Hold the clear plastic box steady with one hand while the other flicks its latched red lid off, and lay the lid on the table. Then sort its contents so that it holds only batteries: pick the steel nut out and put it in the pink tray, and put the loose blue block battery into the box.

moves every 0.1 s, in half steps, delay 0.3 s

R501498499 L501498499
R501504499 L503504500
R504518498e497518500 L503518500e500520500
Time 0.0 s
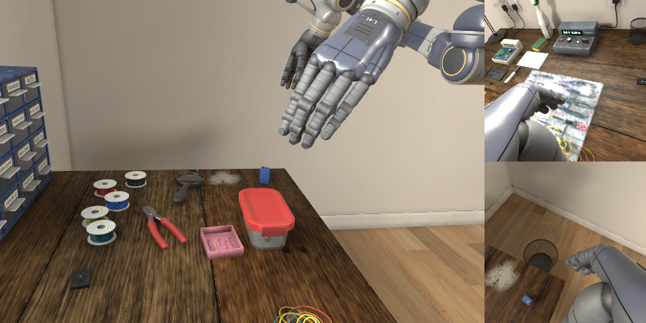C520 R536534502475591467483529594096t515488623i521606624m504606625r487607622l472604602e617497537 L524527367481595525560491579096t515512623i521394624m504394625r487393622l472396602e595495313

R504534498e499536499 L503534497e500536500
R501544499e497546500 L503546497e500548500
R501548499e497546500 L501550499e499550499
R501546499e497542500 L503546500e499546499
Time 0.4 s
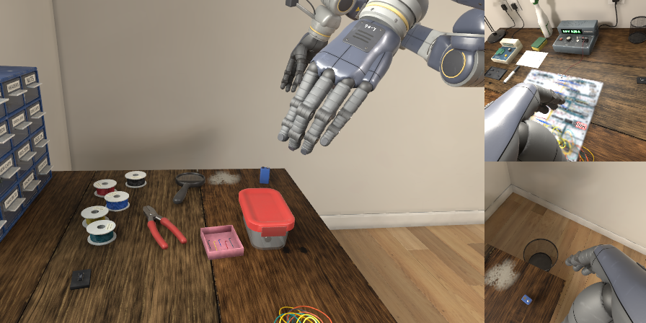C520 R536539502475591467483530594096t515488623i521606624m504606625r487607622l472604602e617501537 L525532367481595525560491579096t515512623i521394624m504394625r487393622l472396602e595499313

R503536500e497538500 L503538500e500538500
R504530498e497536500 L503530497e499534501
R504520498e497528497 L503518497e500528503
hold
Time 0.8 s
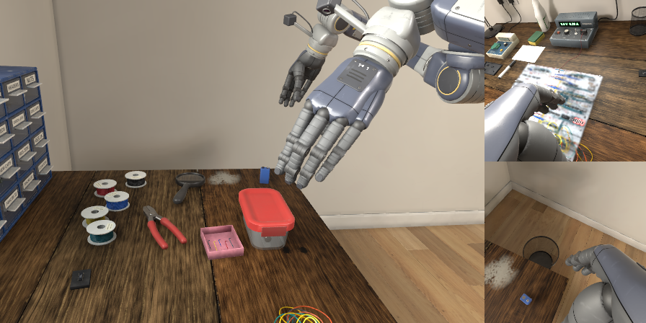C520 R536549502475591467483530594096t515488623i521606624m504606625r487607622l472604602e617511537 L524542367481595525560491579096t515512623i521394624m504394625r487393622l472396602e595509313

hold
R501496499 L503498500
hold
hold
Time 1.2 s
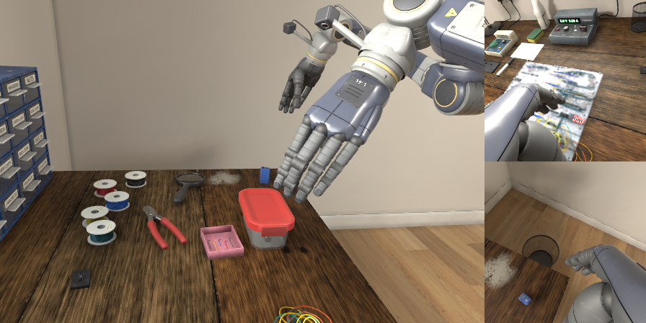C520 R536552502475591467483529594096t515488623i521606624m504606625r487607622l472604602e617514537 L524544367481595525560491579096t515512623i521394624m504394625r487393622l472396602e595512313

hold
Ri501500500r500494501l500499500
Ri502500500m501500500r500467498l502482507
Rm502500500r502438474l505451500
Rm502500500r502445453l507438474
Ri501500500r503469452l505456455
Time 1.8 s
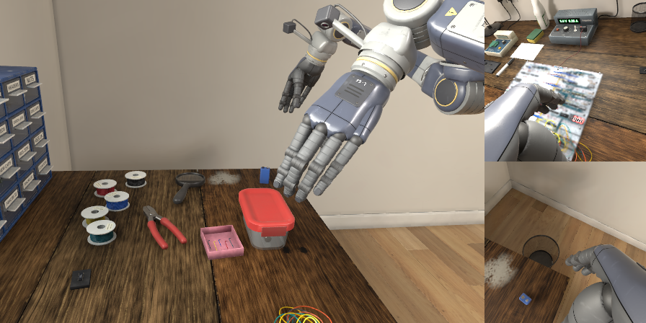C520 R536552502475591467483529594096t515488623i522605624m504606625r487596623l472600604e617514537 L524545367481595525560491579096t515512623i521394624m504394625r487393622l472396602e595512313

Rl503484459
Rr500499491l500499479
Rr500500498
Rr501500498l501500498 Lt500501500i500499500
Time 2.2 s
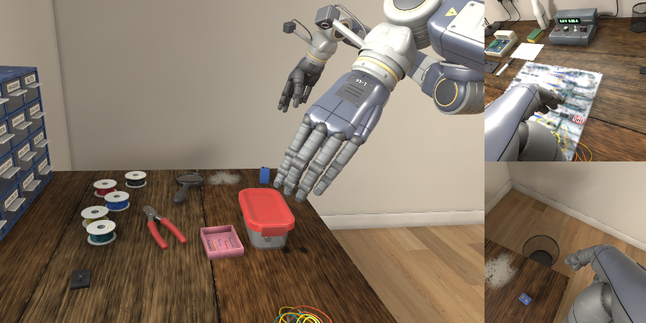C520 R536552502475591467483530594096t515488623i523605624m506606625r490540575l478538572e617514537 L524545367481595525560491579096t515512623i521394624m504394625r487393622l472396602e595512313

Rl501501499 Lt500506498i500493497m500496498r500499499
Rr500500498 Lt500514493i500484491m500489494r500492496l500496497
Rr500500498 Lt502520487i500479485m500481487r500488493l499489492
Lt502519486i500483487m500481486r500481487l499485488
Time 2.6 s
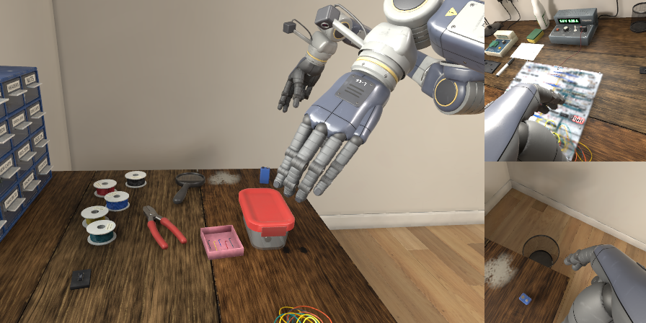C520 R536552502475591467483529594096t515488623i524605624m506606625r490539569l479539560e617514537 L524545367481595525560491579096t515513623i521394624m504393625r487393621l472396602e595512313

Lt499511491i500489490r500487489l498485486
Rr500501499 Li500494494m500493494
Lt499501498r500494495
Lt499500498m500499499l499497496
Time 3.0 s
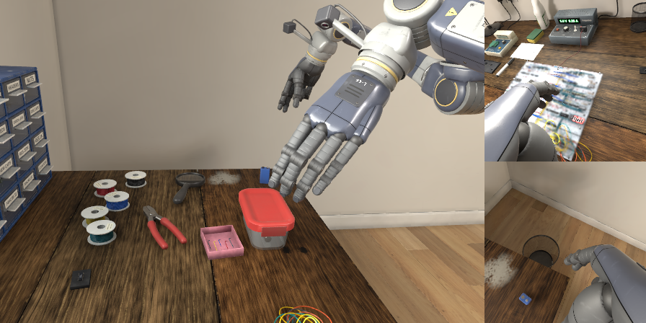C520 R536552502475591467483529594096t515488623i524605624m506606625r490539567l479539560e617514537 L524545367481595525560491579096t517534610i521374611m504374612r487377612l471384593e595512313

R501500496499498501500 L502502504500502500500t500493505i500510508m500508507r500507506l501506505
R497504489499492504500 L501506514499504501500t500488509i500513510m500512510r500512510
R492510482499484507500 L500510527499508501500i500513510m500512510r500512509l501505505
R489518474496476510500 L497516541496512502500t500491506i500506504m500506504r500505504l500501501
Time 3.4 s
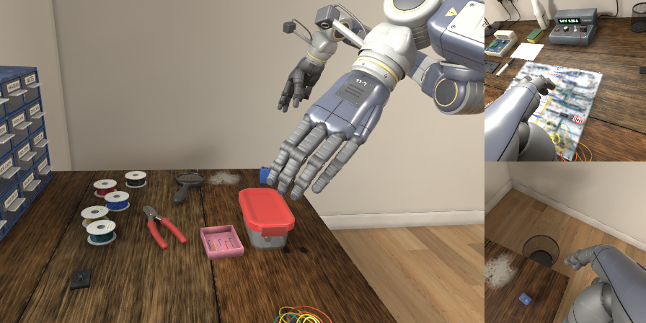C520 R536552502475591466482530594096t515488623i524605624m506606625r490540567l479539560e617514537 L524545367481595525561491579096t515535608i521372609m504371610r487371606l471382591e595513313

R485522467493472513500 L496522551496516502500t500496503i500501500m500501500r500503502
R482524464492470514500 L495524558496518502500t500497502i500505502m500503501e476504532
R482524464494468516500 L494524563494520503500t500507496i500502502r500502501e476502535
R483524462494468516500 L494524565494520503500t500502499m500503502e473508538
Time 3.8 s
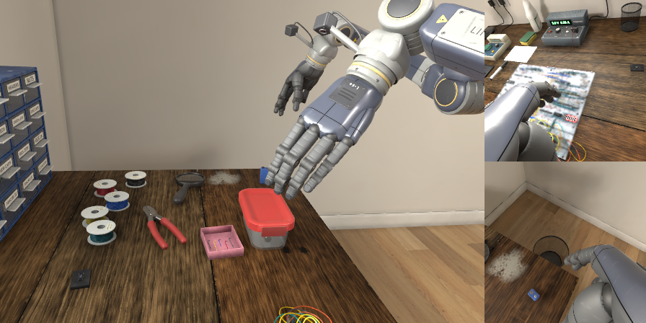C520 R533556496475588459465531588096t515488623i524605624m506606625r490540567l479539560e617520538 L523549376482595524568494573096t515522617i521384618m504382618r487383615l472388596e591514317

R483524462494468516500 L494526565494520503500t500496502i500499500m500499500e473512541
R480524463494468516500 L494528565494520503500t501479507i500509502m500505501e475512542
R480524463492468514500 L495526564496518502500t500500499i500500499m500500501e476512543
R481524461492468514500 L495524564497518503500t500502499i500499500m500499500e479512540
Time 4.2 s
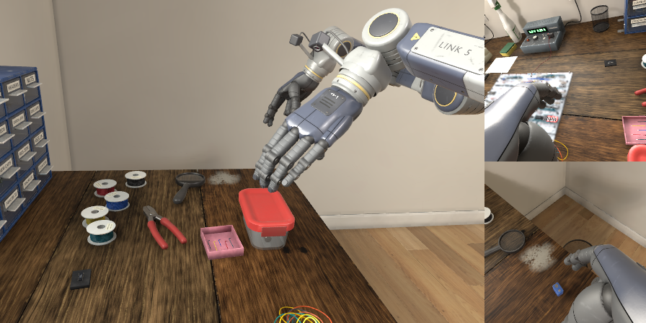C520 R529560489476583450443530577096t515488623i524605624m506606625r490540567l479539560e618531539 L522554389484596523577497564096t515525616i521386619m504385620r487384616l472388596e585516326

R481524461494468516500 L495526564494520503500t500493502i500503502m500502500e480514542
R480524463494470516500 L494526565494520503500t501474506i500513504m500507501e482514543
R480524463492470514500 L494526565496520502500t500502499i500499499m500500501e482514549
R480524460492468514500 L494526565494520503500t500513496i500492497m500496500e485516546
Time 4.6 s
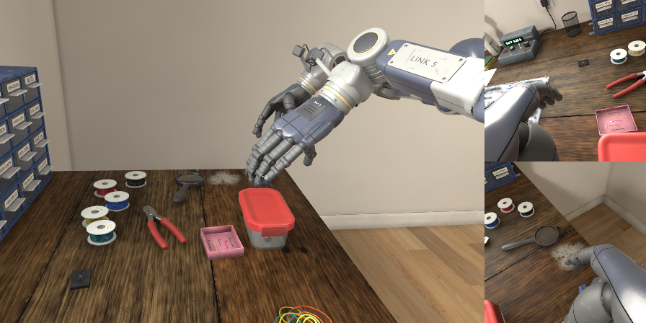C520 R524567479482577439421525555096t515488623i524605624m506606625r490540567l479539560e618542538 L520561405486597521587502550096t515517620i521388620m504385620r487384616l472388596e580518335

R480526460494468516500 L494526565496520504500e486516547
R480524463494468516500 L495526564494520503500t500508497e489514547
R480524463494468516500 L497526562496518502500e491516548
R480526460494468516500 L495524561497518503500e492514550
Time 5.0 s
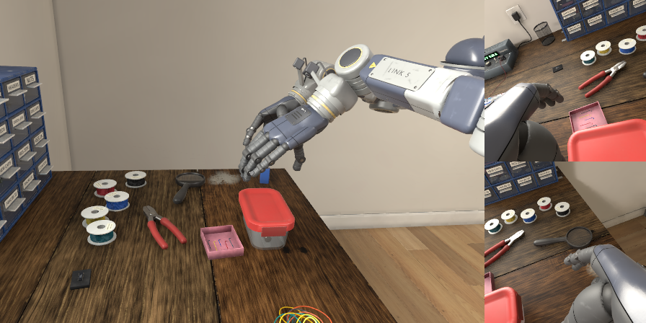C520 R519572471488572431409519536096t515488623i524605624m506606625r490540567l479539560e616552535 L518566419487597519593505537096t515517620i521387620m504386621r487384616l472388596e576521346

R484532458495468514500 L495520553497516503500
R488542459495470514500 L497514541497512503500
R494548462493472513500 L500510530497510503500
R500544467495478512500 L502508518499506501500
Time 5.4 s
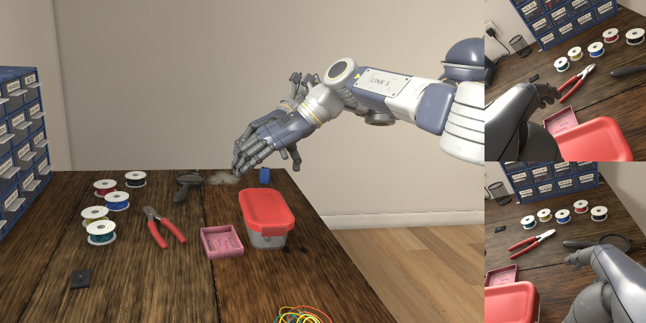C520 R515579461500567426401508508096t515488623i524605624m506606625r490540567l479539560e611561530 L516573434489598517597507522096t515521618i521385619m504385620r487384616l472388596e574524356

R503530479498486509500 L502504510500504500500
R504514490 L502500504500502500500
L503498500
L503498497
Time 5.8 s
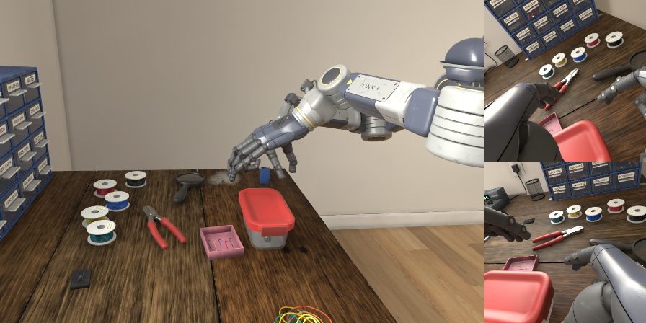C520 R514588455507564423400501491096t515488623i524605624m506606625r490540567l479539560e609570524 L516575439489598516598508517096t515521618i521385619m504385620r487384616l472388596e574526360

hold
hold
hold
R501496499 L503496497
R504496498 L504496496
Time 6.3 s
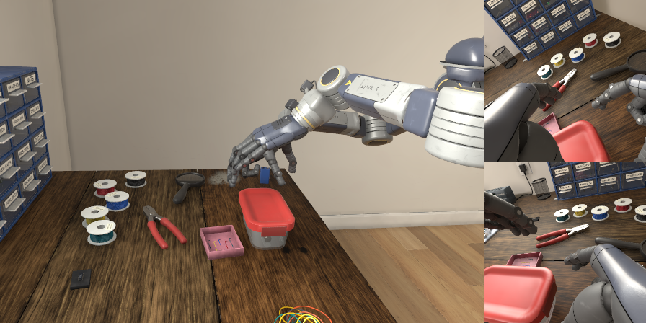C520 R514589454507564423400500490096t515488623i524605624m506606625r490540567l479539560e609571524 L516575439489598516598508516096t515521618i521385619m504385620r487384616l472388596e574526361

R504496498
hold
R501498499
R501500496 L503502500
R504512484500498500500 L503518500
R506526470 L503538500
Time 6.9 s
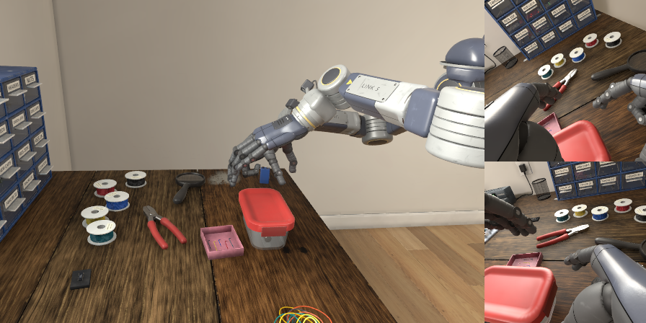C520 R514589454507564423400500490096t515488623i524605624m506606625r490540567l479539560e609571524 L516575439489598516598508516096t515521618i521385619m504385620r487384616l472388596e574526360

R504532460 L503546500e499516507
R504534457 L503546500500498500500
R507532460 L501540499
R507530463 L501534499
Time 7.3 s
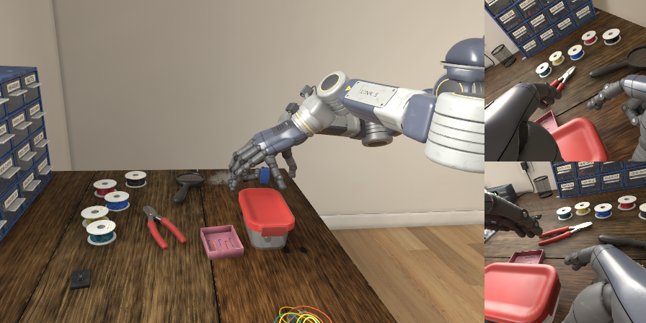C520 R515594448508564424401500489096t515488623i524605624m506606625r490540567l479539560e608573522 L516582439489598516598508516096t515521618i521385619m504385620r487384616l472388596e574529361

R504522469 L503530497
R505518474 L503526497
L501516499
R504500496
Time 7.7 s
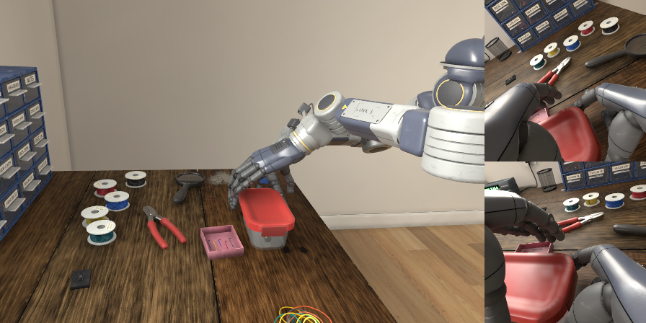C520 R516601441508564423401500489096t515488623i524605624m506606625r490540567l479539560e607576519 L516590439489598515598508517096t515521618i521385619m504385620r487384616l472388596e574533361

hold
hold
R501500499t500503501i500494501m500497500 Lt500497502i500504502m500504502r500503502l500503502
Rt500505501i500492501m500495500 Lt500496503i500505503m500506503r500504503l500504503
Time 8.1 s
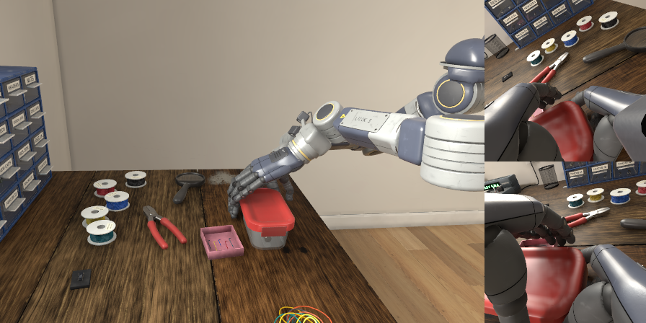C520 R516602439508564424401500489096t515488623i524605624m506606625r490540567l479539560e607577519 L516593439489598516598508517096t515521618i521385619m504385620r487384616l472388596e574534362

R501498499i500493501m500495500 Li500505503r500504503l500504503
Rt500506501i500495500m500495500 Lt500495503i500504503m500505503r500505503l500504503
Rt500506500i500495500m500495500 Lt500494503i500505503m500505503r500506503l500506504
Rt500506500m500495500 Lt500493503i500506503m500505502r500506502l500506504
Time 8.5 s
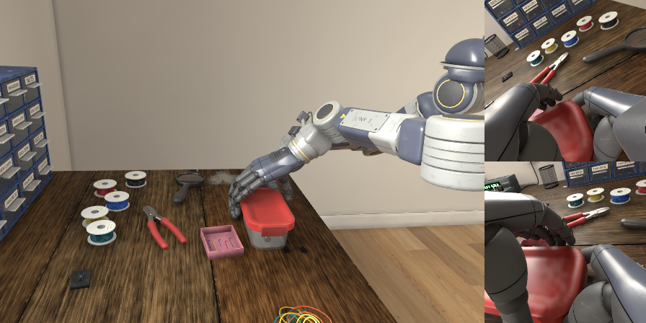C520 R516602439508564424401500489092t515492624i524598625m506602625r490540567l479539560e607577519 L516592439489598516598508517096t515518620i521390622m504390623r488388619l472391599e574534362

Rt500504500i500496500m500495500 Lt500493502i500506502m500505500r500506501
Rt500505500i500495500m500495500 Lt500499500i500501500m500505500r500505500l500503502
Rt500505500m500495500 Li500499500m500505500r500505500l500504502
Rt500505500i500501500m500495500 Lt500489503i500502500m500502500r500501500l500502501
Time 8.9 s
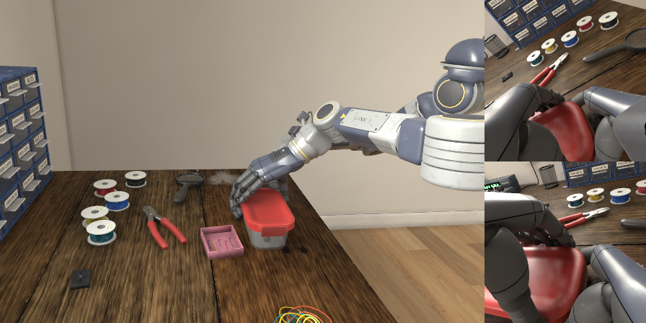C520 R516602439508564424401500489080t515499624i524593625m506596625r490540567l479539560e607577519 L516592439489598516598508517096t515513623i521395624m504396625r488395622l472398603e574534362

Rt500501500m500495500 Lt500486504i500503501m500501500l500499499
Rt500499500m500495500 Lr500501500l500495497
Rt500507500i500496500m500497500r500500499 Lt499489504
Rt501528498i499485500m500487498r500500497l500500498 Lm500504501l500496498
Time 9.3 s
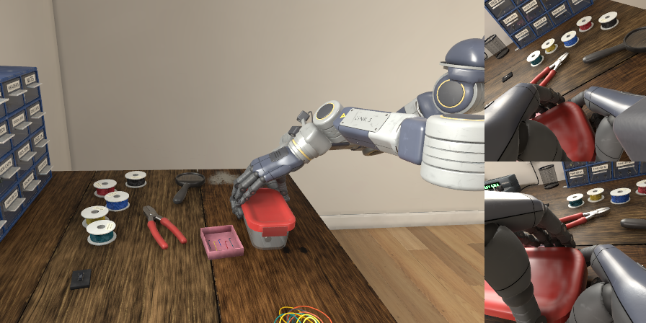C520 R516602439508564424401500489073t515503624i524593625m506590625r490540567l479539560e607577519 L516592439489598516598508517096t516513622i521395624m504397625r487397621l472399604e574534362

Rt503546491i499476499m500478496 Ll500499499
Rt504552487i498473498m500474494r500500497l500500497 Lt498493502r501503501
Rt504552485i498470497m500473494r500500497
Rl501501498 Lt498491502i499504501m501504500r501504501l500499499
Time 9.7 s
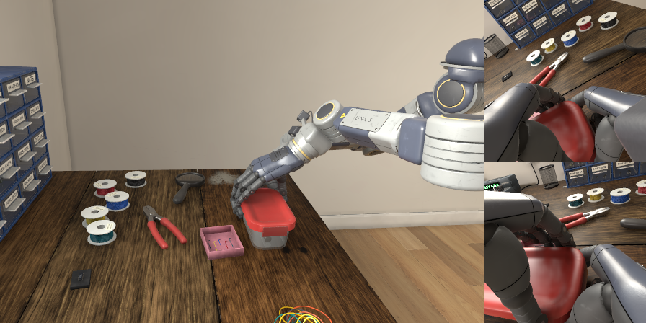C520 R516602439508564424401500489068t515506624i524591625m506588625r490540564l479539558e607577519 L516592439489598516598508517096t516509624i521395624m504396625r487396621l472394601e574534362

Rr500500497l501501498 Lt498489502r500503501
R501500499r500500497l500501498 L503498500t498489502i499505501m501505500
R501502499 L503494500t498488503i499505502r501503501
Rr500501497l500500498 L501490499t498486502i499509503m501509501r501504501
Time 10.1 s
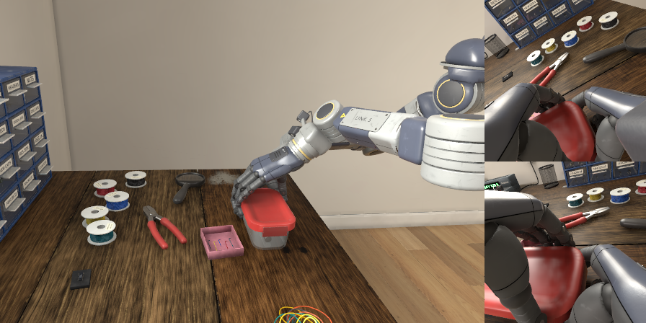C520 R516602439508564424401500490067t515507625i524591625m506587625r491540561l479540555e607577519 L516592439489598516598508517096t516508624i521396625m504397625r487397622l472394600e574534362

R501504499 L501486499t498485502
Rt504552485l500501498 L501484499
Rr499501498l500501498 L503482500t499483502i499510502m501509500
L504484498t500481502m501509500
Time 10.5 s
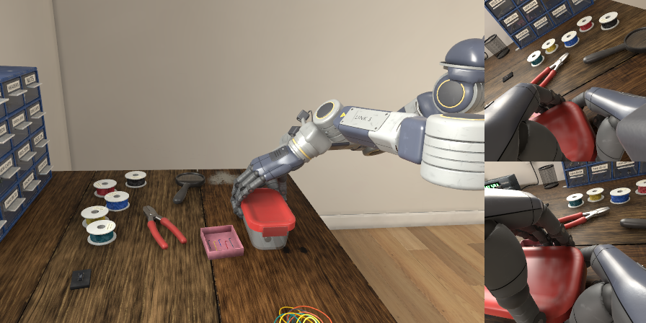C520 R516602439508564423401500489067t516507625i525591625m506587625r491541558l479541553e607577518 L516592439489598515598508517094t515506624i521397625m504397626r487397622l472393600e574534362

L504488498t500480502i499510502m501510500
Rr500502499 L501486499t500478502r501504501
R503500497 L501486499e500488500
L501484499t500477502i499510502m501511500l500500501
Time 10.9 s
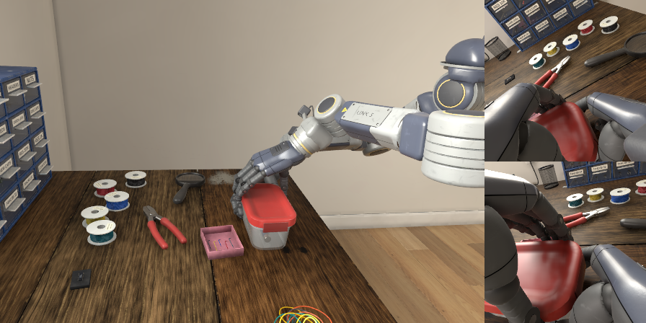C520 R516602439508564423401500490067t516507625i525591625m506587625r490542556l478542551e607577518 L516588440489598516598508517093t515506624i521399625m504398625r487398622l472393600e574533361

R503498497 L501482499t500476502i499511502
L501486499t500474502i499512503m501512500
L503494497t499473502r501505501l500502501
hold
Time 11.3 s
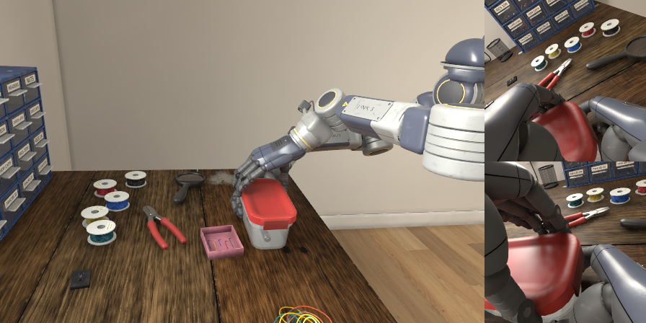C520 R516602439508564424401500490067t516507625i525591625m506587625r490543555l478542551e607577519 L516585440489598516598508517092t515506624i522399626m504398625r487397622l472393600e574530361

Lt499471502i498515503m501513500
Rt503550486i497472497m500476494 L503496497t500469502l500499500
Rt502542490i497476498m500480496 L508480488500504500500t500468502i498515503
Rt502536493i497479499m500482497 L516464477500510500500t500467501i498515503m502514500r501505501
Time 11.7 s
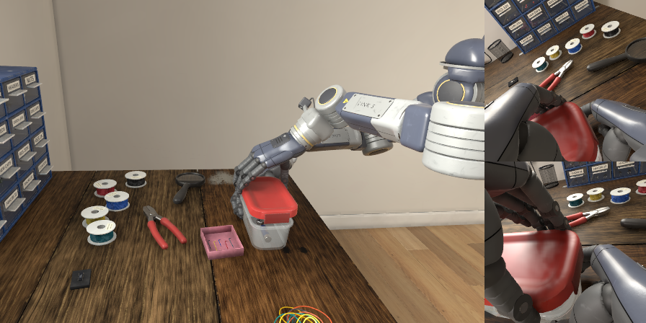C520 R516602439508564424401500489067t516507625i525591625m506587625r490543555l478542551e606577519 L516584439489598516598508517092t515506624i522399626m504398625r487398622l472395602e574530361

Rt502533495i498481500m500484498 L520470467500520500500t499468501l500501501
Rt501530496i498482500m500486498 L523486461500528500500t499471502i497513503e509492429
Rt501529496i498483499 L524496462500532500500t499474502m502513501l500502501e511500429
Rt501527497i498484500m500487499 L523498464500534500500t499475502i497512502l500502501e516502430
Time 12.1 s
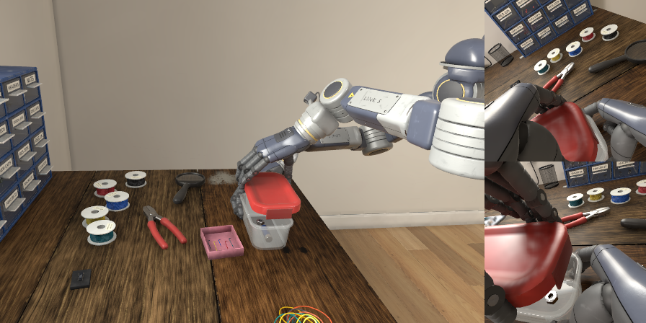C520 R516602439508564424401500489068t515506624i524591625m506587625r490543555l478542551e607577518 L518579435490598516599508509092t515505625i522399626m503398625r487398622l472394601e575528353

Rt501526497 L523500464501536499500t499476502i497511502m502512500r501504501l500502501e519502433
R503498500i499485500m501488499 L523500461500536500500t499476502i497510502m502511500l499502501
Rt501525498 L521498462500534500500t499476502i497509502l499502501
L523498464501534499500m502510500r501503500l499502501
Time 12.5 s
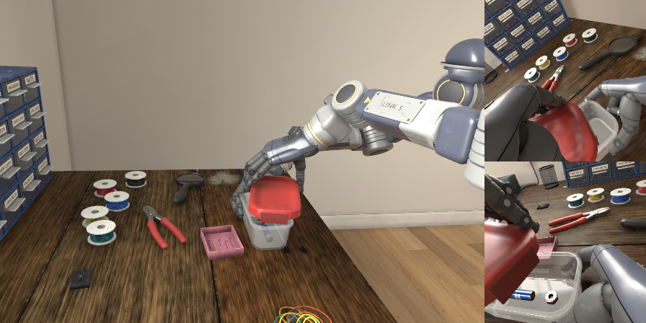C520 R516602439508564423401500490068t515506624i524591625m506587625r490543555l478542551e607577519 L523579427495598518598508483092t515506624i522399626m503399626r487398623l473399604e578528338

Ri498486500 L524498462501534499500t499476503l500501501
Rt501525498m500489499 L524498462500534500500t499477503i497508502l500499500e525510452
L523498464500536500500e525512458
L521500462500536500500e525516461
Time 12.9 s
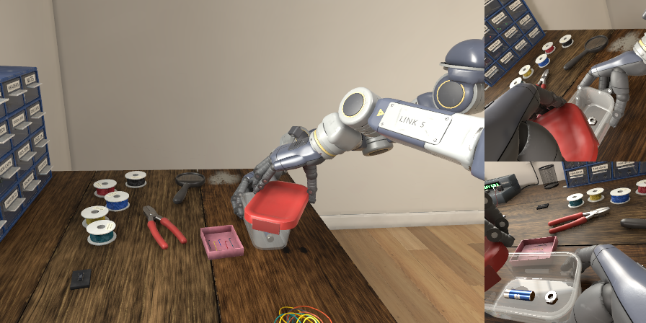C520 R516602439508564424401500490068t515505624i524591625m506587625r490543555l478542551e607577519 L529579418501598520589508455092t515507624i521400626m504399626r488399622l473403606e584530325

L521500462500534500500
L523498464500534500500
L523498464500536500500
L523500464499536501500
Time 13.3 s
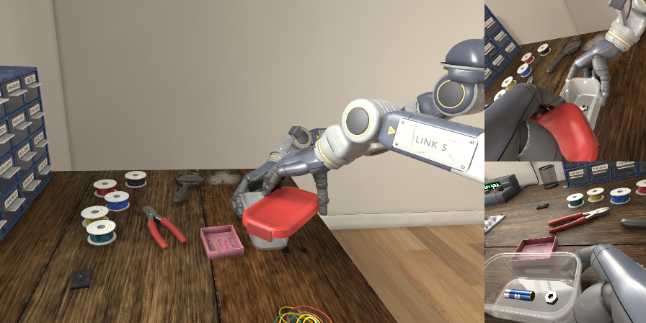C520 R516602439508564424401500489068t515505624i524591625m506587625r490543555l478542551e607577519 L534579410506598519574508433093t515507624i521399626m504399626r488399622l473403606e590534316

L523500464499534501500e516520485
L523500464500534500500
L521500465500536500500
L523502464500536500500
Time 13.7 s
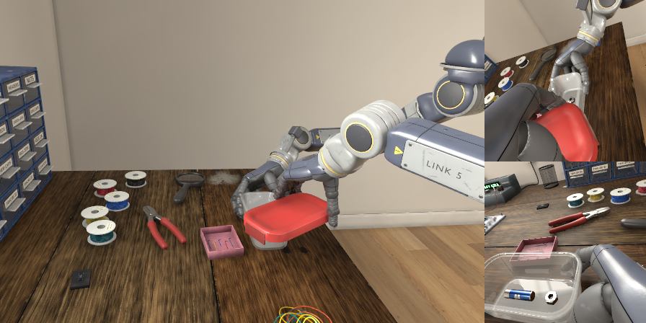C520 R516602439508564424401500489068t515505624i524591625m506587625r490543555l478542551e607577519 L538579403510598517556509417093t515507624i521399626m504399626r488399622l473403606e594540311

L523508464500534500500
L523522464500532500500
L519548471499522499500e510526498
L513572480499512499500e513532498
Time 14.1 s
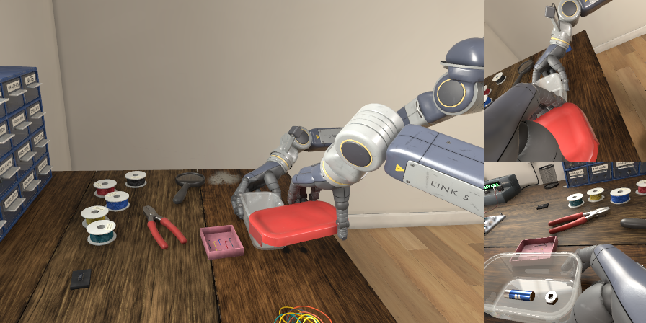C520 R516602439508564424401500489068t515505624i524591625m506587625r490543555l478542551e607577518 L544581394514598514529509405093t515507624i521399626m504399626r488399622l473403606e597545310

L509578487e513536501
L505570491t499478502i498507501r501504501l499500500e513538504
Rt502524498 L504552496e510528504
L503534497e504516504
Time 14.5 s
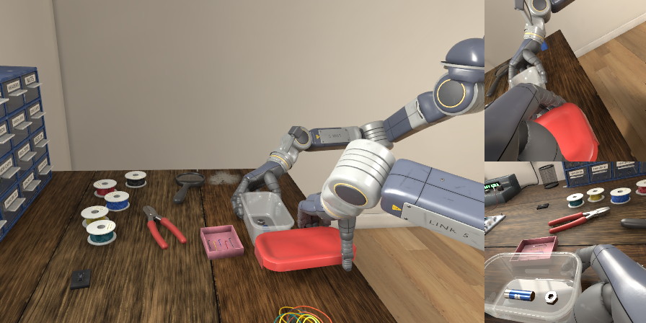C520 R516602439508564424401500489068t515505624i524591625m506587625r490543555l478542551e607577519 L546594390516598512520509402093t515507624i521399626m504399626r488399622l473403606e600552309

L501516499
hold
L501504501499500501500
hold
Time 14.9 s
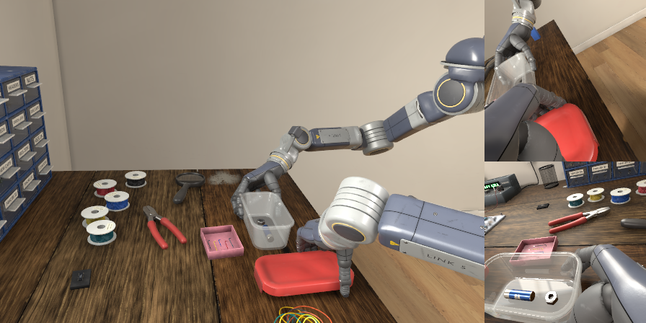C520 R516602439508564424401500489068t515505624i524591625m506587625r490543555l478542551e607577518 L546602389516598512521509403093t515507624i521400626m504400626r488399623l473403606e601556310

L501500499500500500500
hold
hold
hold
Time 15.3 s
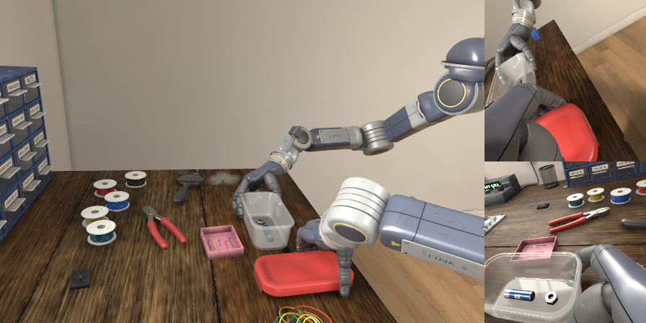C520 R516602439508564424401500489068t515505624i524590625m506587625r490543555l478542551e607577518 L546602389515598512520509403093t515508624i521400626m504400626r488399623l473404606e601556310

L501498499500500500500
hold
hold
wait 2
Lt500488502i499503501m501504500r500501500
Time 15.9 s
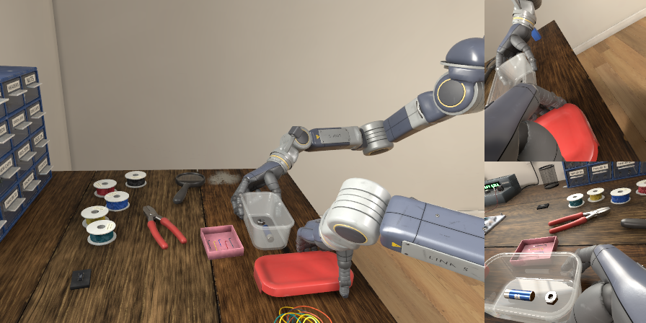C520 R516602439508564424401500489068t515505624i524590625m506587625r490543555l478542551e607577518 L546602389515598512520509403093t515508624i521400626m504400626r488399623l473404606e602557310

Lt500501500i500499500m500501500r500500501l500499500
L503500500t500501500i500498499m500498500r500498500l500499499
Lt500502500i500497499m500497500r500497500l500498499
Lt500502499i500496498m500496500r500496499
Lt500506498i500487495m500492498r500492496l500491495
Lt501508496i500482491m500493497l500490494
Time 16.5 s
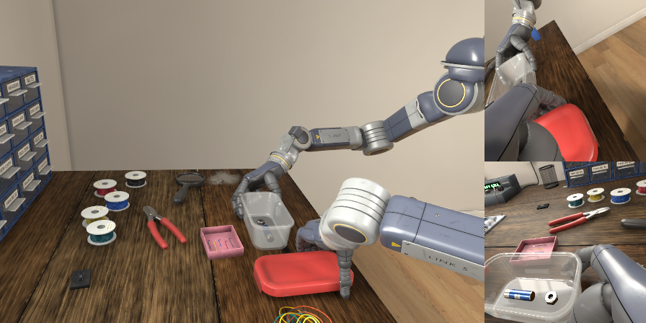C520 R516602439508564424401500489068t515505624i524590625m506587625r490543555l478542551e607577518 L546602389515598512520509403096t514511623i521399626m504397626r487397623l472402605e602557310

Lt500506497i500488494r500495497
Lt500502499i500500499r500497499l499496497
Lt500499500
L501490501
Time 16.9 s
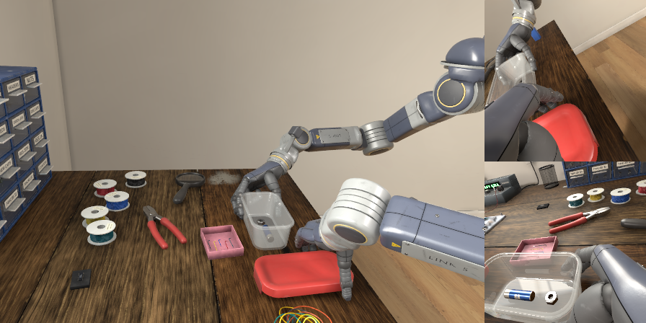C520 R516602439508564424401500489068t515505624i524590625m506587625r490543555l478542551e607577518 L546602389515598512520509403096t515518620i521387621m503390623r487389619l472392600e602557310

L501474501499500499500m501499500
L503458500
L503446500
L501446499e493474496
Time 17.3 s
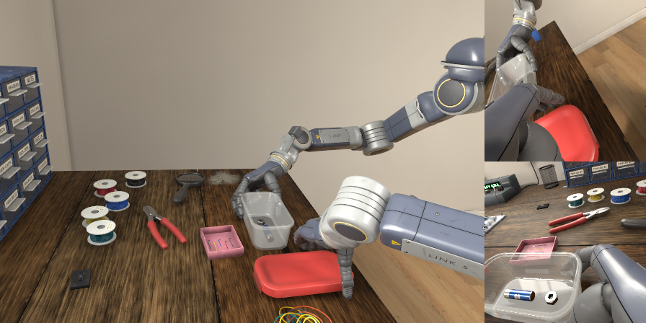C520 R516602439508564424401500489068t515505624i524590625m506587625r490543555l478542551e607577518 L546598389516598512520508402096t515517620i521393624m504389623r487388619l472391599e601555310

L501458499e493474496
L503474500
L501488501
hold
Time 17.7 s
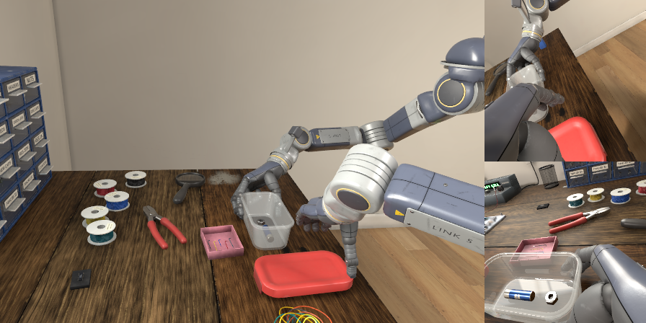C520 R516602439508564424401500489068t515505624i524590625m506587625r490543555l478542551e607577518 L546589389516598512520508402096t515517620i521393624m504389623r487388619l472391599e600550308

hold
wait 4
L503500500
hold
Rt503525498
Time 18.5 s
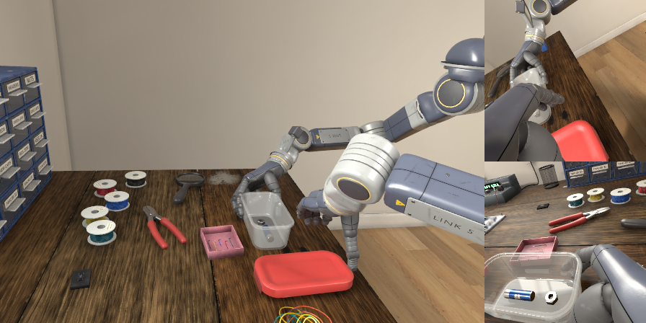C520 R516602439508564424401500489068t515505624i524590625m506587625r490543555l478542551e607577518 L546588390516598512520508402096t515517620i521393624m504389623r487388619l472391599e599549308

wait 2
Li499497498m499507501r500502500
Lt500499501i497498499m499533497r500523502l501508505
Lt500497502i496500500m501557478r501555490l503535508
Lt500496503i496501500m502556456r502566459l506564489
Lt500496502i497501500m502533460r502546450l506559462
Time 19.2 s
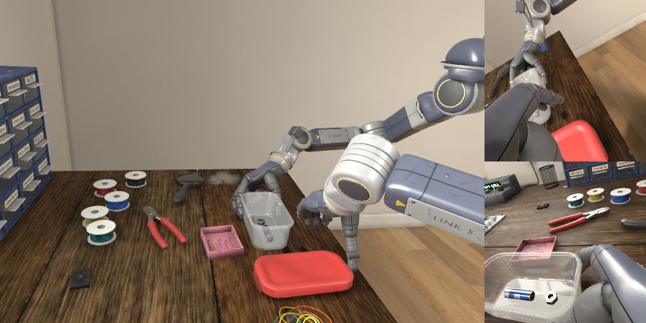C520 R516602439508564424401500489068t516505624i524590625m506587625r490543555l478542551e607577518 L546588390516598512520508402096t515517620i520393624m504400624r487394620l472392600e599549308

Lm501511478r502517463l508532457
Lm501502493l502506471
Lm500501494
L500498503t500496501i500509502r500499495l500500495
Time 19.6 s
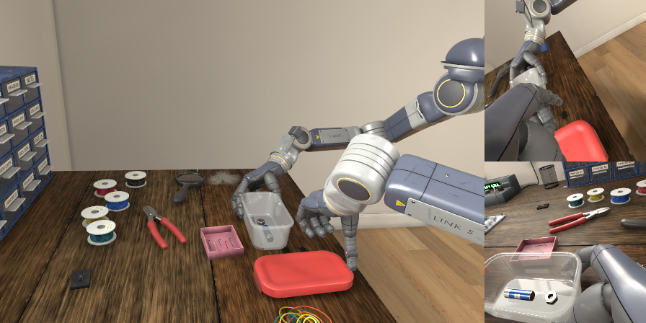C520 R516602439508564424401500489068t516505624i524590625m506587625r490543555l478542551e607577518 L546588389516598512520508402073t515513623i516394624m506455581r489460577l479459579e599549308

L489492517499500504500t500488502i500517500r500499496l500500498
L476484538496500510500t500489501i500516497
Rt501524498 L464478557493500513500t500488499i500512491
L455474570494500516500t500490494i501512483e450466552
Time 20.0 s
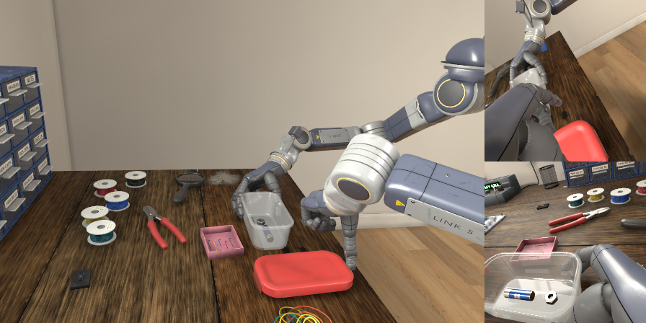C520 R516602439508564424401500489068t516505624i524590625m506587625r490543555l478542551e607577518 L546587390516598512520508402067t515510624i515400625m506456575r490460568l479461560e598549310

L451474574492500517500t500489488i501511487e450460557
L451478574492500517500t500489484i501510492e453470566
L455490573494500519500t501490487i501509498e459480568
L456504568494500519500t501488493i501505500e466486566
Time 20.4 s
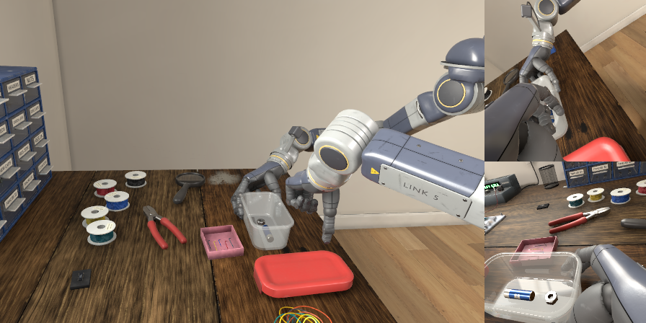C520 R516602439508564424401500489068t515505624i524590625m506587625r490543555l478542551e607577518 L536583403505600507520506402040t515494622i516421612m506457574r490460566l479461560e587541320

L460520561494500519500t501490498i500504500e471496563
L465530555494500516500t500499499i501504499r500500499e478502559
L472532542495500514500t500502500i500502500e485508549
L480528531496500510500t500500499e491508536
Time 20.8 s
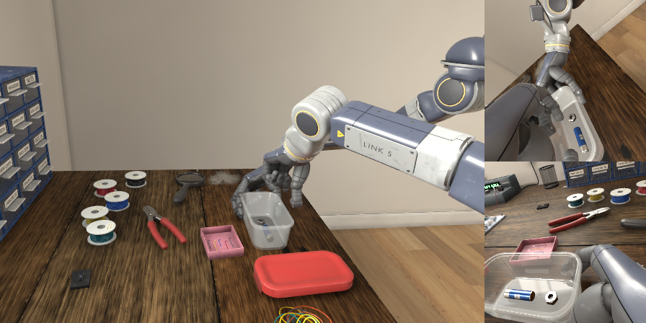C520 R516602439508564424401500490068t515505624i524590625m506587625r490543555l478542551e607577518 L524583421491600500519502402019t517478607i517430608m506457574r490460566l479461560e579538335

L492516514499500507500t500497500
L500502503t501495500
Lt500497499i500504498m500500499l500500499
Lt500498500i500499500m500500501l501500500
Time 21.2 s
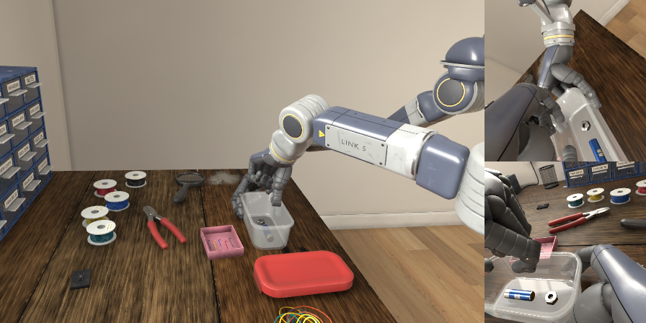C520 R516602439508564424401500489068t515505624i524590625m506587625r490543555l478542551e607577518 L518589428484599497518500402018t517477606i517432608m506457574r490460566l479461560e577539343

Li500499500m500500501l501500500
Lm500500501r500500501
hold
hold
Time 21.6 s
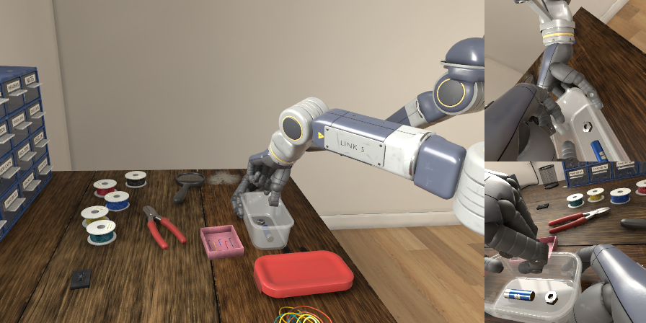C520 R516602439508564424401500489068t515505624i524590625m506587625r490543555l478542551e607577518 L518589428483598497519500402014t517474606i517432608m506457575r490460566l479461559e577539343

hold
L501502499493500505500
L501508499485500508500
L501514501478500512500
L501518501474500517500
L500518503471500520500
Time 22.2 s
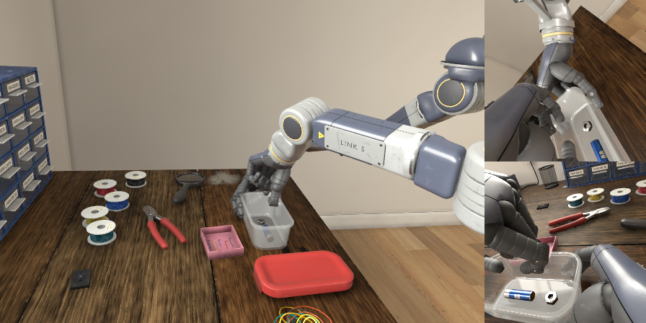C520 R516602439508564424401500489068t515505624i524590625m506587625r490543555l478542551e607577518 L518590428480598491519495402015t517474606i517432608m506457575r490460566l479461559e576538344

L499520501472500518500
L500526500479500514500
L501534499488500508500e498500520
L503538497494500503500
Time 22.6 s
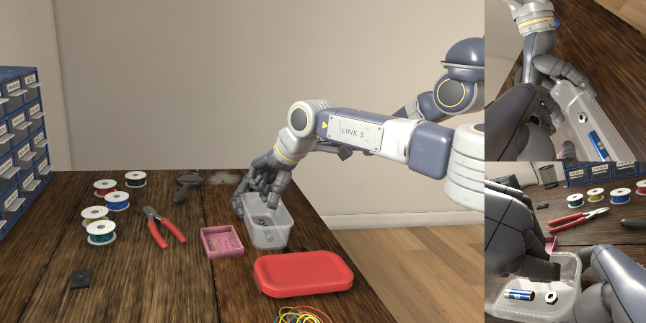C520 R516602439508564424401500489068t515505624i524590625m506587625r490543555l478542551e607577518 L517594428468590471520477405015t517474606i517432608m506457575r490460566l479461559e575533351

L501534499499500501500
L503526500
L504518498
L506510497501500493500
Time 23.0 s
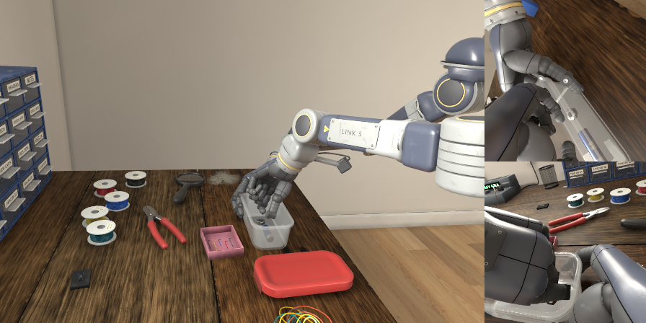C520 R516602439508564424401500489068t515505624i524590625m506587625r490543555l478542551e607577518 L517601427465587466521472407015t517474606i517432608m506457575r490460566l479461559e575534353

L511506494502498486500
L514504491502498480500
L514504485502498477500i499498502
L514504485503496476500i499497502
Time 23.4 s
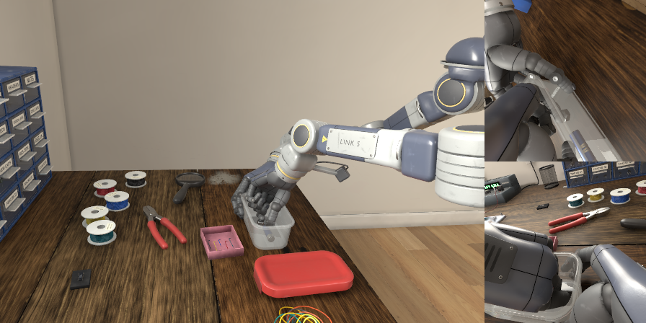C520 R516602439508564424401500489068t515505624i524590625m506587625r490543555l478542551e607577518 L517604427470589467521472406014t517474606i517434606m506457575r490460566l479461559e575537353

L514504485503496476500
L514504485503496476500i499497503
L514504485503496476500e500506508
L514504485503496476500e499506513
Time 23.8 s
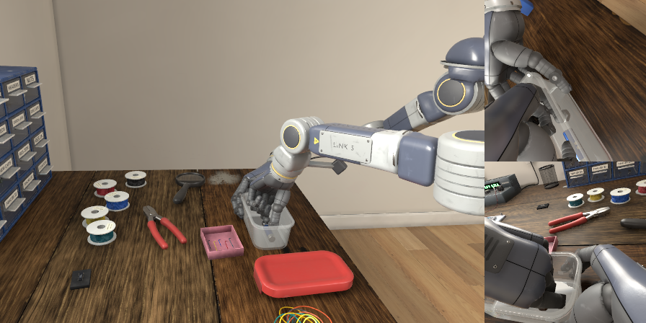C520 R516602439508564424401500489068t515505624i524590625m506587625r490543555l478542551e607577518 L520604425486594469518472406014t517474606i517433607m506457575r490460566l479461559e575539354

L514504485503496476500i499497502e502508510
L512502487504498481500
L508496491501498487500
L507490495502500491500
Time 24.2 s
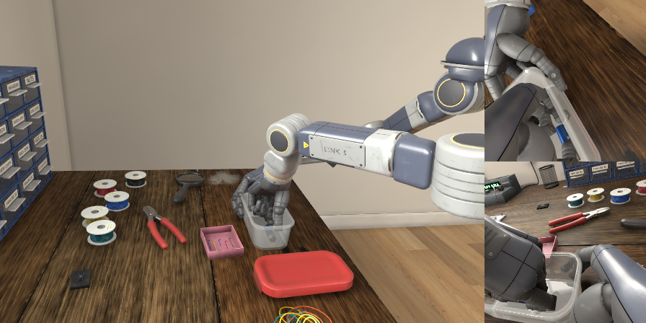C520 R516602439508564424401500489068t515505624i524590625m506587625r490543555l478542551e607577518 L523604423502596472517472405014t517474606i517433608m506457575r490460566l479461559e575540355

L503484500507502498500
L502490507514502502500i500501499
L501496514523502502500
L499502516528502502500i500502499
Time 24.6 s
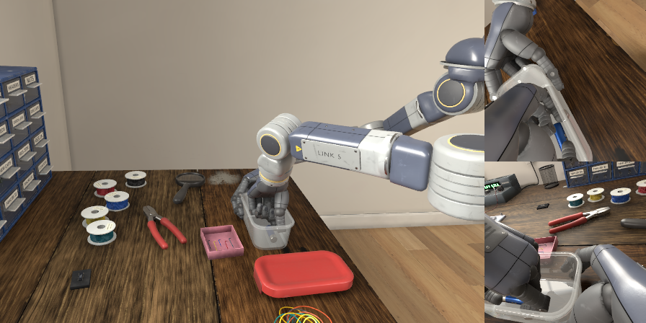C520 R516602439508564424401500489068t515505624i524590625m506587625r490543555l478542551e607577518 L524603422510596475515474405015t517474606i517430609m506457575r490460566l479461559e575540355

L501504514528504502500i500501499
L499506510521502503500
L500510506513500501500
L503516503506500500500
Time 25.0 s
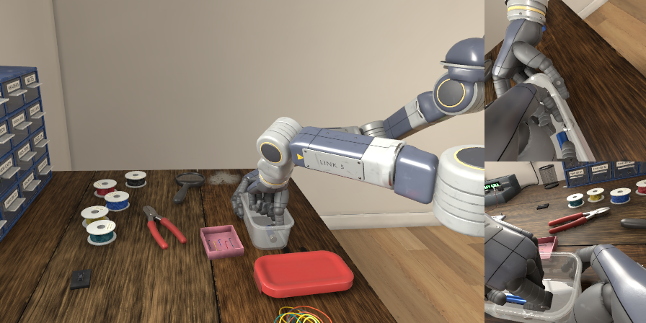C520 R516602439508564424401500489068t515505624i524590625m506587625r490543555l478542551e607577518 L524603425508599492514491401015t517474606i517431608m506457575r490460566l479461559e577547350

L501518501
hold
L503502497
hold
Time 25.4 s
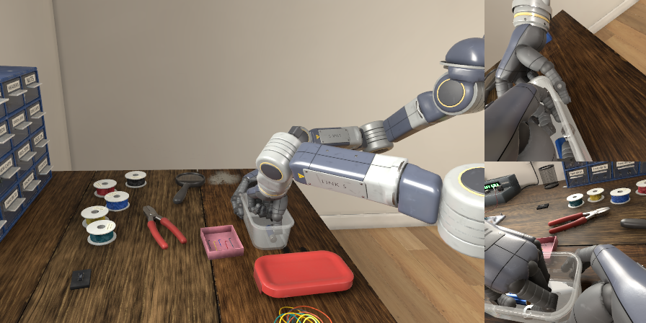C520 R516602439508564424401500489068t515505624i524590625m506587625r490543555l478542551e607577518 L523606427507600501513500401015t517474606i517432608m506457575r490460566l479461559e578550350

hold
hold
L503500500
L503502503
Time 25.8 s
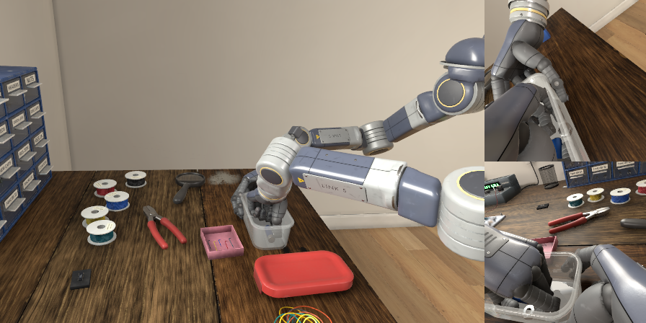C520 R516602439508564424401500490068t515505624i524590625m506587625r490543555l478542551e607577518 L523607427507600501513500401015t517474606i517432608m506457575r490460566l479461559e578551350

L503504503
L503502500
hold
hold
Lt501496500i501505500
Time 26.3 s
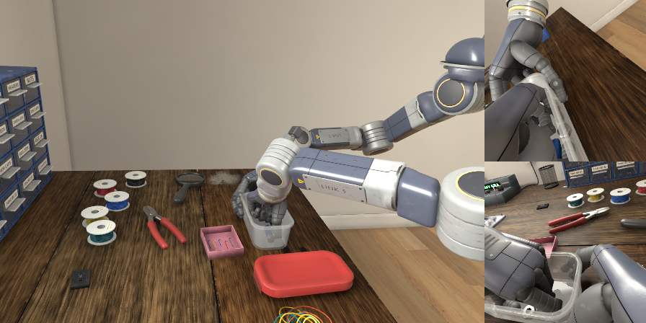C520 R516602439508564424401500489068t515505624i524590625m506587625r490543555l478542551e607577518 L523608428507600501513500401015t517474606i517432608m506457575r490460566l479461559e578551350

hold
Lt501496500
L503500497i500505500
L501502499t500498500i500505500
L501502499t500498500i500505500
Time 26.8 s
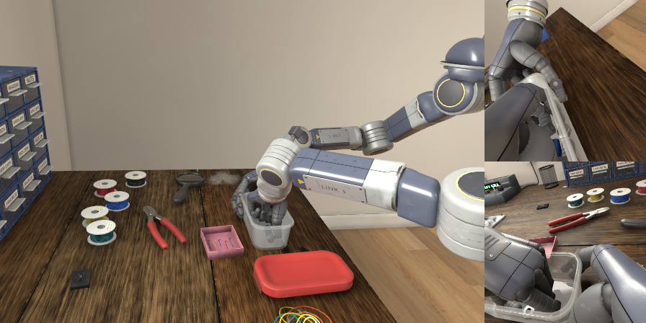C520 R516602439508564424401500489068t515505624i524590625m506587625r490543555l478542551e607577518 L523608428507600501513500401009t518471606i518436608m506457575r490460566l479461559e578551350

Lt499500500i500502500
Lt500499499i500501499m500500499r500500499
Lt500498498i500503498m500500497r500500497l500500498
Ll500500497
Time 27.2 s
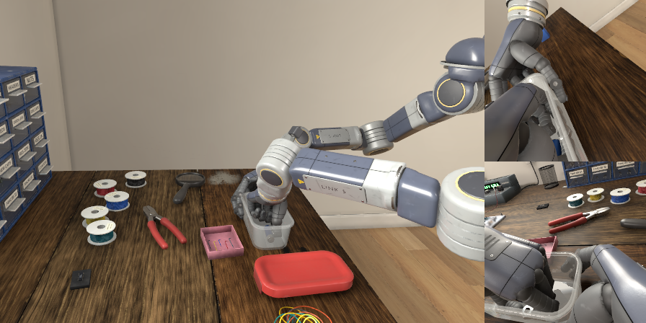C520 R516602439508564424401500489068t515505624i524590625m506587625r490543555l478542551e607577518 L523608428507600501513500401006t518469607i518440608m506457575r490460566l479461559e578551351

Lt500497499i500504499m500500497r500500497
Lm500500497r500500497l500500497
Li501504499m500500497r500500497
L503502497m500500497r500500497l500499498
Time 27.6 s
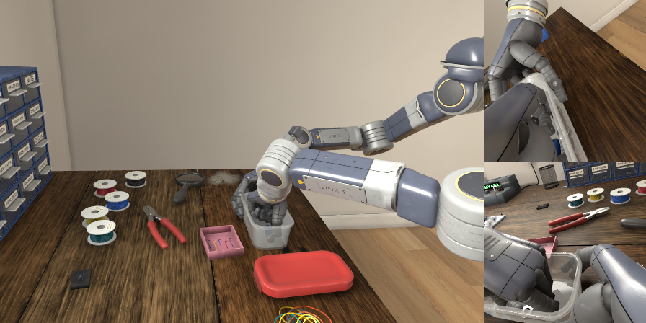C520 R516602439508564424401500489068t515505624i524590625m506587625r490543555l478542551e607577518 L523608428507600501513500401005t518468605i518440607m506457571r490460563l479461557e578551351

Lm500500497r500500497l500499498
hold
Lm500500497r499499498l500499498
hold
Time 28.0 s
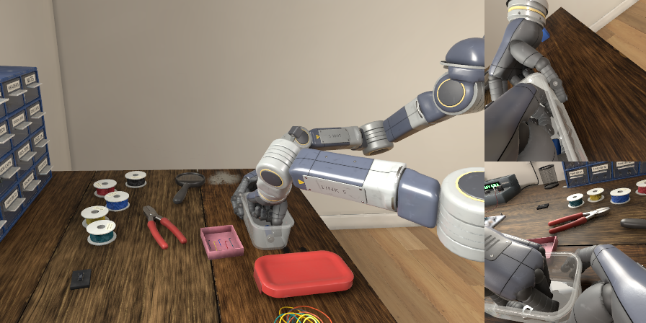C520 R516602439508564424401500489068t515505624i524590625m506587625r490543555l478542551e607577518 L523608428507600501513500401004t518468606i518440607m506457568r491460560l479460554e578551350

hold
L501494499m500499499r500498499
L503488497
L503482500
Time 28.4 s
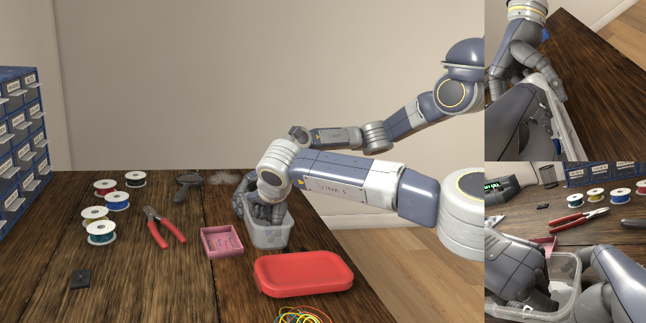C520 R516602439508564424401500489068t515505624i524590625m506587625r490543555l478542551e607577518 L523608428507600501513500401004t518467606i519440607m506457565r490459558l478459552e578551350

L503478500
L501468499
L503458497
L503450497
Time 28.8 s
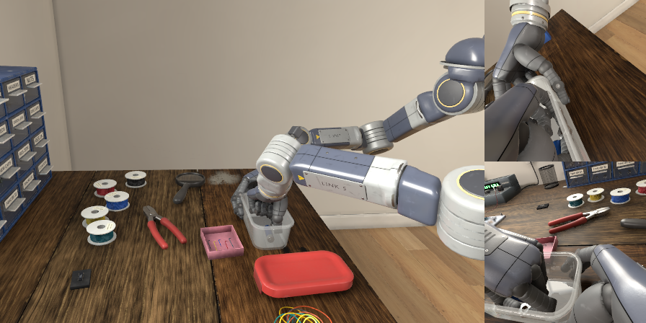C520 R516602439508564424401500489068t515505624i524590625m506587625r490543555l478542551e607577518 L523604428507600501513500401005t518467606i519440608m506456564r490458557l478459552e577550350

L503448500
L503452500e494474500
L503462500e496478502
L501478499e497488503
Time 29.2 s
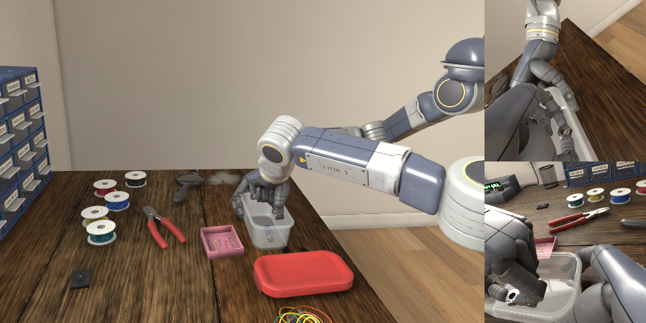C520 R516602439508564424401500489068t515505624i524590625m506587625r490543555l478542551e607577518 L523594428507600501513500401005t518467606i519440608m506456564r490458557l478459552e577545349

Le500498503
hold
hold
Rt502519499i498490500m501492499 L484486488504492501500
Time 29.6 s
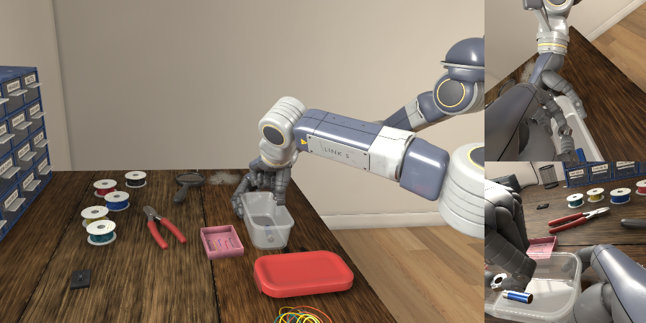C520 R516602439508564424401500489068t515505624i524590625m506587625r490543555l478542551e607577518 L523589428507600500513500401005t518467606i519440608m506456564r490458557l478459552e576542348

Rt500506500i499497500m500497500 L464472477506482503500
Rt500499500i500501500m500501500 L454474474506474503500
Rt500498500i500502500m500502500 L455482475509468502500e502494483
Rt500497500i500503500m500503500 L459494476510466504500e505498474
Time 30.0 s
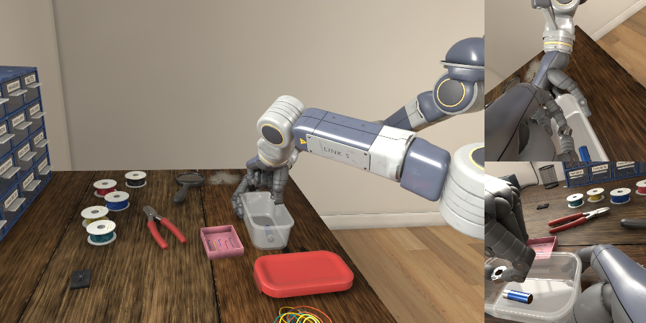C520 R516602439508564424401500489069t515505624i524591625m506587625r490543555l478542551e607577518 L519586425506600503520502402005t518467606i519440608m506456564r490458557l478459552e576542347

Rt500497500i500504500m500504500 L464502477510466504500
Rt500489500i500511500m500512500r500498504l500500503 L468504479510466504500
Ri500509500m500512500l500499503 L468504479509468505500
Ri500504500r500498507l501498506 L467504480509468505500
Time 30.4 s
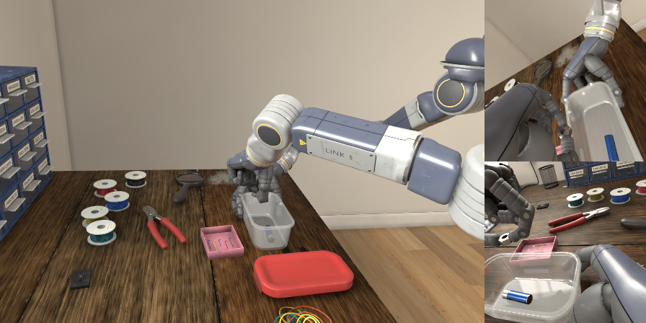C520 R516602439508564424401500490078t515500624i524595625m506592626r490543556l478542551e607577518 L508585420502599512546510412005t518467606i519440608m506456564r490458557l478459552e577541342

R501496501r500500504l500499503 L467506480510466504500
R501486514r500500502l500500503 L467516480510466504500
R498474528r500500502l500500502 L467528480509470502500
R497464538 L472546483506480503500e503522506
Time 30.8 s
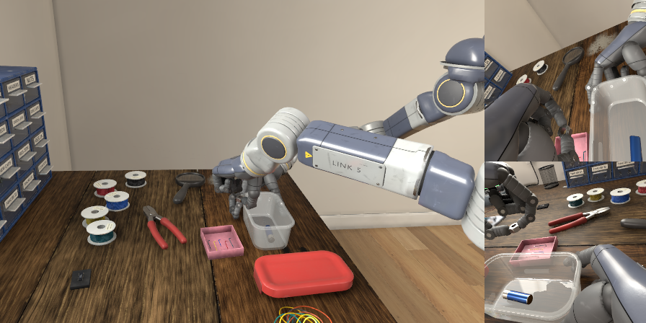C520 R516602439508564424401500489096t515491624i524602626m506602626r490541562l478540556e607577519 L500587416495598519567518428005t518467606i519440608m506456564r490458557l478459552e579543338

R497460544r500500502 L480564487e502530515
R497460544r500500502l500500501 L488564492
R497462544 L493554496
R499466537 L497540497
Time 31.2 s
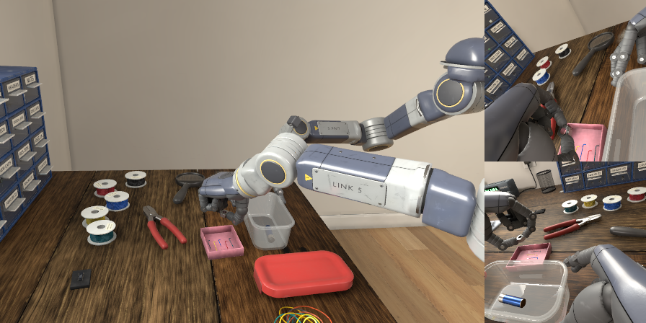C520 R515594449508564424401500490096t515491624i524602626m506602626r490541564l478540558e608573522 L494598413491597521575521437005t518467606i519440608m506456564r490458557l478459552e580548338

R500474527r500499501l501499501 L501528499
R500486511 L503514497t500499500i500505498
R501494501 L503502497500498500500
hold
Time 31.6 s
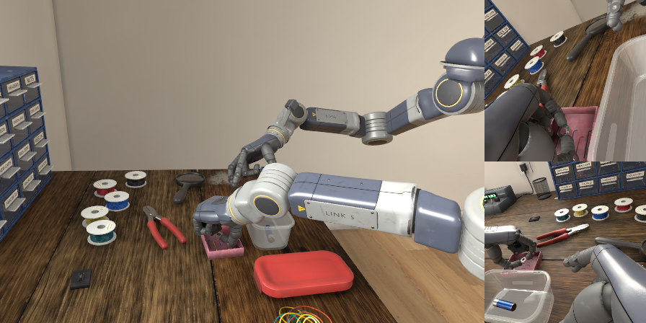C520 R514588456508564424401500490096t515491624i524602626m506602626r490541566l478540559e609570524 L493606413491597521575521437005t518467606i519440608m506456564r490458557l478459552e581554342

hold
hold
R506496503503508500500t500505500i500498500m500496500 Li501503498
R509492508506516497500t500512500i500490500m500489500 Lt500499500i500501500
R511488515508524497500t500512500i500490500m500488500 Lt500501500i500499500
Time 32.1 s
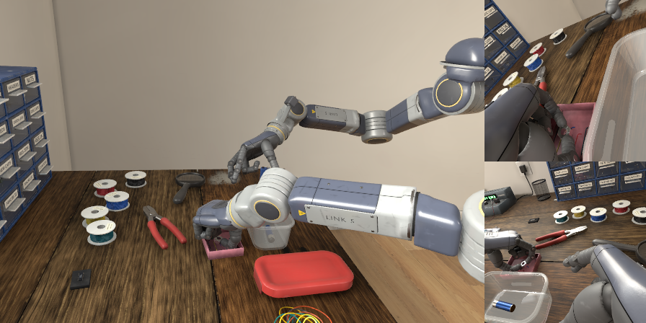C520 R514587456508564424401500489096t515491624i524602626m506602626r490540566l479539560e609570525 L493607412491597521575521438005t519468607i518440608m506456564r490458557l478459552e581554342

R513488518510530498500t500511500i500491499m500489500 Lt500503500i500498500
R516486518510532498500t500512500i500490500m500488500 Lt500504500i500497499
R516484518510534495500t500506500i500489500m500489500 Lt500504500i500496500
R515484516510534495500t500505500i500495500m500495500 Lt500504500
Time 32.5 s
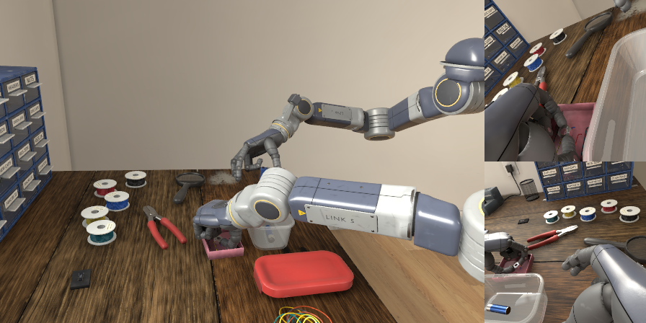C520 R515586459496568427400502507071t515504624i524591626m506590625r490540566l479539560e614566529 L493607412491597521575521437007t519469607i518439608m506456564r490458557l478459552e581554342

R513486518511534497500t500503500i500496500m500497500 L503496500
R513488518511534497500i500499500 L503480500i499499500
R513488518510534495500t500509500i500495500m500494499r500500498l500500498 L504460498t499500500i499499500m500500502r500501501l500500501
R513488518510534495500t500502500i500498500m500498500r499500500l500500499 L504442496t499499500m500501505r500502503
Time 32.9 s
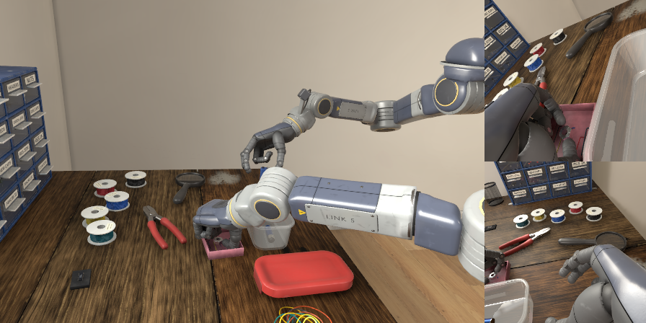C520 R518583464480574436406503533054t515512625i524582626m506581626r490540566l479539560e617561532 L493607413491597521575520437013t519474606i518435608m506456564r490458557l478459552e581554342

R513488518511534497500t500510499i499494499m500495499r500501498l500501498 L507436493500500503500t499498500m500500506r500503504l501503503e498464479
R513490515511532497500t500497500i500501500m500503500r500500501l500500501 L517438475499496507500m500500506r500501506l501503504e508462453
R513492515510532495500 L531446458499490510500m500500505r500500505e521468430
R513494515510534495500 L543456445498488511500e529466421
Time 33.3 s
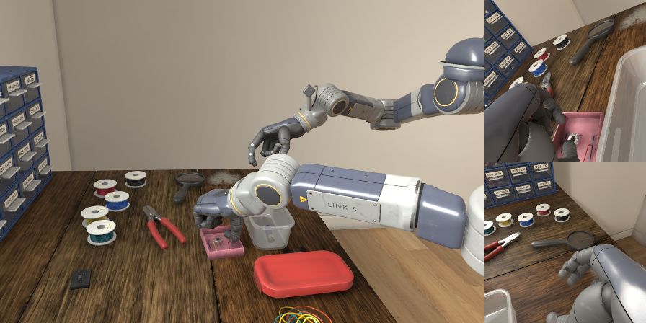C520 R520581469469579447416502554045t515517625i524578626m506577625r490540565l479539559e615561532 L493597412491597521575521437013t518473606i517434608m506456567r490459559l478459553e580548338

R512494517511534497500 L549462439498488514500m500500502r500500502l500500502
R512494517511534497500 L550464437498486517500
R512496517511534497500e453480489 L549466439496486516500m500500501r500500501
R512498517510532495500e452462493 L549466439498486514500l500499501
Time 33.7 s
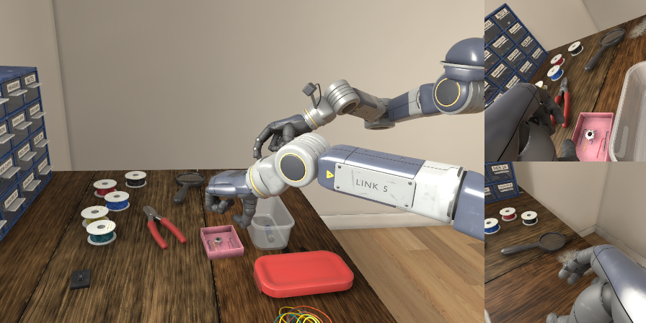C520 R522580473459584463432500574049t515515625i524579626m506579625r490540566l479539559e608560530 L500586402481596518578526443012t518472607i517434608m506457573r490460565l479462557e587540320

R512500517510532495500e450454492 L547466437498486514500
R512500517511534497500e449454488 L547466437498486514500
R512502517511534497500e448458482 L547466437496488516500
R511502518510534495500e453462481 L547466437496488516500
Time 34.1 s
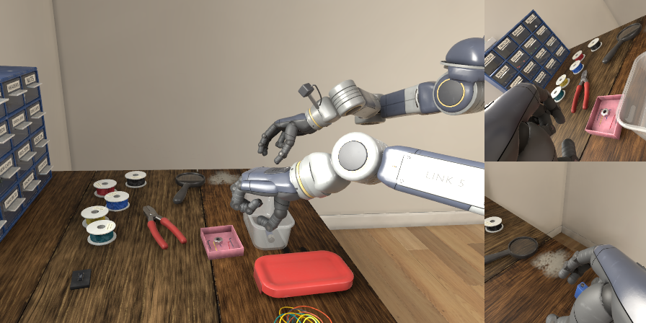C520 R524580478454587481453495588050t515515625i524579626m506580625r490540566l479539560e599553528 L510579388467593513580535451012t518472606i517434608m506457574r490460566l478462559e599538306

R509502517510534495500e452464475 L547466437498486514500
R511504515510532495500e457460476 L547466440496486516500
R511506515510532495500e457436476 L546468442495486514500
R511504518510532495500e456418471 L540472447498488511500
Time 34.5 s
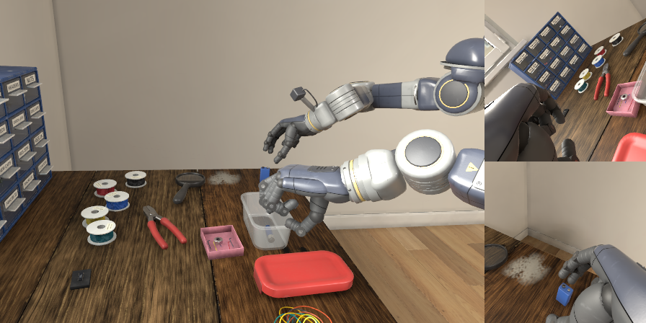C520 R526580483454589503481487597050t515515625i524579626m506580625r490540566l479539560e588544524 L521570372453588506579545459012t518472606i517434608m506457574r490460566l478461559e615541296

R509502517510530495500e462420468 L532478456499490510500
R508502512508524497500e471444470 L521486471499494507500
R503500508504516498500e484468482 L513490482499496504500
Re493486490 L507494493
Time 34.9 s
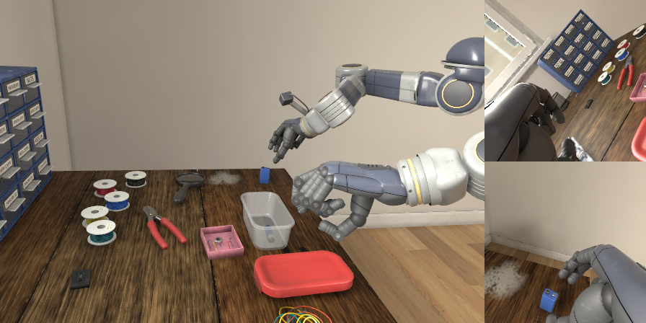C520 R528582487459589518502481598050t515515625i524579626m506580625r490540566l479539560e579528518 L529564361445584500578552465012t517472606i517434608m506457574r490460566l478461559e629545291

R503500503 L504498498
hold
hold
hold
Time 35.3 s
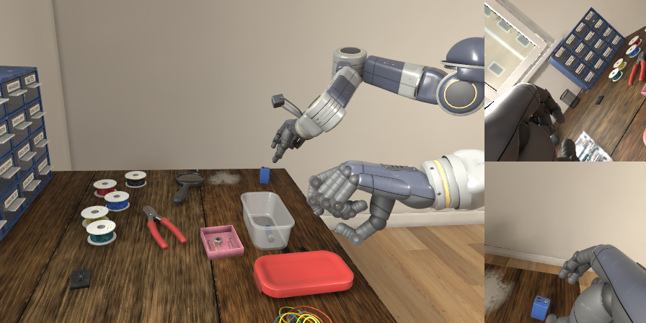C520 R529582489462589525511478597050t515515625i524579626m506580625r490540566l479539560e577524516 L531562358443582498578554467012t517472606i517434608m506457574r490460566l478461559e632545290

hold
L501500501
L500500503
hold
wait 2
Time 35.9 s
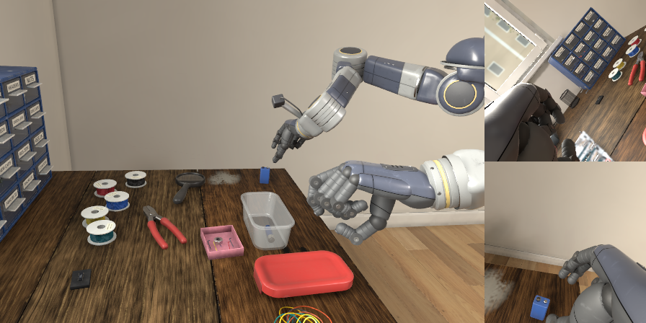C520 R529582489462589525511478597050t515515625i524579626m506580625r490540566l479539560e578524516 L531562358443582498578553467012t517472606i517434608m506457574r490460566l478461559e631545290

R496516504t500506500i500495500m500495500e494494492
R489534509e491488489
R485538511i500495500e488486483
R486534509m500499500e488488483
R489530509t500509498i500495499m500496499r500500498l500500499e489486485
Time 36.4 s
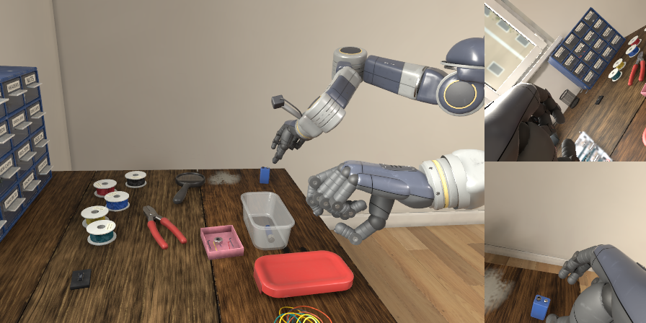C520 R528586490462589525511478597042t515519625i524576626m506576625r490540566l479539560e577523515 L531562358443582498578553467012t517472606i517434608m506457574r490460566l478461559e631545290

R490528507500500500500t499500500i500499500m500498501r500501500l501500500e488490483
R490526507m500499500e491496489
R492522506i500502500r500500501l500500501e494506495
R496512504t500498500
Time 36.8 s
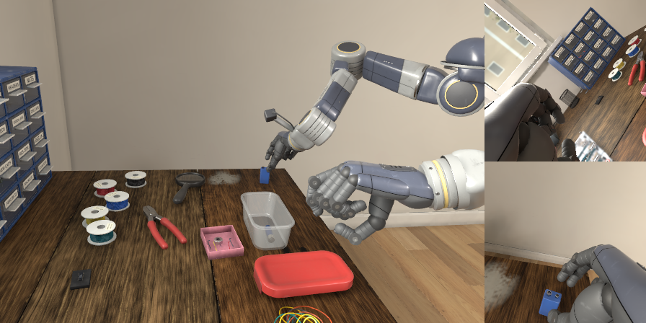C520 R524593492462589525511478597032t515525624i524571625m506573625r490540565l479539559e574520511 L531562358443582498578553467012t517472606i517434608m506457574r490460566l478461559e631545290

hold
hold
hold
Rt500505500i500496500m500496500
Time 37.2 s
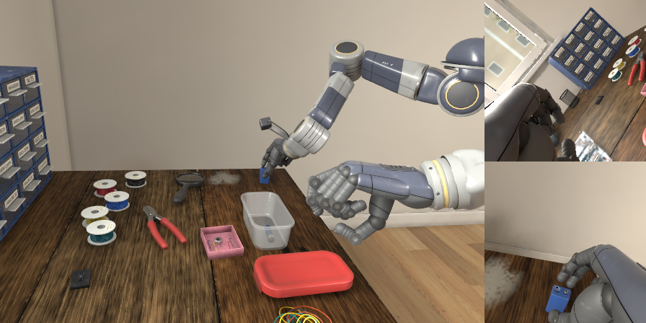C520 R523597493462589525511478597037t515521624i524573625m506573625r490540566l478539560e574521511 L531562358443582498578553467012t517472606i517434608m506457574r490460566l478461559e631545290

hold
Rt500505500i500496500m500496500
Rt500504500i500496500m500496500
Rt500504500i500496500m500496500
Rt500504500i500496500m500496500
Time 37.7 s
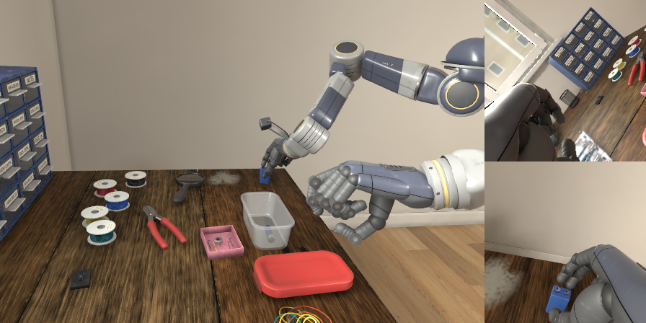C520 R523597493462589525511478597029t515525624i524569625m506569625r490540566l478539560e574521511 L531562358443582498578553467012t517472606i517434608m506457574r490460566l478461559e631545290

Rt500504500i500496500m500496500
Rt500504500i500496500m500496500
Rt500504500i500495500m500496500
Rt500504500i500495500m500496500
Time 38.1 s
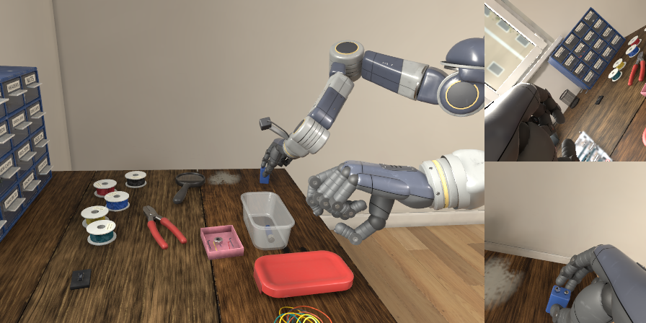C520 R523597493462589525511478597020t515530624i524565625m506565625r490540566l478539560e574521511 L531562358443582498578553467012t517472606i517434608m506457574r490460566l478461559e631545290

Rt500501500i500499500m501500500
Rt501507498i499498499m500498499r500500499l501500499
Rt501514496i499495498m500495498r500500497l501500497
Rt502517494i499492497m499493497
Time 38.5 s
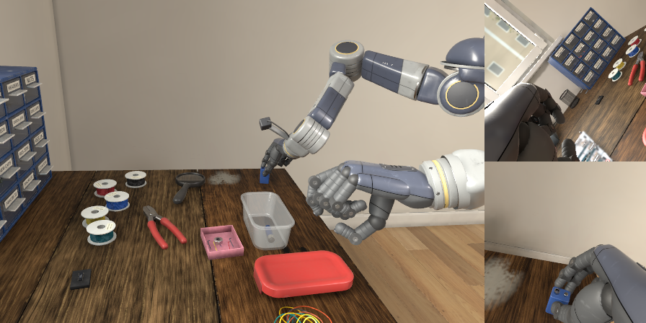C520 R523596493462589525511478597015t515531625i524561626m506562625r490540566l478539560e574521511 L531562358443582498578553467012t517472606i517434608m506457574r490460566l478461559e631545290

Ri499492497r500500497l501500497e502508504
Rt501516494i498491497m500491496r500500497l501500497e503526508
Rm500492497r500500497e508536515
R501488499t501516495r500500497l500500498
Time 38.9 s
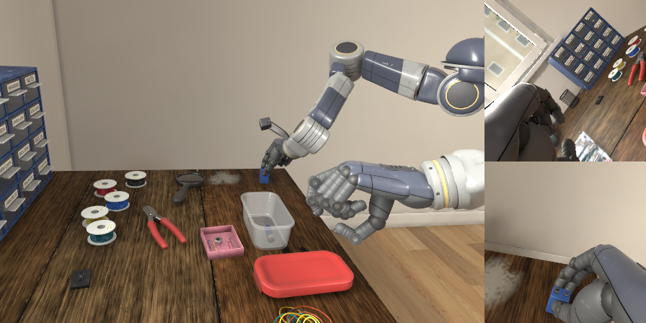C520 R523597493462589525511478597013t515534624i524561625m506562625r490540563l479539557e574521511 L531562358443582498578553467012t517472606i517434608m506457574r490460566l478461559e631545290

R501466496r500500497l500500498e501478499
R501444493e500442489
R501428487i499492498r500501498l500501498e502428486
R500424476500498500500e501452487
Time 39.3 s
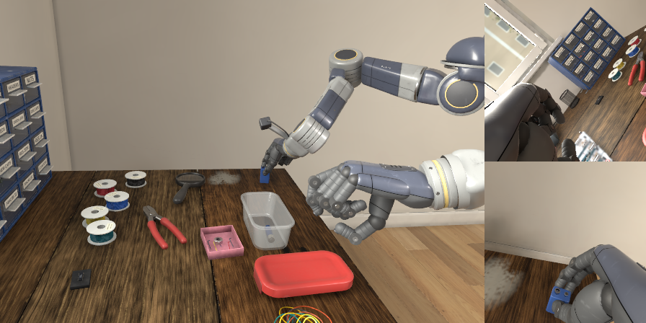C520 R523595493462589525511478597013t515533624i523561625m506561625r491540560l479539554e575523513 L531562358443582498578553467012t517472606i517434608m506457574r490460566l478461559e631545290

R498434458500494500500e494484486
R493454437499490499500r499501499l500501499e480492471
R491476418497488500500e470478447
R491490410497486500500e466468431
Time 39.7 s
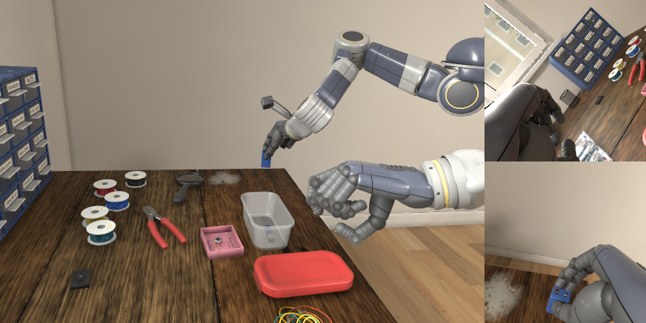C520 R523578487462589524509478597013t515533624i523561625m506561625r491541558l479540552e575513510 L531562358443582498578553467012t517472606i517434608m506457574r490460566l478461559e631545290

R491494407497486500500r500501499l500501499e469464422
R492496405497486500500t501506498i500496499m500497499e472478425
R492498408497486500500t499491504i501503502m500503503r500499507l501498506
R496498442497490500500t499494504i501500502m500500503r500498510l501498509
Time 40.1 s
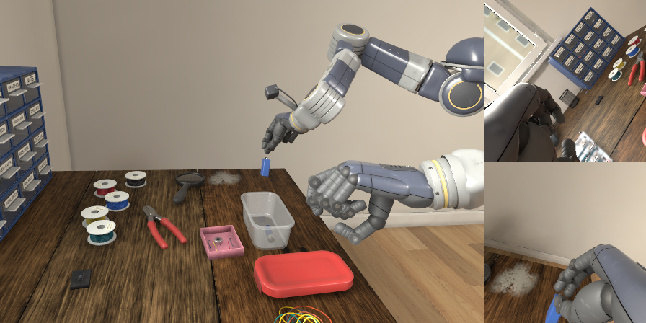C520 R520575470460590519500479598000t516545621i522555624m506555622r490541557l478541551e568506496 L531562358443582498578553467012t517472606i517434608m506457574r490460566l478461559e631545290

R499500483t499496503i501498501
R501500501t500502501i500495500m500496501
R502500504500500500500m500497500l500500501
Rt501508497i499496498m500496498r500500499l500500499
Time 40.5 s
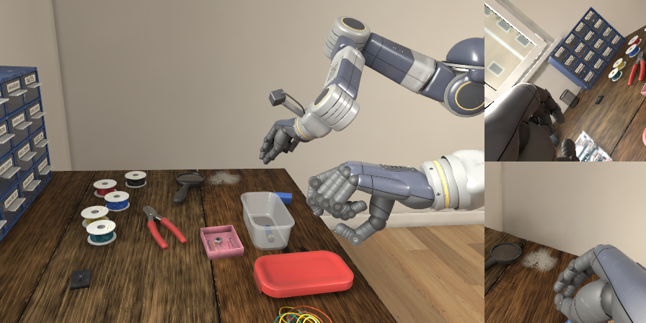C520 R519574453459590514492481598002t515539624i524556626m506556625r490540564l479539558e565506487 L531562357443582498578553467012t517472606i517434608m506457574r490460566l478461559e631545290

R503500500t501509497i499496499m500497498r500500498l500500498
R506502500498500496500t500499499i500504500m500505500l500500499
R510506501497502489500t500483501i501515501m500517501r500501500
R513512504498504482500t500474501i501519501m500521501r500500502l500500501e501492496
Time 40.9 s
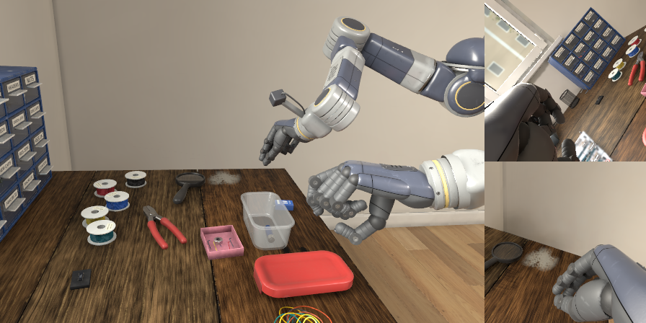C520 R519575454459590514492481598000t515543624i523552625m506552625r490540566l479539559e565506487 L531562358443582498578553467012t517472606i517434608m506457574r490460566l478461559e631545290

R517514505498502479500t500476501i500521500m500519500e502486491
R520516502498502476500t500486500r500500501e500496497
R521518503496504475500
R521518503495504473500m500502500
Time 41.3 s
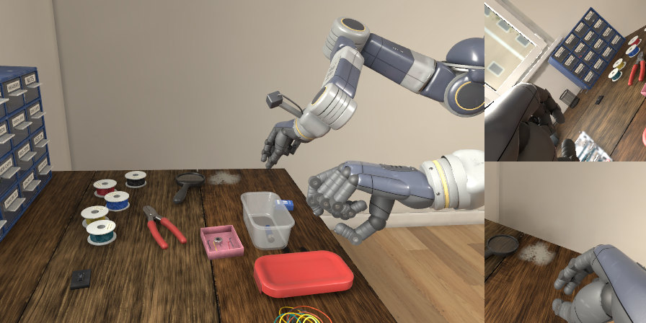C520 R521577454469594513492483598028t515525625i524568626m506570626r490540566l479539559e565505486 L531562358443582498578553467012t517472606i517434608m506457574r490460566l478461559e631545290

R520518505496504472500e497504494
R519518504498504473500e498496487
R520518502496504475500e497504492
R520522502496504475500e494514495
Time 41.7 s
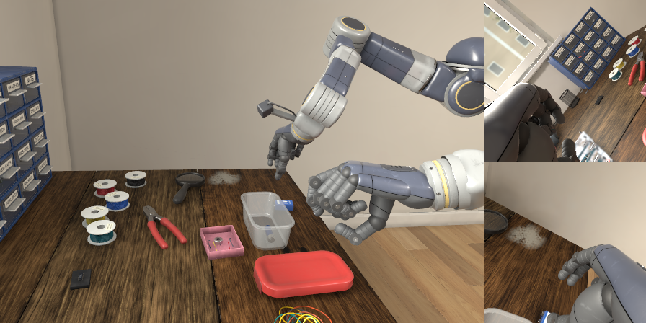C520 R527581454489599511491488599046t515516625i524577625m506577625r490540566l479539559e565506486 L531562358443582498578553467012t517472606i517434608m506457574r490460566l478461559e631545290

R519526504496504478500e493512490
R513536504498502485500e492508485
R506544503498500490500e489518485
R501546501
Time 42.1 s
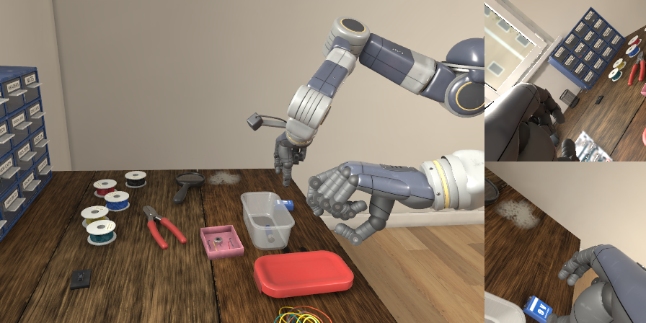C520 R532587455511599509492492599046t515516625i524577625m506577625r490540566l479539559e564508484 L531562358443582498578553467012t517472606i517434608m506457574r490460566l478461559e631545290

R500542500
R500534500
R501528501
R501524501
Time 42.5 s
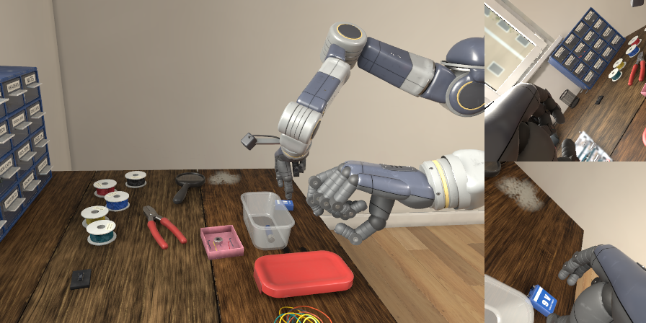C520 R532597455515599508492493599046t515516625i524577625m506577625r490540566l479539559e562512482 L531562358443582498578553467012t517472606i517434608m506457574r490460566l478461559e631545290

R501520501
R501510501
hold
hold
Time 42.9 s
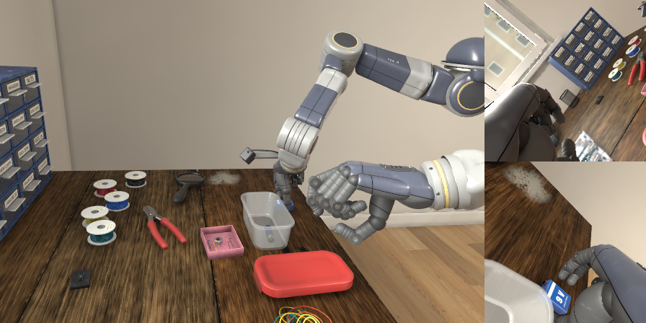C520 R532603455515599508492493599046t515516625i524577625m506577625r490540566l479539559e561516481 L531562358443582498578553467012t517472606i517434608m506457574r490460566l478461559e631545290

Rt500506500i500495500m500495500
hold
Rt500506500i500495500m500495500
Rt500505500i500495500m500495500
Rt500505500i500495500m500495500
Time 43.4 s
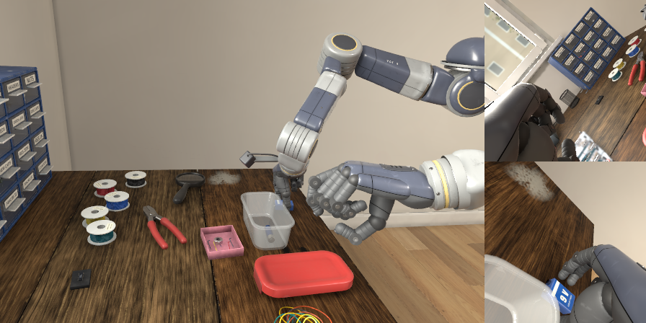C520 R532603455515599508492493599039t515520625i524574625m506574625r490540566l479539559e561516481 L531562358443582498578553467012t517472606i517434608m506457574r490460566l478461559e631545290

Rt500505500i500495500m500495500
Rt500505500i500495500m500495500
Rt500505500i500495500m500495500
Rt500501500i500499500m500495500
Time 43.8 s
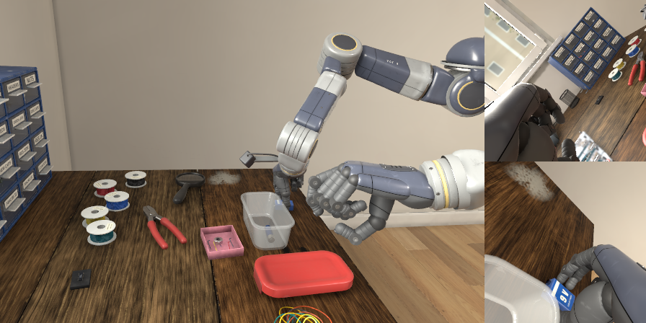C520 R532603455515599508492493599029t515525625i524569625m506569625r490540566l479539559e561516481 L531562358443582498578553467012t517472606i517434608m506457574r490460566l478461559e631545290

Rt500506498i500497499m500498499
Rt501514496i499494498m500495498r500500497l500500498
Rt502522493i499491497m500493496
R501494501i499490497m500491496r500500497l501500497
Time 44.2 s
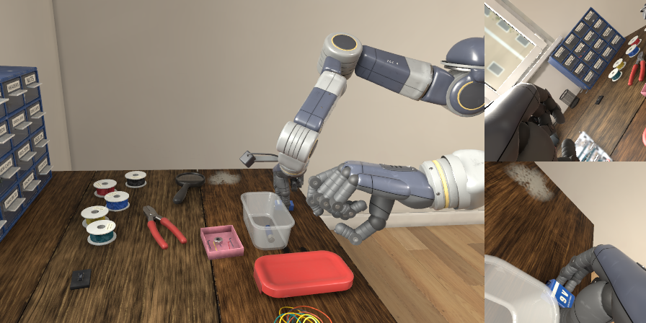C520 R532603455515599508492493599024t515526625i524566626m506565626r490540566l479539559e561516481 L531562358443582498578553467012t517472606i517434608m506457574r490460566l478461559e631545290

R501472501r500500497
R501446501i498490497m499490496r500500497l501501498
R501430501r500500497l500501498
R500426497r500500497l500500498
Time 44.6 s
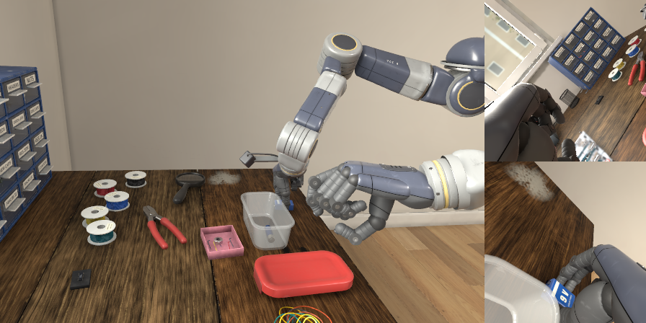C520 R532602455515599508492493599021t515529624i524565625m507565625r490540563l479539557e561514482 L531562358443582498578553467012t517472606i517434608m506457574r490460566l478461559e631545290

R491434481500496500500m500491497l500500498
R477450463500492500500r500501497l500501498
R467472448500488500500
R461490439500486500500
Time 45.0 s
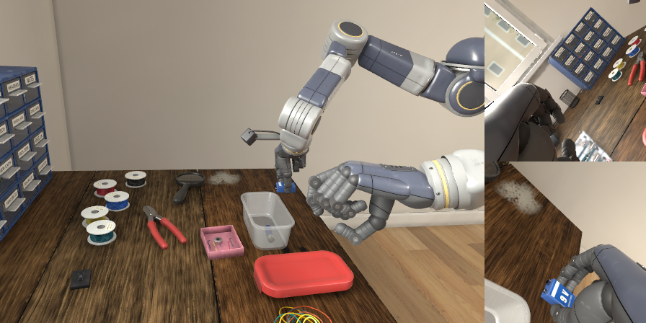C520 R532587454515599508492493599021t515529624i523565625m506565625r490540559l479540554e564506482 L531562358443582498578553467012t517472606i517434608m506457574r490460566l478461559e631545290

R459500438500486500500r499501499l500501498
R464504442500486500500
R470512453
R479516467500496503500r500502499
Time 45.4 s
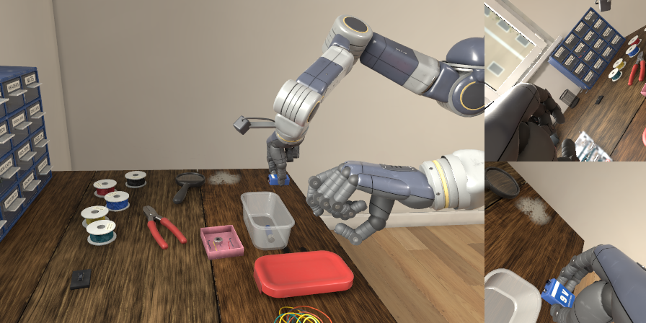C520 R523582440515598509481493598021t515529624i523565625m506565625r490541557l478541552e561508470 L531562358443582498578553467012t517472606i517434608m506457574r490460566l478461559e631545290

R491510483
hold
hold
hold
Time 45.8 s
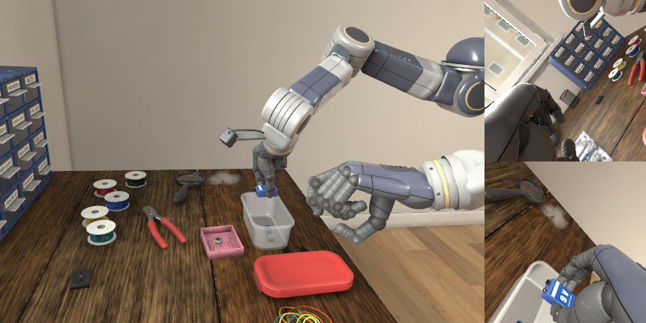C520 R518585432514599511477493597021t515529624i523565625m506565625r490543556l478542551e560512461 L531562358443582498578553467012t517472606i517434608m506457574r490460566l478461559e631545290

hold
R501502501
R500520503500498500500
R499538504
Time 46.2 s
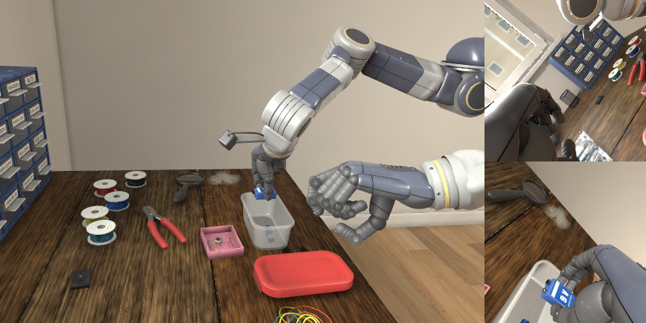C520 R518585432513599510477493597021t515529624i523565625m506565625r490543556l478542551e560512461 L531562358443582498578553467012t517472606i517434608m506457574r490460566l478461559e631545290

R499546504
R502548504
R503542503
R501536501
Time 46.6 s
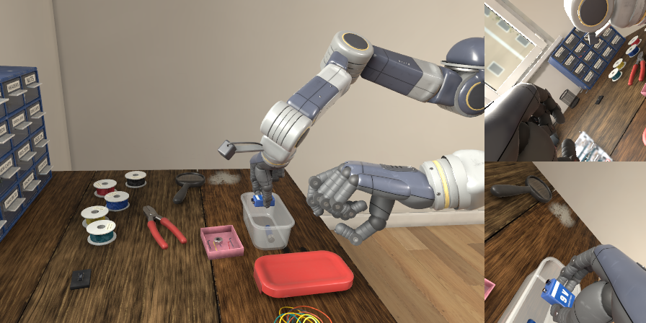C520 R517594432513599511476493597021t515529624i523565625m506565625r490543556l478542551e559516460 L531562358443582498578553467012t517472606i517434608m506457574r490460566l478461559e631545290

R501528501
R501518501
R501508501
hold
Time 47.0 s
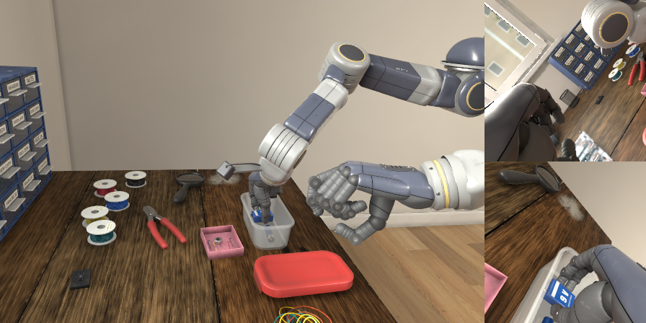C520 R517601432513599511476493597021t515529624i523565625m506565625r490543556l478542551e558521459 L531562358443582498578553467012t517472606i517434608m506457574r490460566l478461559e631545290

hold
hold
hold
R502498504
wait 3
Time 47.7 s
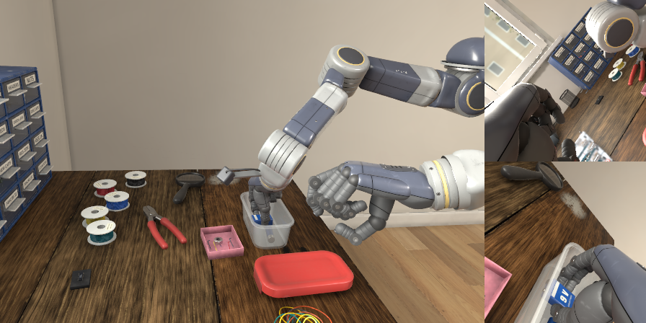C520 R517602432513599511476493597021t515529624i523565625m506565625r490543556l478542551e558522459 L531562358443582498578553467012t517472606i517434608m506457574r490460566l478461559e631545290

Rt501510498i500495499m500495498
Rt500499500i500499500m500499500
Rt500499500i500502500m500502500
Rt500498500i500503500m500503500
Rt500497500i500504500m500504500
Ri500504500m500504500
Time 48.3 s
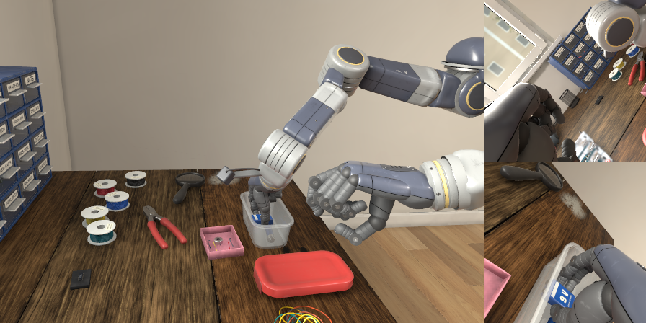C520 R517602433513599511476493597024t515526625i524566625m507565625r490543556l478542551e558522459 L531562358443582498578553467012t517472606i517434608m506457574r490460566l478461559e631545290

Ri500502500
hold
hold
hold
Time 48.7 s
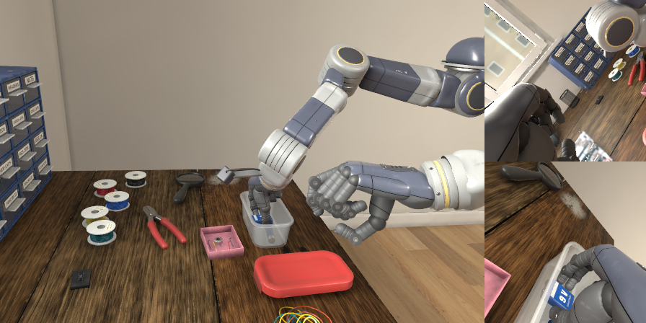C520 R517602433513599511476493597032t515524625i524570625m507570625r490543556l478542551e558522459 L531562358443582498578553467012t517472606i517434608m506457574r490460566l478461559e631545290

Rr500498502l500499502e499512504
Rr500499504l500499503e496528510
Rr500498507l501498506e496538516
Re496546519
Rr500500503l500500503e499546513
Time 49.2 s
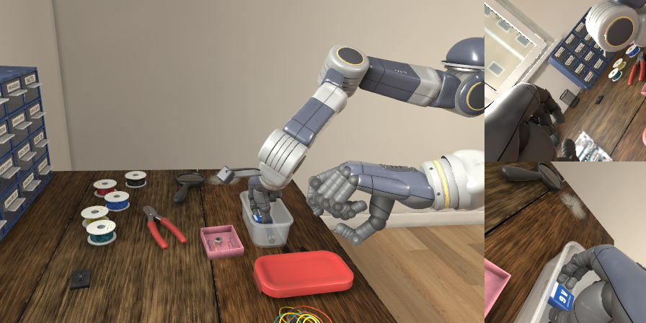C520 R517602433513599511476493597032t515523625i524570625m507571625r490542557l478541552e558524461 L531562358443582498578553467012t517472606i517434608m506457574r490460566l478461559e631545290

Rr500500502l500500502e502544513
Rr500500502e502548507
R501490501e503534506
R501470501r500500502l500500501e500498503
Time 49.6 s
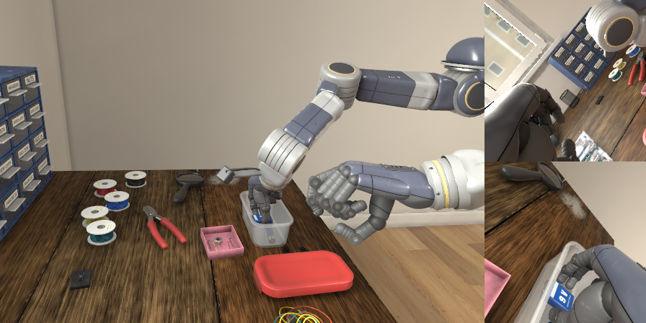C520 R517602433513599510476493597032t515523625i524570625m507571625r490541563l478540557e558534464 L531562358443582498578553467012t517472606i517434608m506457574r490460566l478461559e631545290

R501450501r500499501e499468504
R501440501r500499501e497452500
R504436504l501499501e502438504
R505434510499498504500e503436514
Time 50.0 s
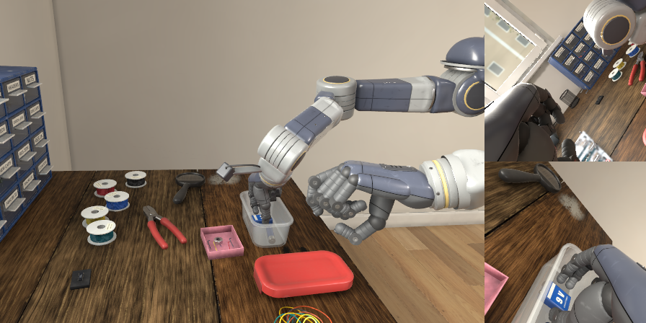C520 R517597433513599510476493597032t515523625i524570625m507571625r490541565l478540558e558535466 L531562358443582498578553467012t517472606i517434608m506457574r490460566l478461559e631545290

R505436521499496513500e507440531
R507450537498494523500e511454556
R510464548495490528500
R510470551496490531500
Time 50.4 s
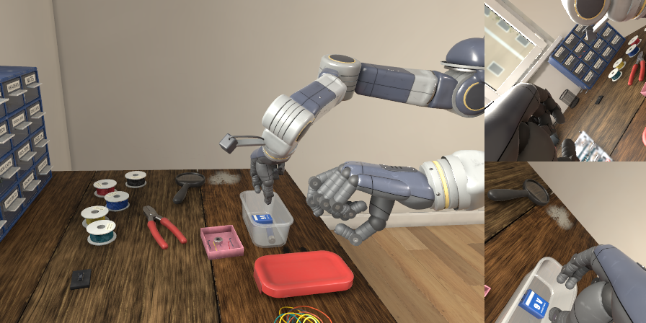C520 R517583434510599510475492597032t515523625i524570625m507571625r490540566l479539559e558521470 L531562358443582498578553467012t517472606i517434608m506457574r490460566l478461559e631545290

R512470552497490533500
R510470551497490533500
R510472551497490533500
R510472551496490531500e535486565
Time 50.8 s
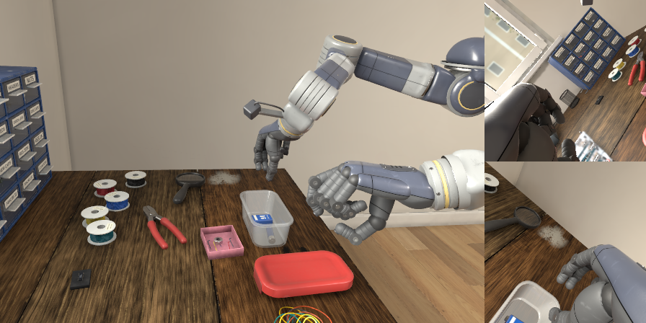C520 R518574446484598507470488595032t515523625i524570625m507571625r490540566l479539559e563513487 L531562358443582498578553467012t517472606i517434608m506457574r490460566l478461559e631545290

R510474548497492530500e534506567
R510476545498492528500e531520561
R509480538497492524500e529524551
R507486525498496517500e520520535
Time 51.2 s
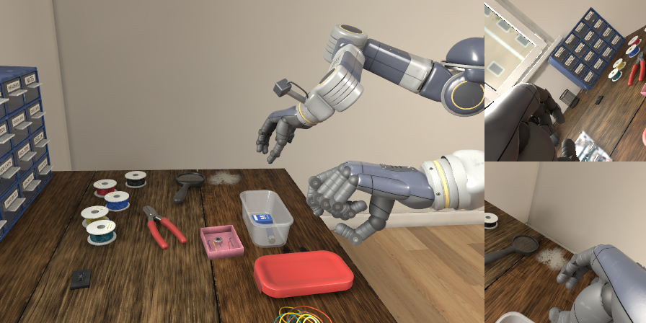C520 R519568455462593502467484593032t515523625i524570625m507571625r490540566l479539559e570511502 L531562358443582498578554467012t517472606i517434608m506457574r490460566l478461559e631545290

R503492514499498510500e511518521
R502496507
R501498501
hold
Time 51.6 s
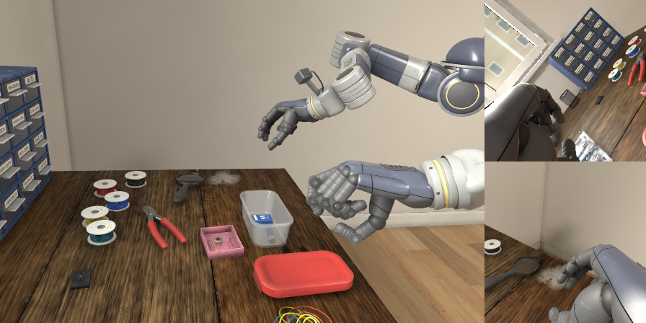C520 R520564462447585498465480592032t515523625i524570625m507571625r490540566l479539559e575515511 L531562358443582498578553467012t517472606i517434608m506457574r490460566l478461559e631545290

hold
hold
hold
hold
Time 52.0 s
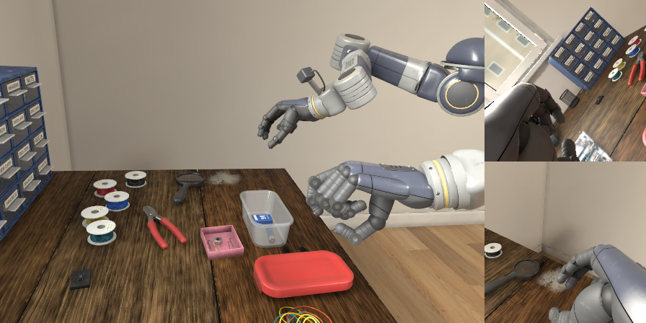C520 R520564462447585498465480592032t515523625i524570625m507571625r490540566l479539559e575515511 L531562358443582498578553467012t517472606i517434608m506457574r490460566l478461559e631545290

hold
hold
hold
hold
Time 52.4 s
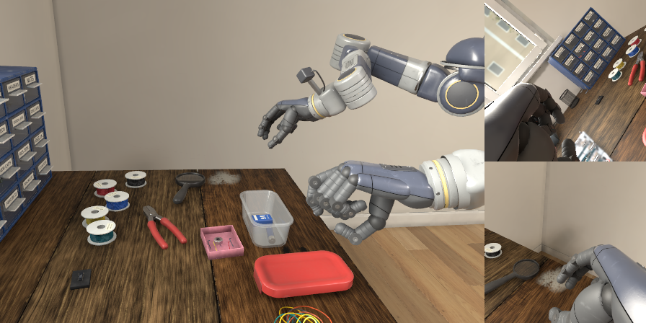C520 R520564462447585499465480592032t515523625i524570625m507571625r490540566l479539559e575515511 L531562358443582498578553467012t517472606i517434608m506457574r490460566l478461559e631545290

hold
hold
hold
hold
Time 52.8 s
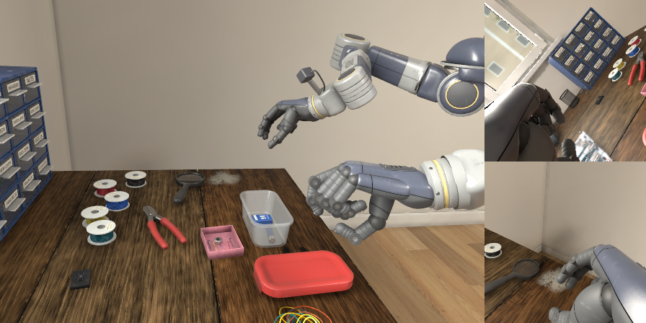C520 R520564462447585499465480592032t515523625i524570625m507571625r490540566l479539559e575515511 L531562358443582498578553467012t517472606i517434608m506457574r490460566l478461559e631545290

done
